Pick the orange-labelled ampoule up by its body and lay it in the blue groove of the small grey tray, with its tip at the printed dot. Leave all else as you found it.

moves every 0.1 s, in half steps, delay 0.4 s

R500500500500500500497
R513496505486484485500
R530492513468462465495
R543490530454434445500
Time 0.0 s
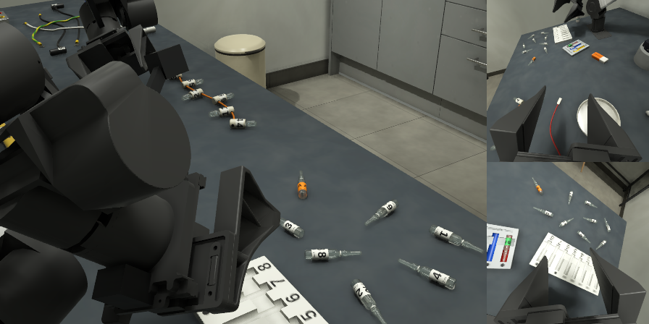C530 R496575342560571536579451463075 L454576435537541417410540480075

R548492551448412431494
R555490564445400419500
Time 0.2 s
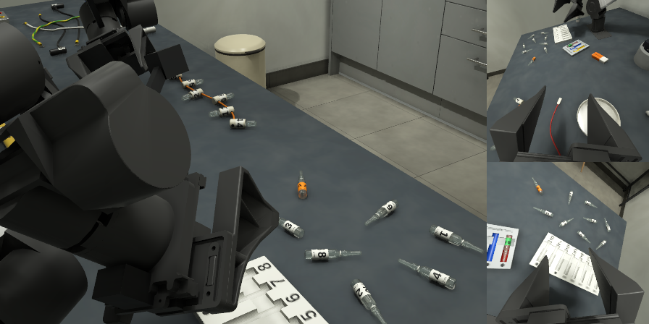C530 R496575342560571536579451464072 L454576435537541417410540480075

R560482574444394409494
R560482576443390403500
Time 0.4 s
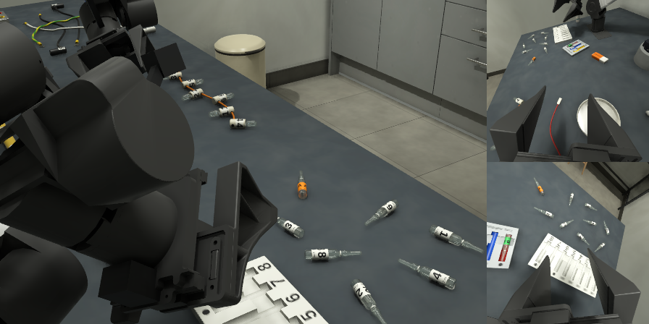C530 R497574344561570538579446471067 L454576435537541417410540480075

R556488576443390401494
R556492574441390402500
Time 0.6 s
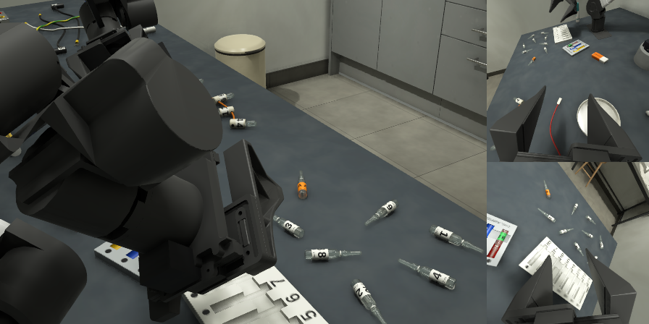C530 R499574348561566544576435493061 L454576435537541417410540480075

R560492572439390402495
R560496568438390406500
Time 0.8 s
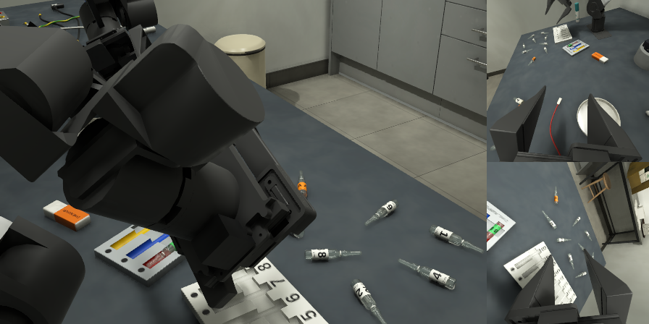C530 R502574353559563551564425518055 L454576435537541417410540480075

R555502566438390408494
R545510560437388414500
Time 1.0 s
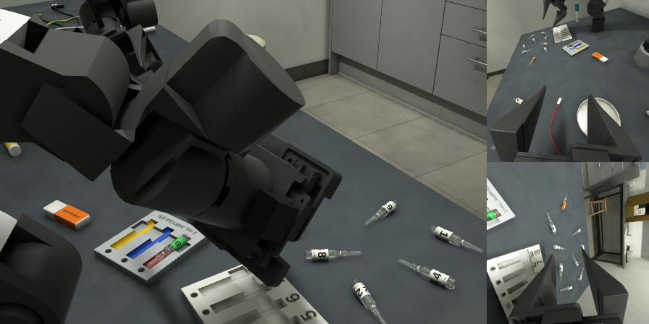C530 R504576358554561558545420541049 L454576435537541417410540480075

R530520553433386423495
R523524546432384429500
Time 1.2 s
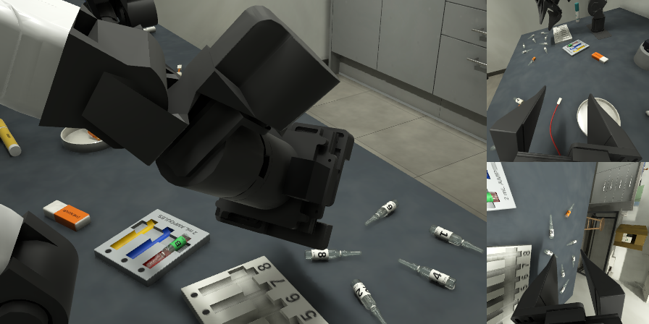C530 R506577362550559563526420555044 L454576435537541417410540480075

R519528542432382433494
R516530538435382437500
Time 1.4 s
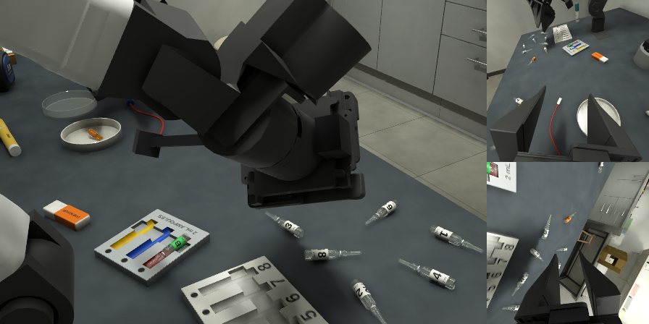C530 R509577369542560568489429569038 L454576435537541417410540480075

R516532538437382436497
R517532544445386439500
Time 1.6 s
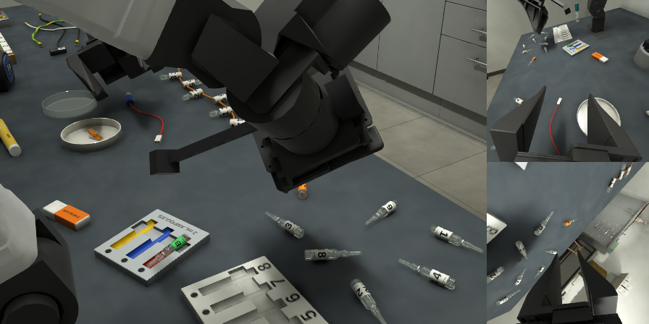C530 R512578374535562570460442571033 L454576435537541417410540480075

R518532552454394443500
R518538552465414453500
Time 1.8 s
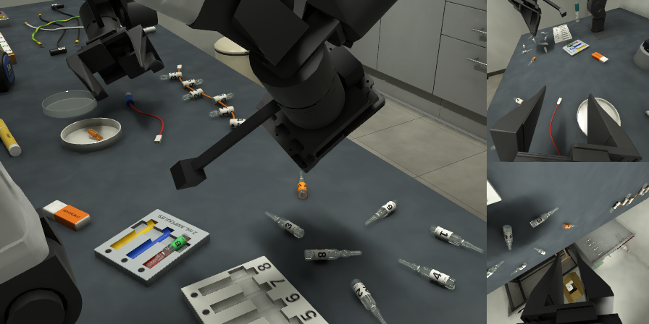C530 R513579379527567569435460564027 L454576435537541417410540480075

R515552547476438466500
R507556531484464482500
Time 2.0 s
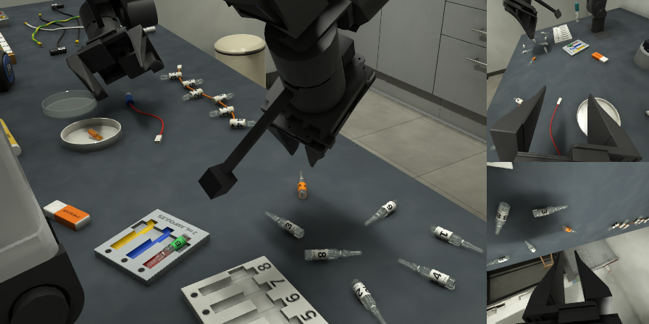C530 R515581383519573566416477549024 L454576435537541417410540480075

R500554516489484495500
R501538510494496499500
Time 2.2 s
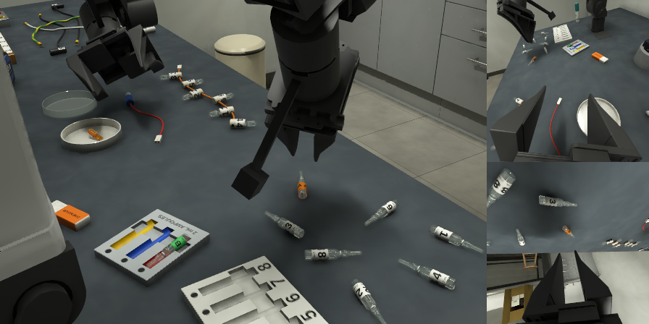C530 R515582386514576563407489534024 L454576435537541417410540480075

hold
R500518504
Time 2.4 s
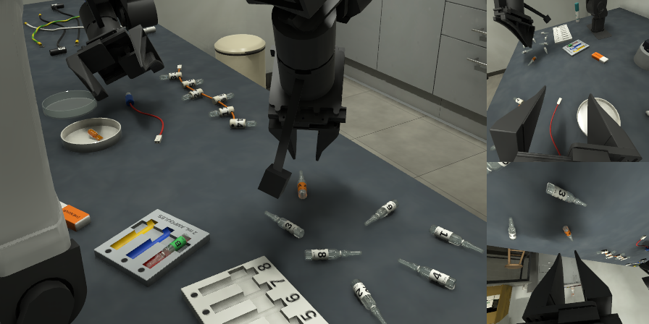C530 R515586391508580560401500514024 L454576435537541417410540480075

hold
hold
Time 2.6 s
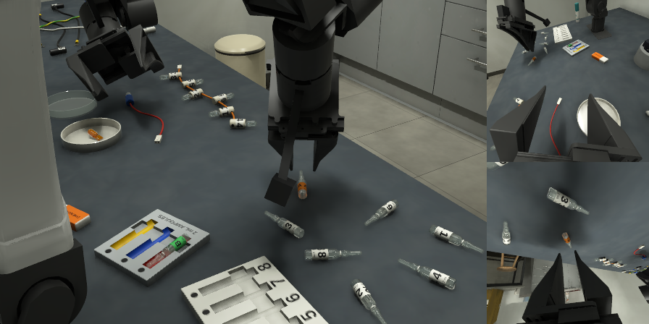C530 R515590391506581558401500510024 L454576435537541417410540480075

R496520504500496500500
R499526512504490500500
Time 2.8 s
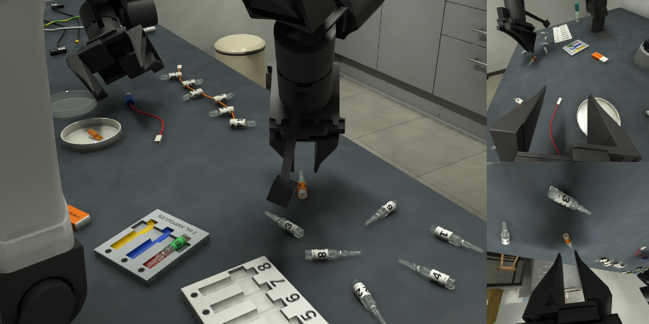C530 R515590392506581558401500510024 L454576435537541417410540480075

R498536516506486499500
R494546515506484501500
R489550511
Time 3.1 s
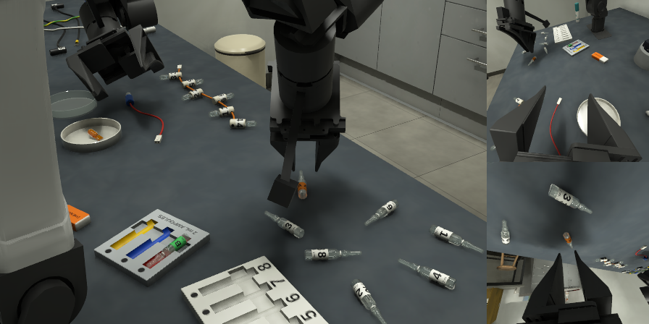C530 R516590392507581558401501510024 L454576435537541417410540480075

R487548507505488506500
R489540507
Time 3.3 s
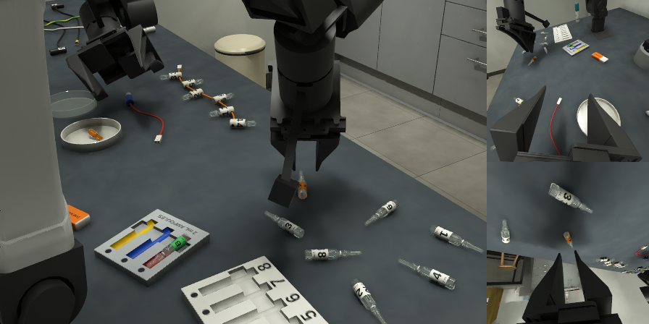C530 R516590392507581559401501510024 L454576435537541417410540480075

R491532507504490504500
R490526505502492504500
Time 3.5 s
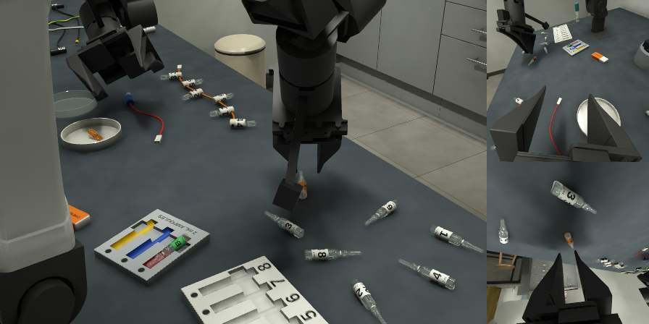C530 R516592393506580560400502508024 L454576435537541417410540480075

R490524503
R490522501
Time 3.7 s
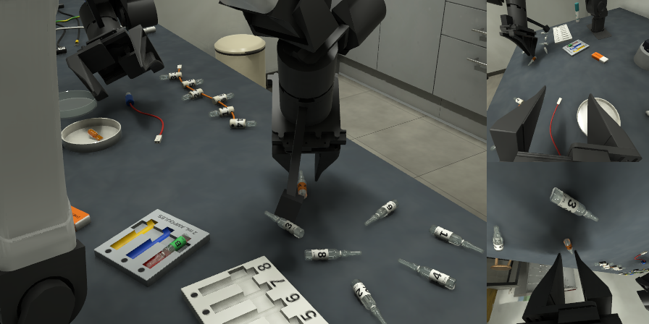C530 R516594393505580560400501506024 L454576435537541417410540480075

hold
hold
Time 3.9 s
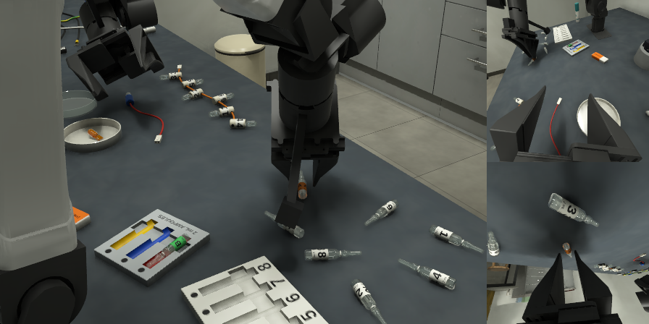C530 R515596393503580560400500505024 L454576435537541417410540480075

hold
R492518499500496504497
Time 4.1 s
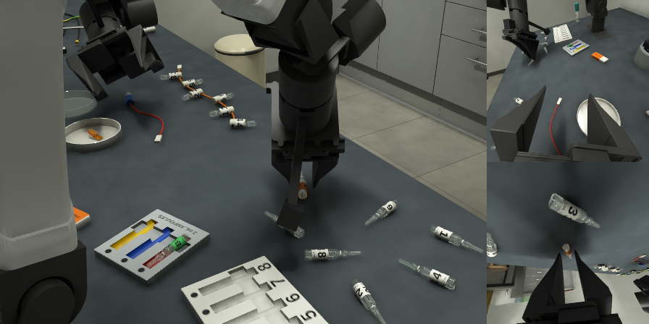C530 R515597394503580561400500504024 L454576435537541417410540480075

R494518499498498504500
R496518496498498504497
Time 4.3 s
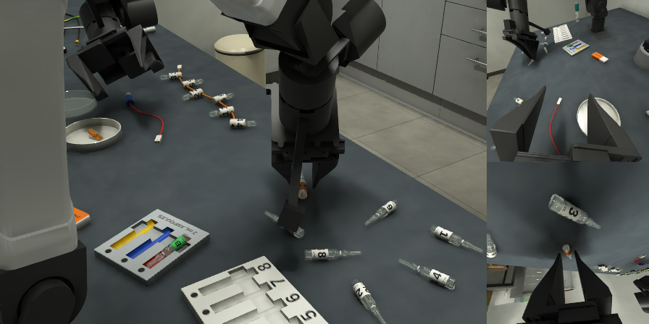C530 R515597394502580561400500503024 L454576435537541417410540480075

hold
R496516496498498504497
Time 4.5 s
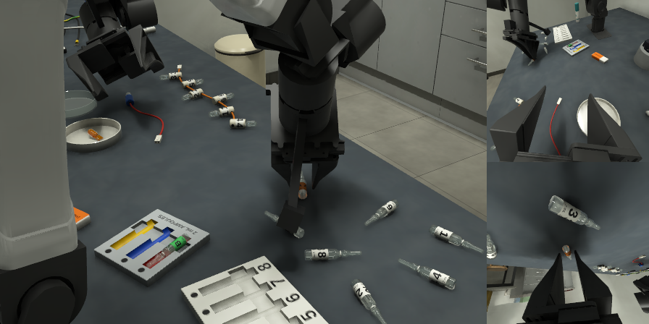C530 R515597394502580561400500503024 L454576435537541417410540480075

hold
R496514498498498504497
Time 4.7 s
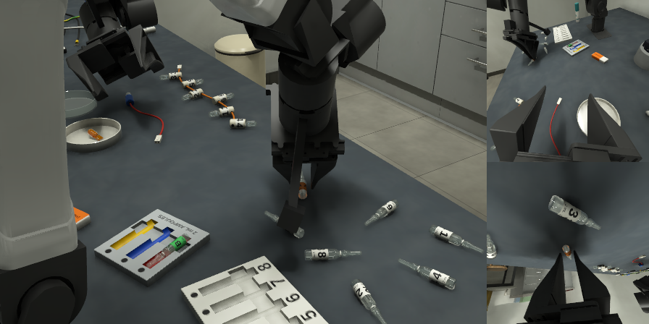C530 R515597394502580561400500503021 L454576435537541417410540480075

hold
R496514498498498504497
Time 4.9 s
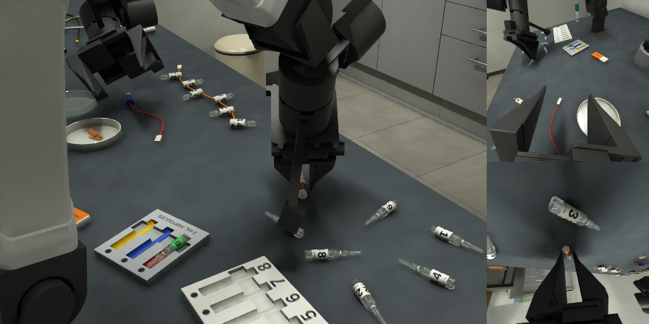C530 R515598393502580560400500504018 L454576435537541417410540480075

hold
R498506500500498502500
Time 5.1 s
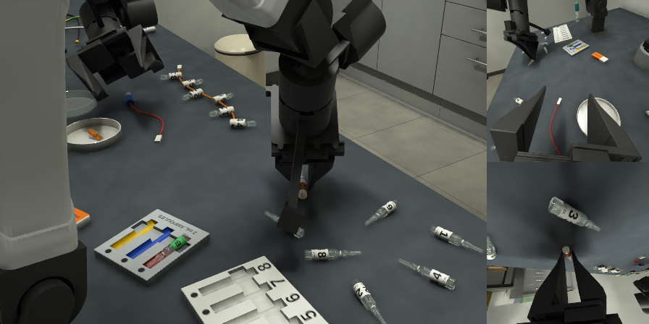C530 R515598393502580560400500504015 L454576435537541417410540480075

R507470507504500496500
R511430513511496491500
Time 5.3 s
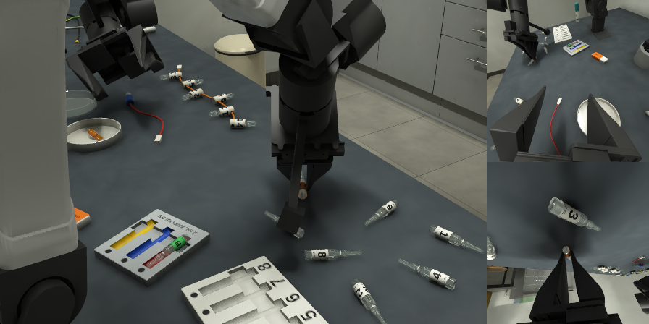C530 R515598393502580560400500504012 L454576435537541417410540480075

R495404511522470496500
R479384506534442502500
R472392497543422509500
R470422483542412516500
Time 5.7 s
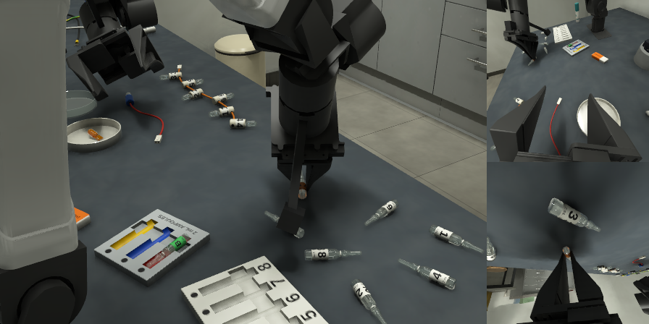C530 R515598393502580560400500504010 L454576435537541417410540480075

R473460473528410517500
R479492474510408515500
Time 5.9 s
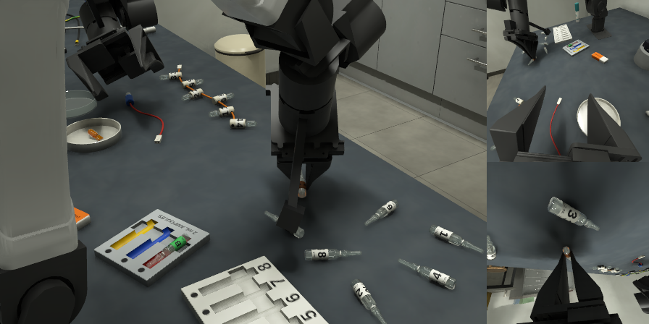C530 R515596393501580560400500503010 L454576435537541417410540480075

R488520483486408501500
R495530494470408485500
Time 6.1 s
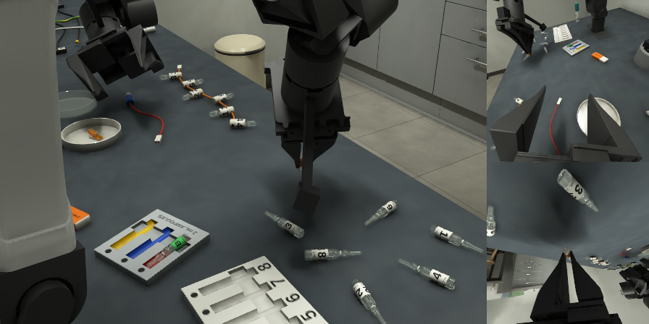C530 R516587394494574566401502490010 L454576435537541417410540480075

R499538506467416475500
R499552512469426469500
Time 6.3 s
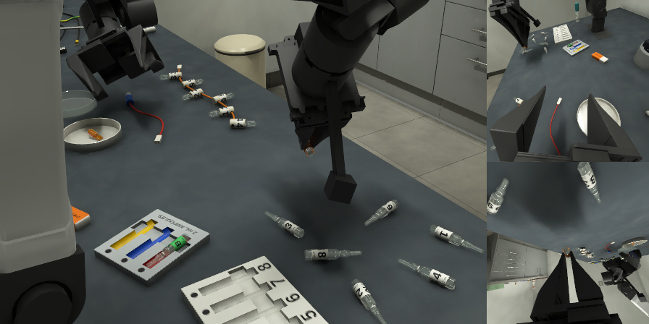C530 R517582393482569570404503472010 L454576435537541417410540480075

R493570509
R492584499483466488500
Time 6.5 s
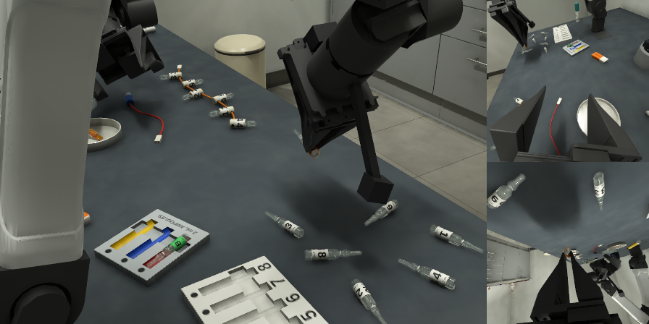C530 R518583392468569565411501455010 L454576435537541417410540480075

R499576486487484495500
R500562482
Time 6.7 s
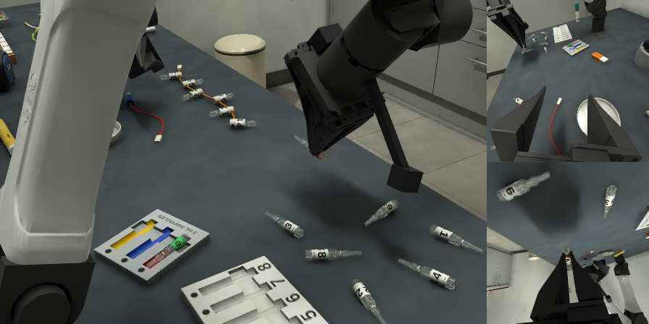C530 R519584393462572558418502443010 L454576435537541417410540480075

R498548484494496501500
hold
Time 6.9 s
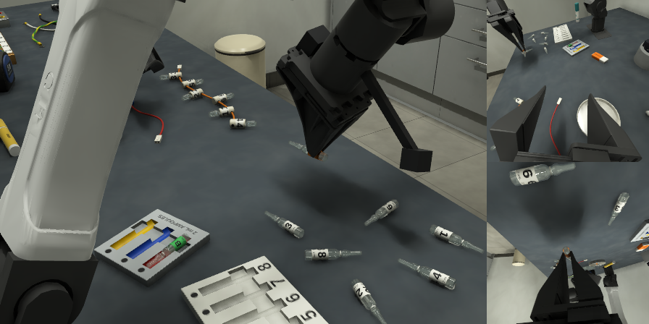C530 R518586396458578547429504430010 L454576435537541417410540480075

hold
hold
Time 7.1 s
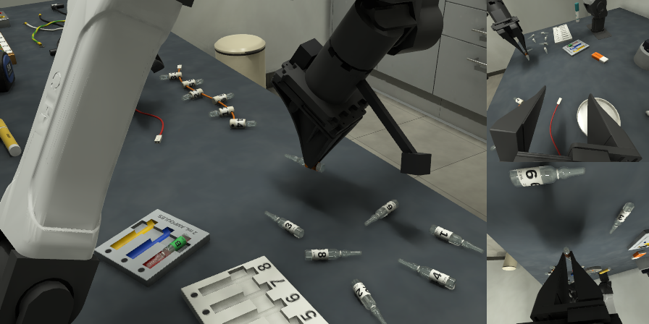C530 R518592396457581540435503424010 L454576435537541417410540480075

R504528498
R506532501498500500500
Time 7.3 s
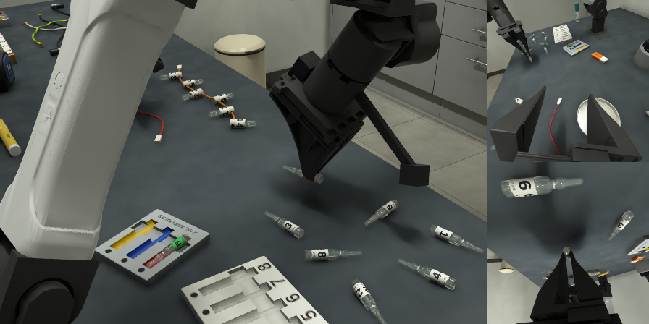C530 R517595394456581539436502423010 L454576435537541417410540480075

R506538501
R506540501
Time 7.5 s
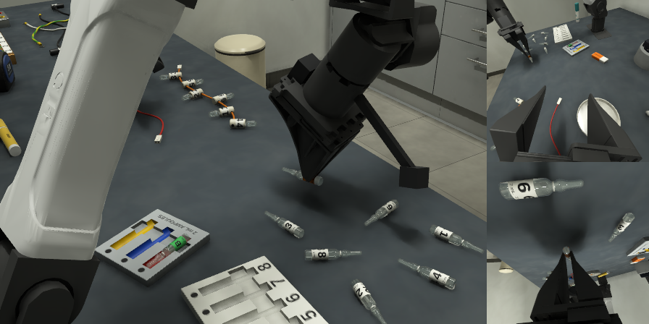C530 R517595395457581539436502423010 L454576435537541417410540480075

R504538502496500502500
R500536498
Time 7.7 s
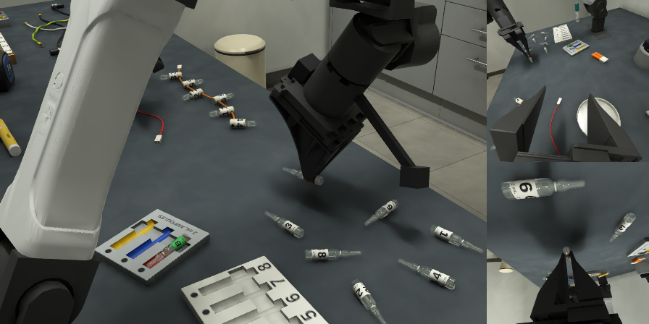C530 R517595395457581539436503423010 L454576435537541417410540480075

hold
R500528498
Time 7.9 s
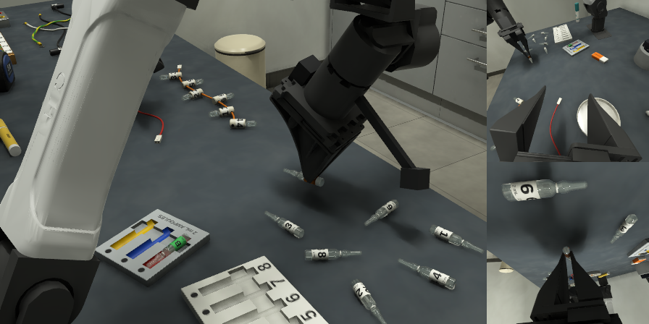C530 R518596395457581539436503423010 L454576435537541417410540480075

hold
hold
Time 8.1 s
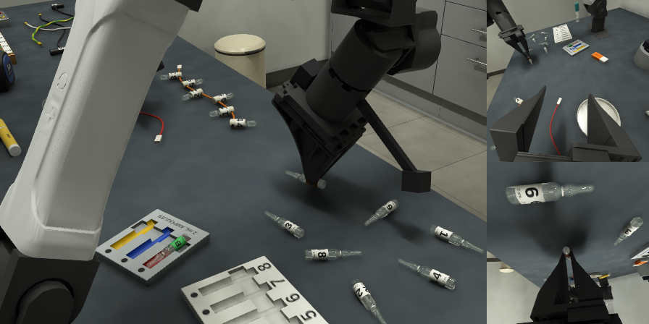C530 R518597395457581539436503423010 L454576435537541417410540480075

R500526496496500502514
hold
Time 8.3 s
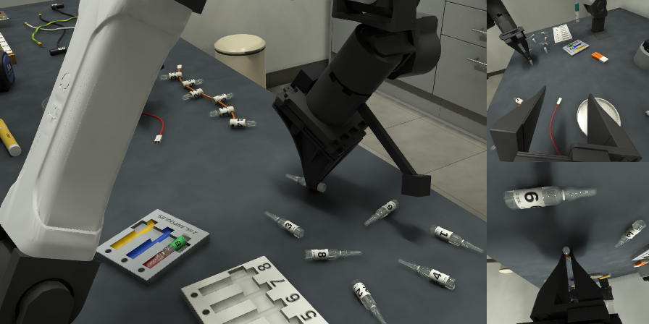C530 R518598395457581539436503423010 L454576435537541417410540480075

hold
hold
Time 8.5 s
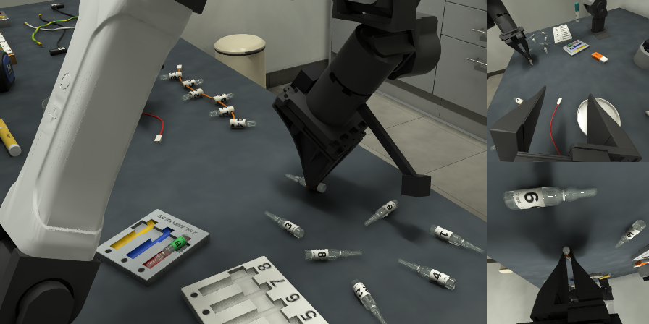C530 R518598396457581539436503423010 L454576435537541417410540480075

R504498500500500498500
R513460507507500491500
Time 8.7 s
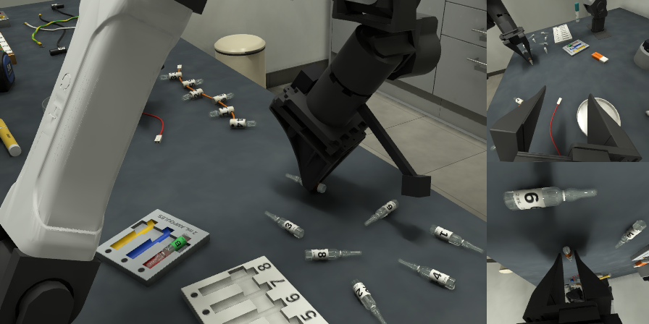C530 R518598396457581539436503423024 L454576435537541417410540480075

R519424512509516493500
R522396518512542501500
R527380523517570508500
R531386527525596511500
R533406525532610515500
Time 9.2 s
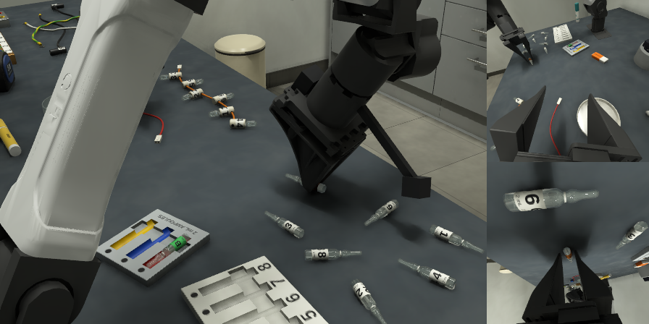C530 R518598396457581539436503423024 L454576435537541417410540480075

R526434517534616516500
R519456512532616517500
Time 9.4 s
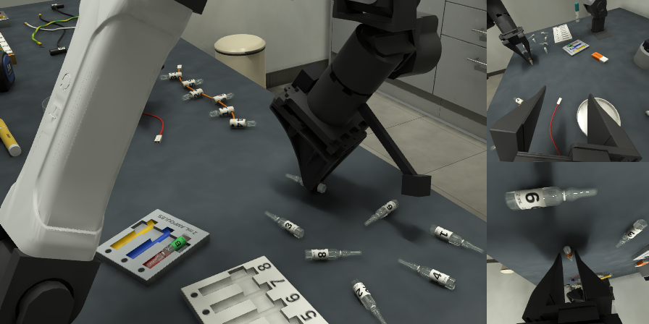C530 R519598395457581539435502424024 L454576435537541417410540480075

R522462516531618511500
R524460514530618503500
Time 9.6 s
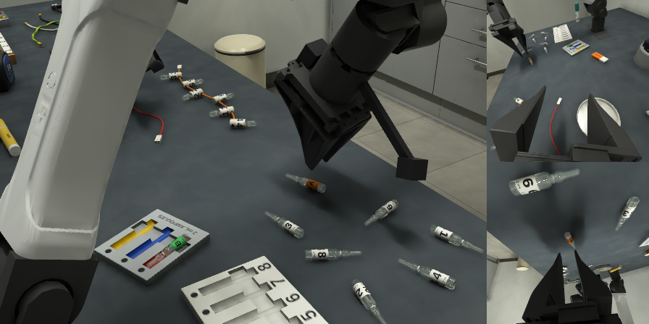C530 R521588397465580549423505437024 L454576435537541417410540480075

R529458505526622497500
R528462499523624493500
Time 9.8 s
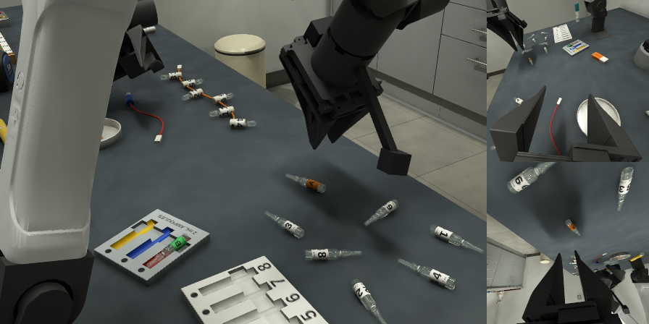C530 R521583396476576560410506458024 L454576435537541417410540480075

R524468495521626494500
R519480488517626494500
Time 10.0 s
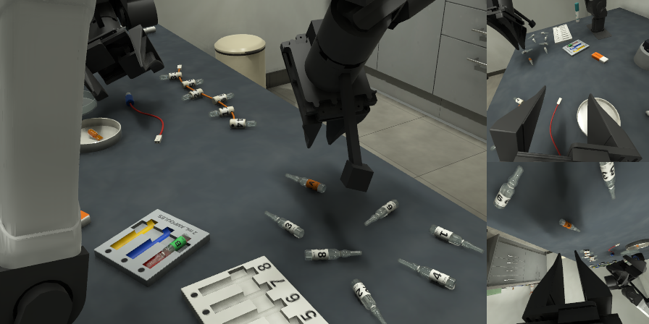C530 R520583396488572568402502481024 L454576435537541417410540480075

R514488480514628497500
R510496477508626499500
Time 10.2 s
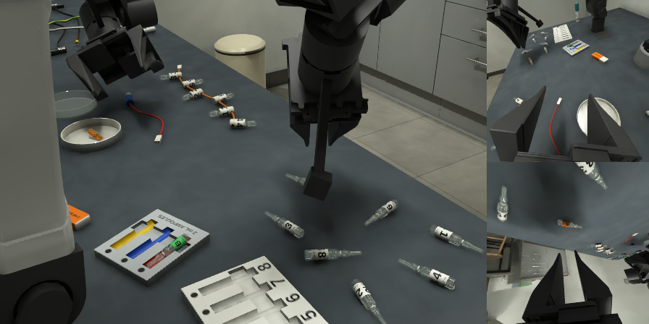C530 R520582395505570571400501505024 L454576435537541417410540480075

R505502475500626502500
R501508472494624505500
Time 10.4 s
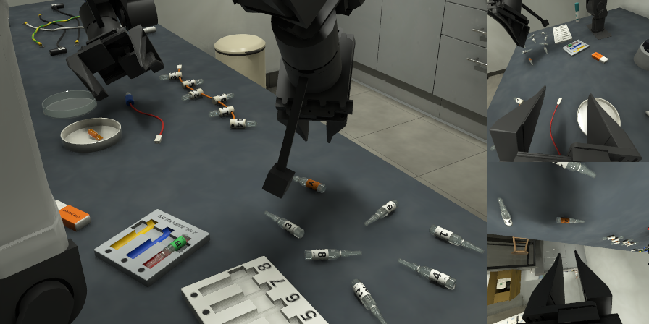C530 R520581395518568571403501523024 L454576435537541417410540480075

R495512468491624507500
R493514469487622511500
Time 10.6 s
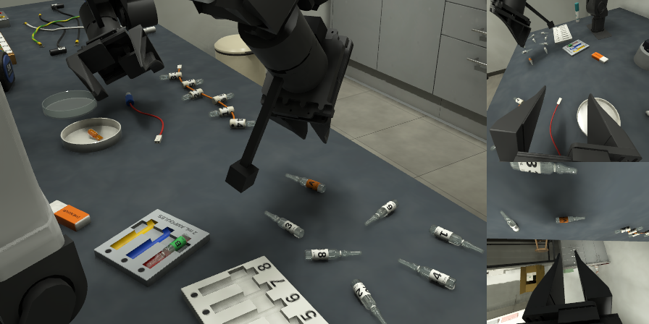C530 R519581394539567563414501552024 L454576435537541417410540480075

R489516469487622513500
R484516467488620515500
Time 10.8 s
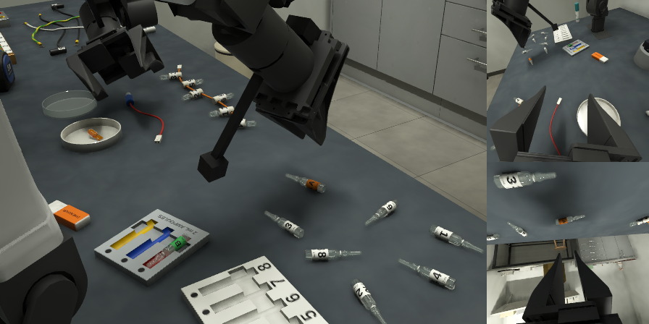C530 R518581394553567552429500571024 L454576435537541417410540480075

R482516466488620517500
R482516466490622521500
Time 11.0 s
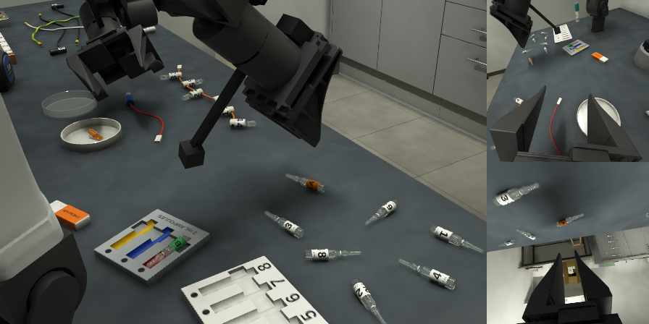C530 R517582394562569538448499586024 L454576435537541417410540480075

R486516467495624525500
R491518473499620524500
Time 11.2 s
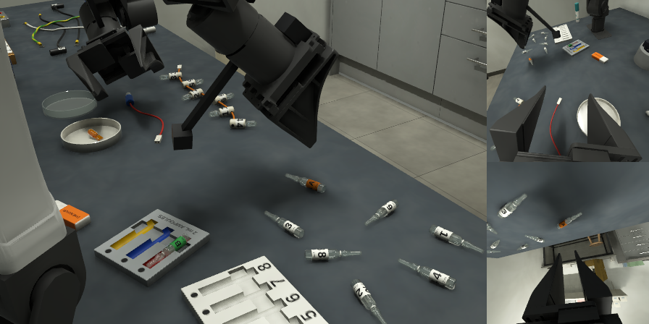C530 R517582394567572521470499595024 L454576435537541417410540480075

R498524482500612520500
R503530488501594514500
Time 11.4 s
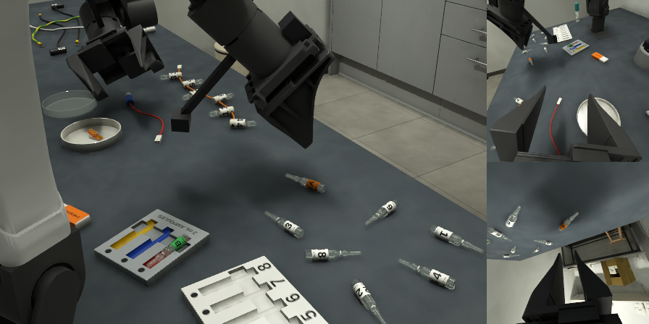C530 R516583395566575504494499600024 L454576435537541417410540480075

R505538493501570512500
R499544494
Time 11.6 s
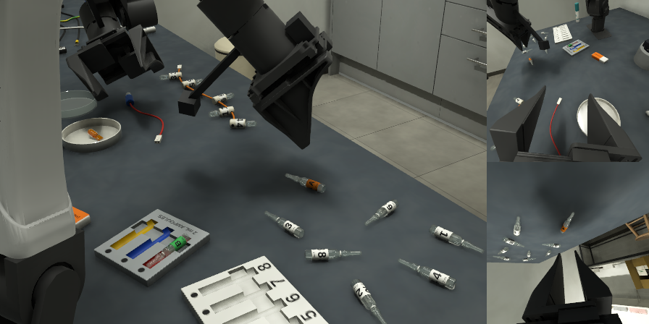C530 R516584395563578492513500599024 L454576435537541417410540480075

R491548495499524508500
R490544497499512506500
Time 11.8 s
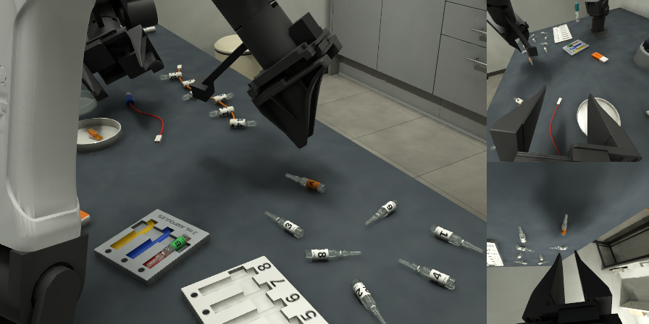C530 R517585396553581475542500591024 L454576435537541417410540480075

hold
R494530497
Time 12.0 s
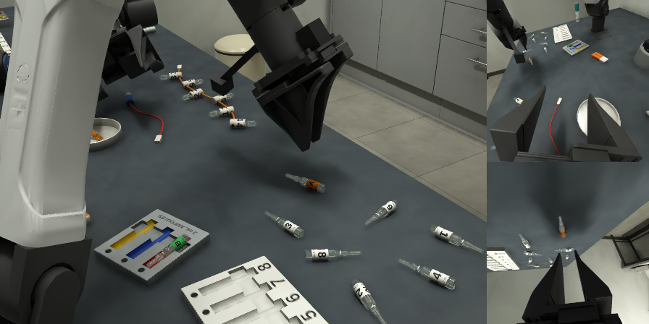C530 R518587396546582467558500581024 L454576435537541417410540480075

hold
hold
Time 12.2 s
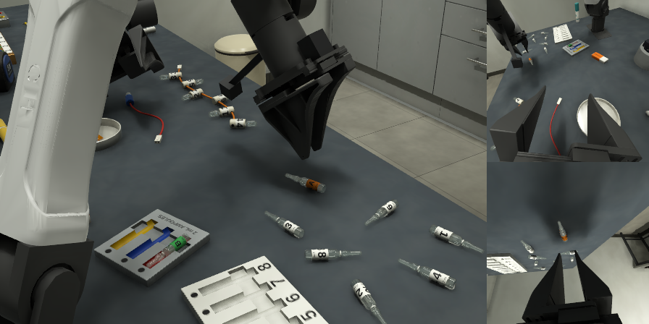C530 R518590395542583463564501577024 L454576435537541417410540480075

R506534497
R515544494500502502500
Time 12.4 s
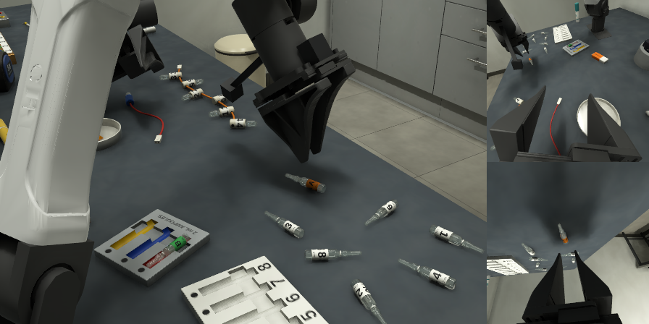C530 R517590395542583463565501576024 L454576435537541417410540480075

R517554490
R514562484498500504500
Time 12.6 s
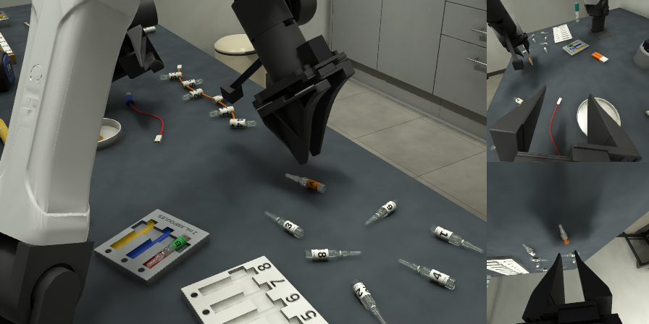C530 R517591395542583463565501576024 L454576435537541417410540480075

R510560483496500504500
R504556485494500505500
R503548488
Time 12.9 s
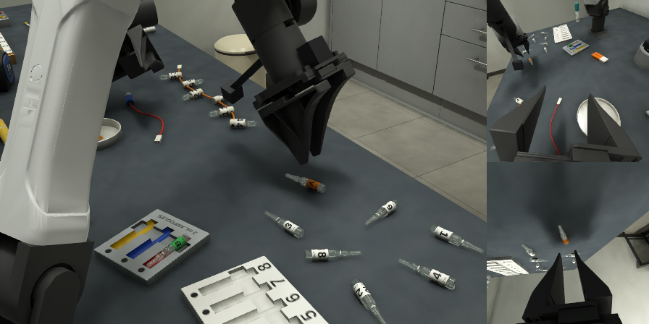C530 R518591395542583463565501576024 L454576435537541417410540480075

R501542488
R501534488496500504500
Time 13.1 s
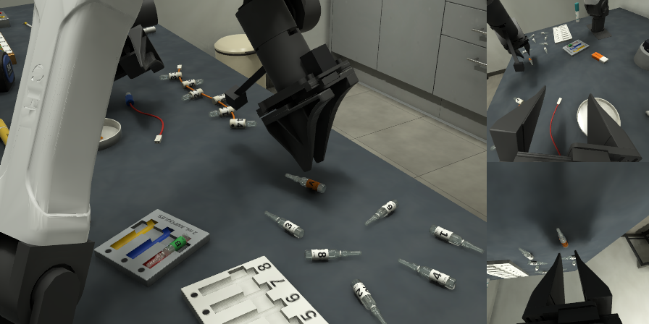C530 R519594394542583463566501575024 L454576435537541417410540480075

R501530488
R501526490496500504500
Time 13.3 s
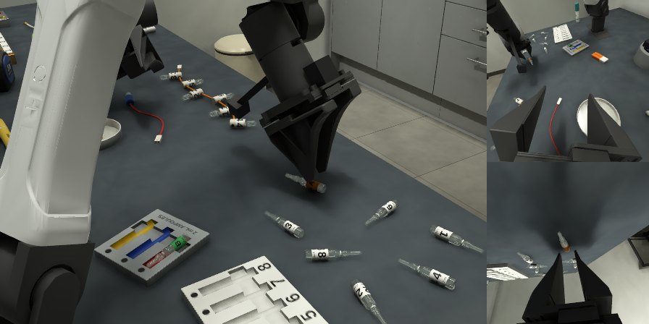C530 R519597393541583462566501575024 L454576435537541417410540480075

R501524490
hold
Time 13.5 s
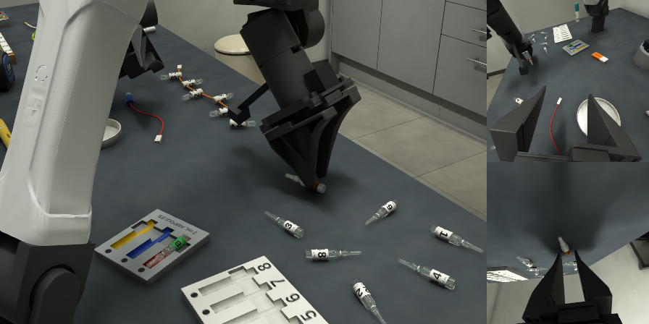C530 R519598393541583462566502575024 L454576435537541417410540480075

hold
R499522490494500505497
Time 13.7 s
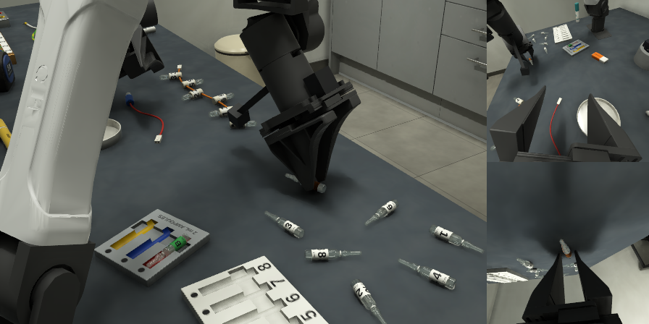C530 R519599393541583462566502575024 L454576435537541417410540480075

R499522490494500505496
hold
R499522490494500505497
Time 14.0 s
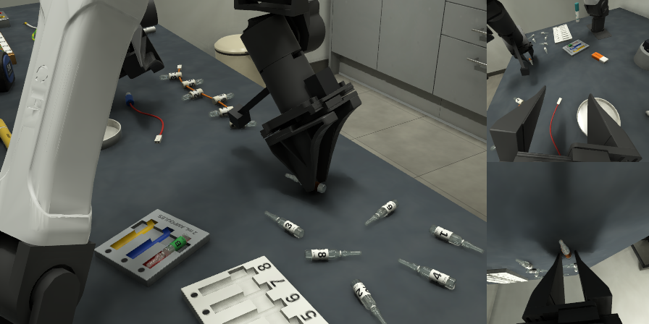C530 R519599393541583462566502575024 L454576435537541417410540480075

hold
R499520490496500504497
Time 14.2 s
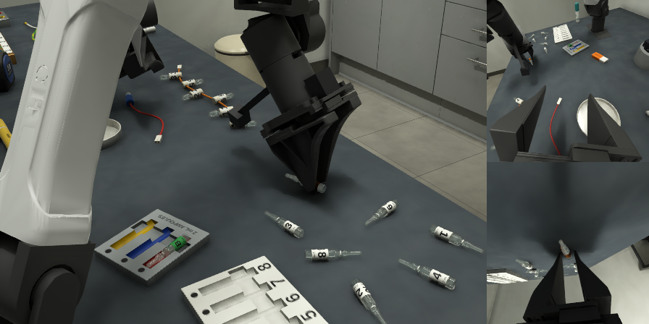C530 R519599393541583462566502575020 L454576435537541417410540480075

hold
R499520490496500504497
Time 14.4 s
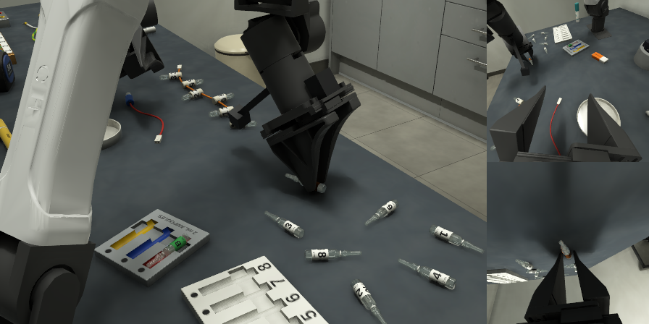C530 R519600393541583462566502575017 L454576435537541417410540480075

hold
R499520490496500504497
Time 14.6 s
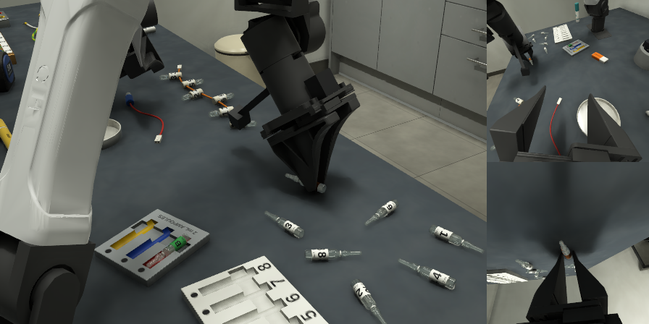C530 R519600393541583462566502575014 L454576435537541417410540480075

hold
hold
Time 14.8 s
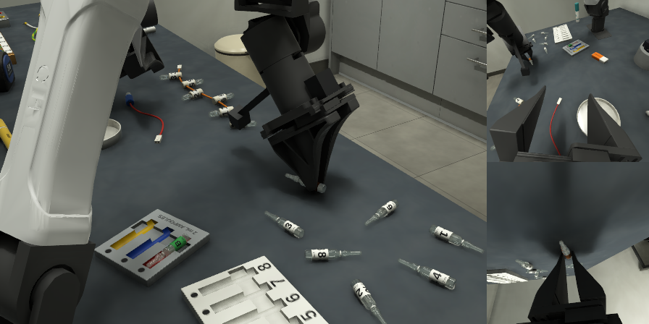C530 R519600393541583462566502575011 L454576435537541417410540480075

R497498494500500502500
R494462501506500495500
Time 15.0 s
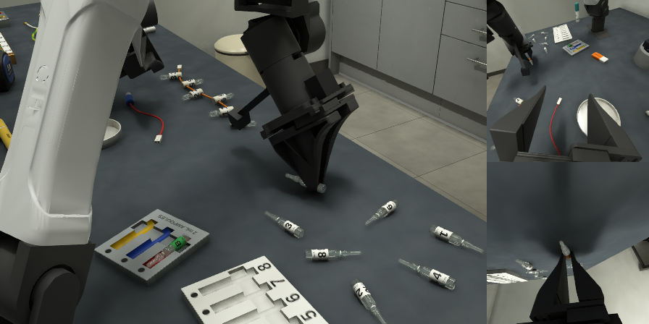C530 R519600393541583462566502575010 L454576435537541417410540480075

R488434501505482487500
R479410496495452476500
R467398489488426465500
R453402489483404456500
R438420481483396456500
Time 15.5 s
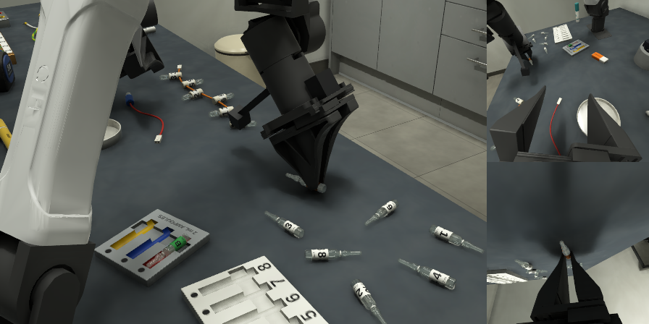C530 R519600393541583462566502575010 L454576435537541417410540480075

R424442468484392460500
R411462457489390471500
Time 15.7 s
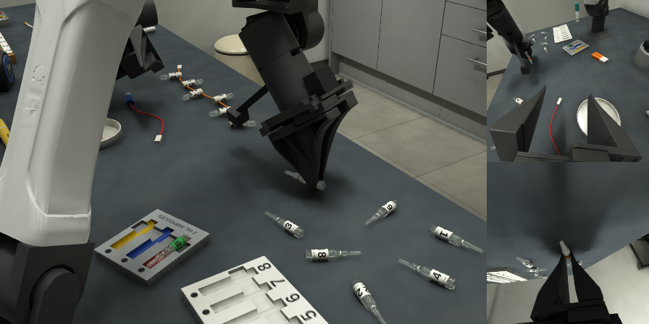C530 R518597393543583464563500577010 L454576435537541417410540480075

R394478453492384485500
R384492452496380498500
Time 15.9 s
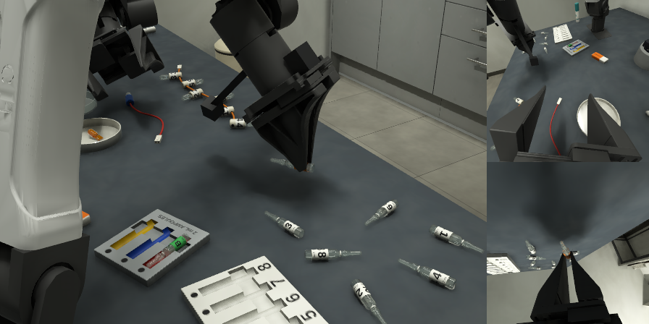C530 R513589392555578472547498588010 L454576435537541417410540480075

R376506453493378513500
R376518449489378525500
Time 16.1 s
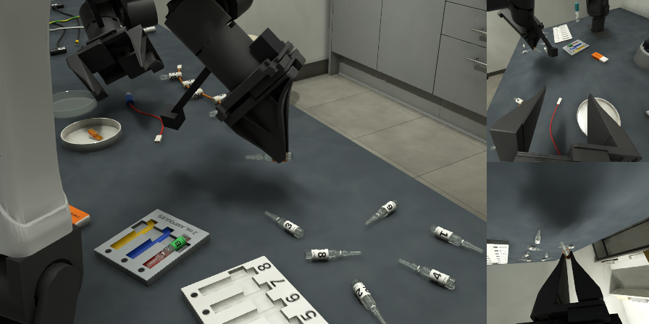C530 R507586389567573484524499597010 L454576435537541417410540480075

R385526444483384532500
R400532446481394532500
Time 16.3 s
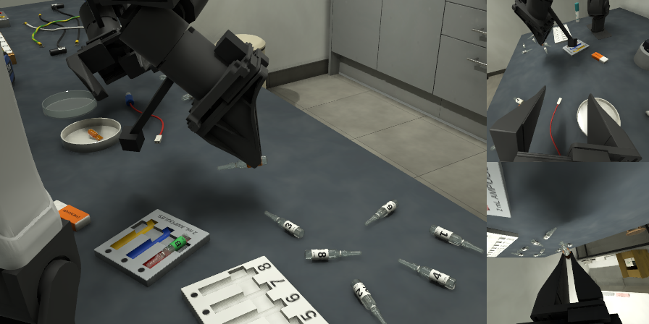C530 R499584384572569499500501600010 L454576435537541417410540480075

R414540449481408528500
R431548459484428520500
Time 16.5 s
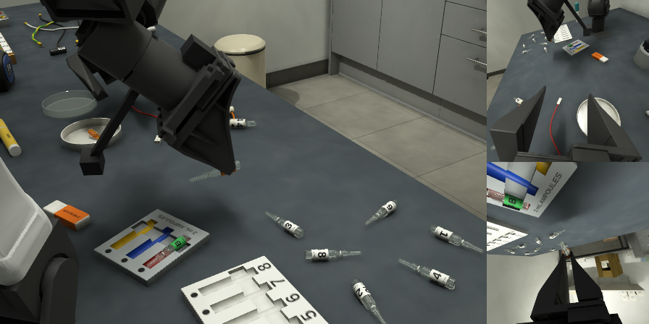C530 R491583379570569517475501597010 L454576435537541417410540480075

R449554475491452511500
R462554486494472505500
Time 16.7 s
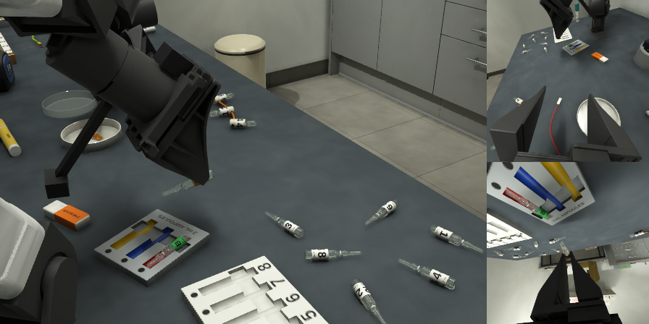C530 R485583376563572529458501591010 L454576435537541417410540480075

R477552490494486503500
R488538497496492500500
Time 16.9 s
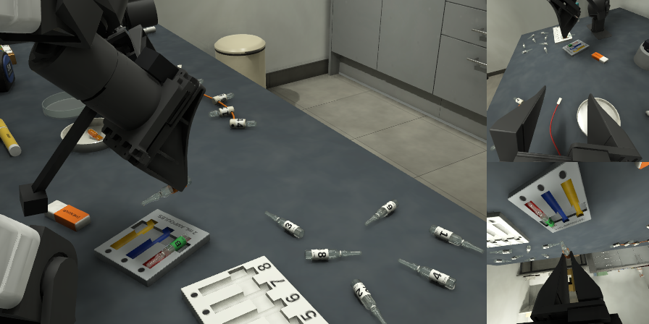C530 R478584373549576543435498576010 L454576435537541417410540480075

R494524503
hold
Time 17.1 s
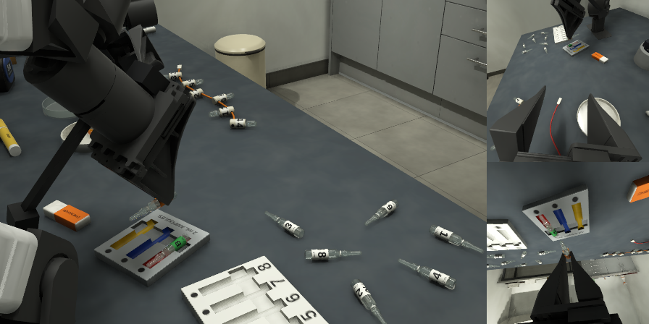C530 R475587371540579547426498567010 L454576435537541417410540480075

hold
hold
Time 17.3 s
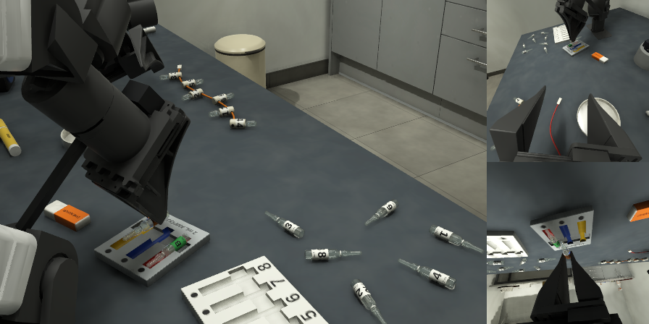C530 R472591369537581546423499564010 L454576435537541417410540480075

R498502516500494504500
R499498528503490508500
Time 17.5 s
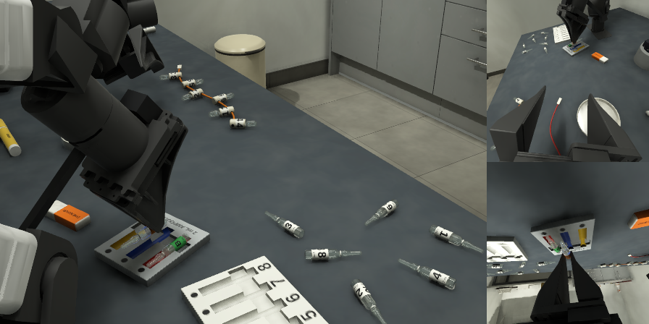C530 R472593369537581546422499563010 L454576435537541417410540480075

R501502532499490510500
R506502534499492510500
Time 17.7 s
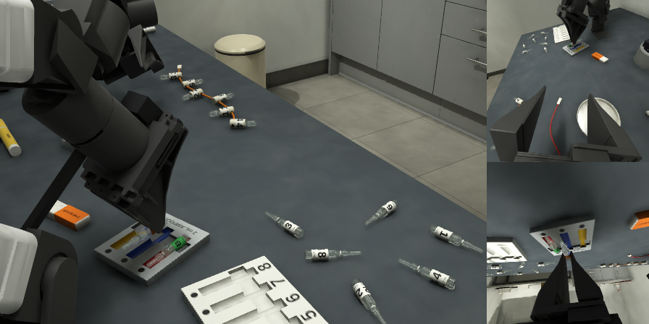C530 R472593369537581546422499563010 L454576435537541417410540480075

R510494533503494508500
R509490529505496506500
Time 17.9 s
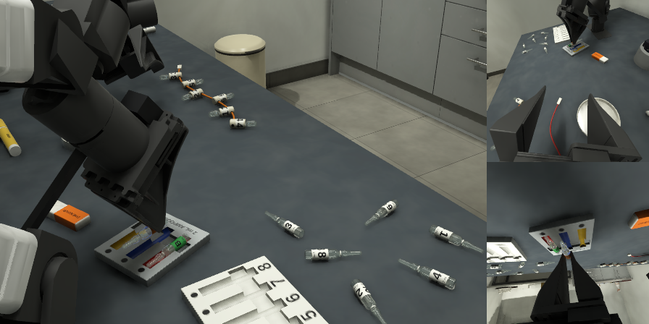C530 R472593369537581546422499563010 L454576435537541417410540480075

hold
hold
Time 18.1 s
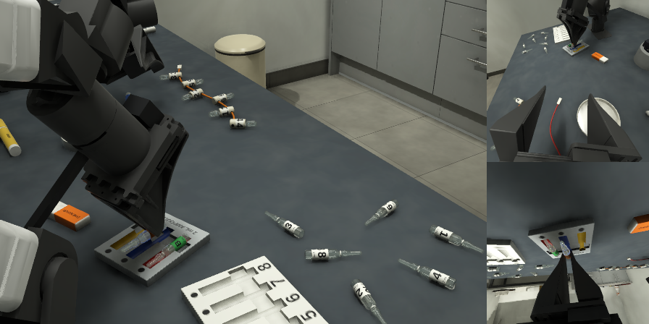C530 R472595369534583544422499562010 L454576435537541417410540480075

hold
R510488519506500495500
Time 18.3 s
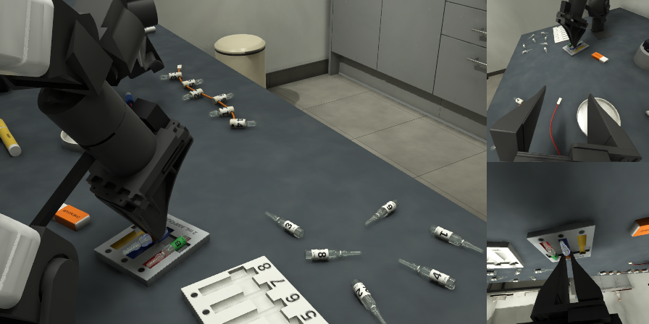C530 R472596370531585542421499562010 L454576435537541417410540480075

R516490516505502491500
R518492518505504491500
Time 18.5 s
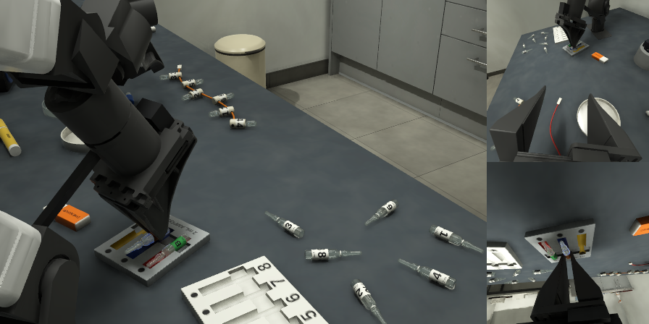C530 R473596370530586542421498561010 L454576435537541417410540480075

R520492518
R518496516503504492500
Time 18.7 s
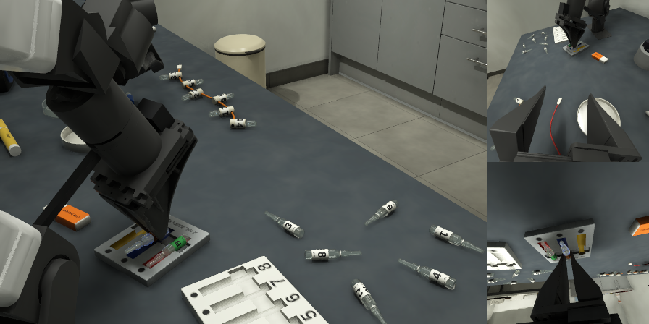C530 R472597371530586542421498561010 L454576435537541417410540480075

R516496514
R515496512
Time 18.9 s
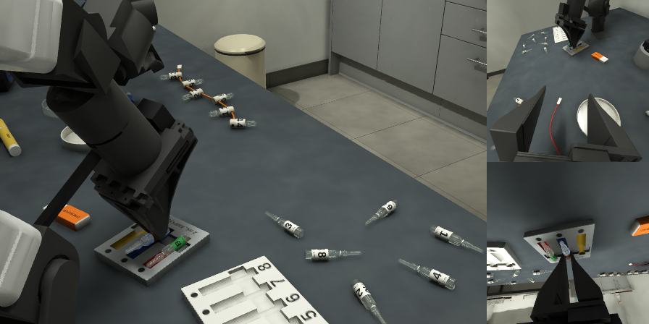C530 R472597371530586542421498561010 L454576435537541417410540480075

hold
R513494511504502496500
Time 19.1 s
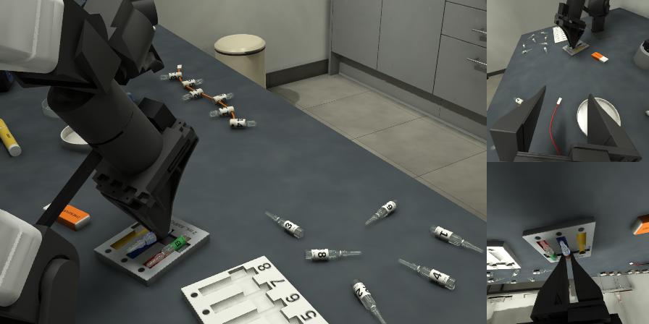C530 R473597371531585542421498561010 L454576435537541417410540480075

hold
hold
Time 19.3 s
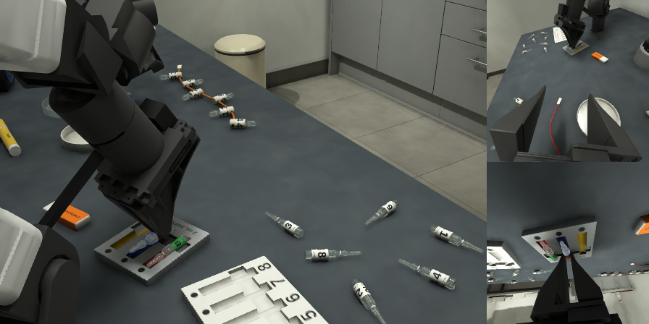C530 R473597371532585541421499562010 L454576435537541417410540480075

R507488509504500498505
R503484510506500497509
R501484510
R501482512508500497500
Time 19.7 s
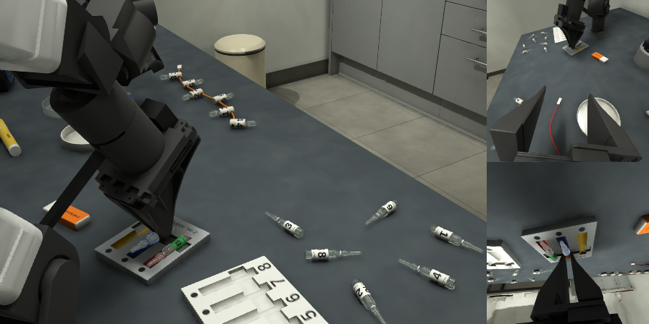C530 R474597372532585541422499562010 L454576435537541417410540480075

R504470516512500497500
R503458514
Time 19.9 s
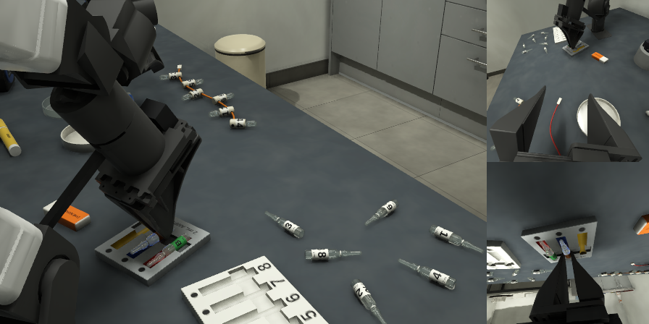C530 R474597372532585541422499562015 L454576435537541417410540480075

R499446486498502500500
R491434453484502502526
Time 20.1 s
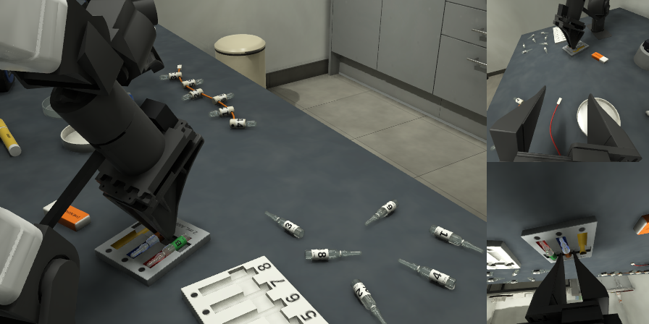C530 R474597372532585542421499562019 L454576435537541417410540480075

R483418439
R479410436486502501500
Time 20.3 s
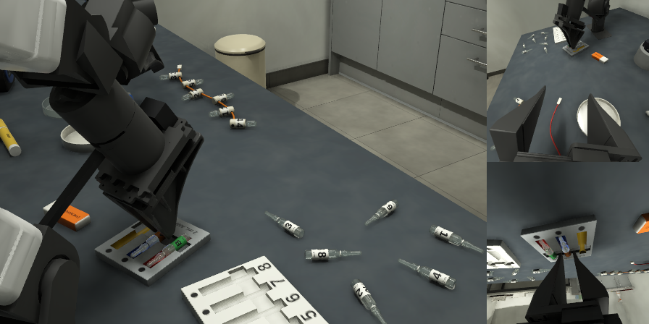C530 R474597372532585543421499562019 L454576435537541417410540480075

R482418446494502501500
R486432459500502498500
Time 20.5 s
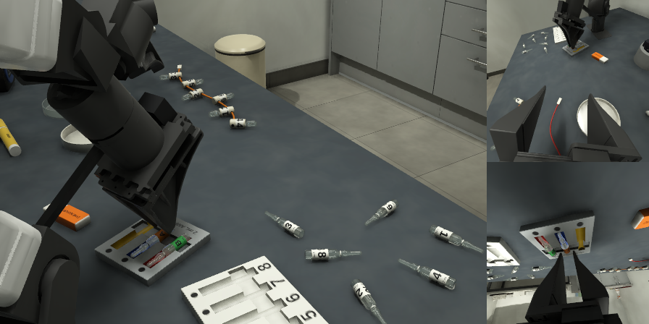C530 R474594372532584544421498562019 L454576435537541417410540480075

R493456471502502498500
hold
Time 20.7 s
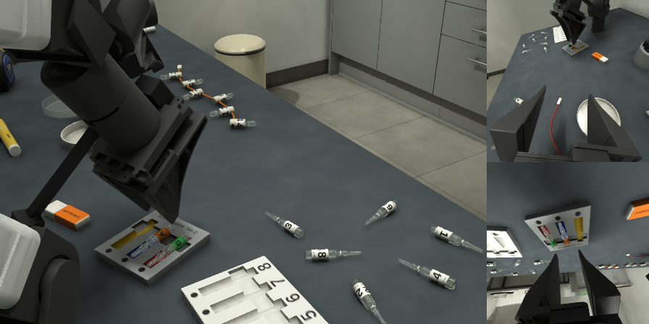C530 R474590372532584544421498562037 L454576435537541417410540480075

hold
R499490492
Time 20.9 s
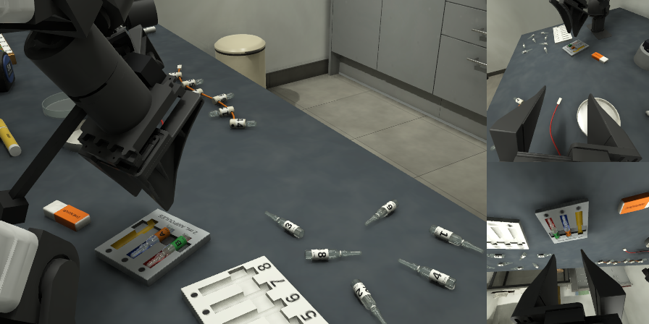C530 R472582368532584543421499561045 L454576435537541417410540480075

hold
hold
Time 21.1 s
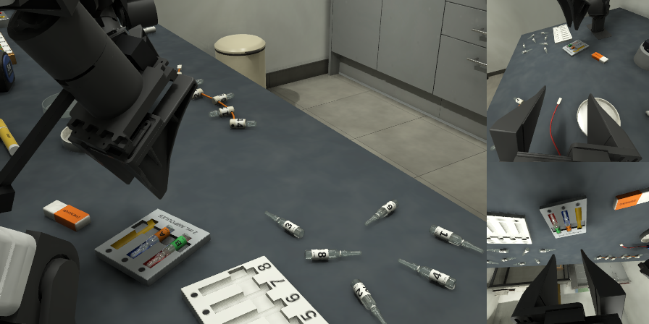C530 R471578366533583544421498561045 L454576435537541417410540480075

hold
R502488500
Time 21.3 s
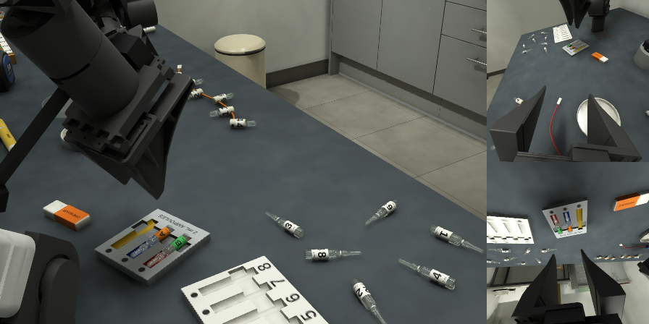C530 R471578365532584544421498562045 L454576435537541417410540480075

hold
hold
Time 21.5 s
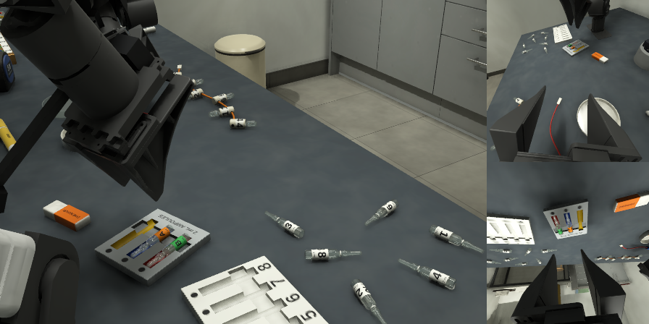C530 R471578365532584544421498562045 L454576435537541417410540480075

hold
hold
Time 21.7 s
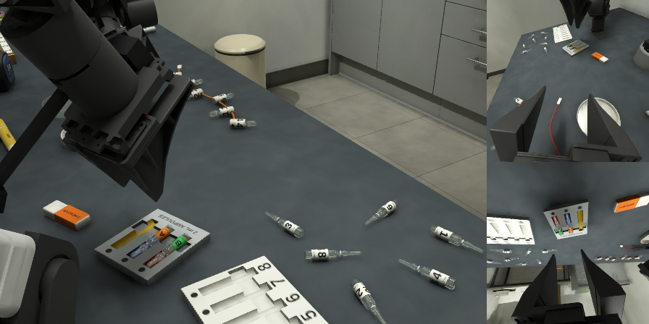C530 R471578365532584543421498562045 L454576435537541417410540480075

hold
hold
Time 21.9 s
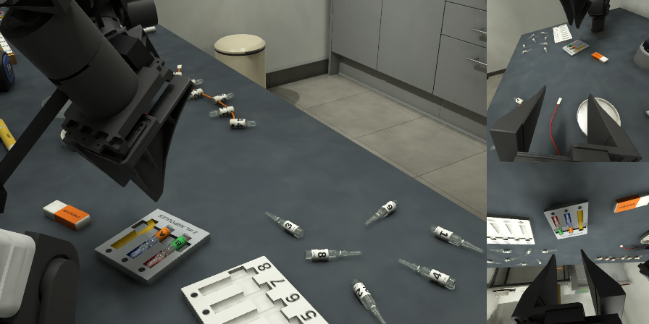C530 R471578365532584543421498562045 L454576435537541417410540480075

hold
hold
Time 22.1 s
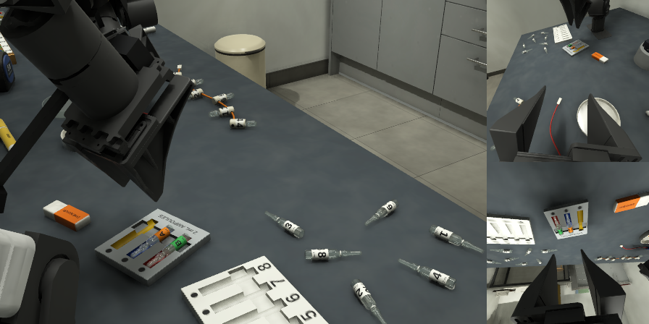C530 R471578365532584543421498562045 L454576435537541417410540480075

done
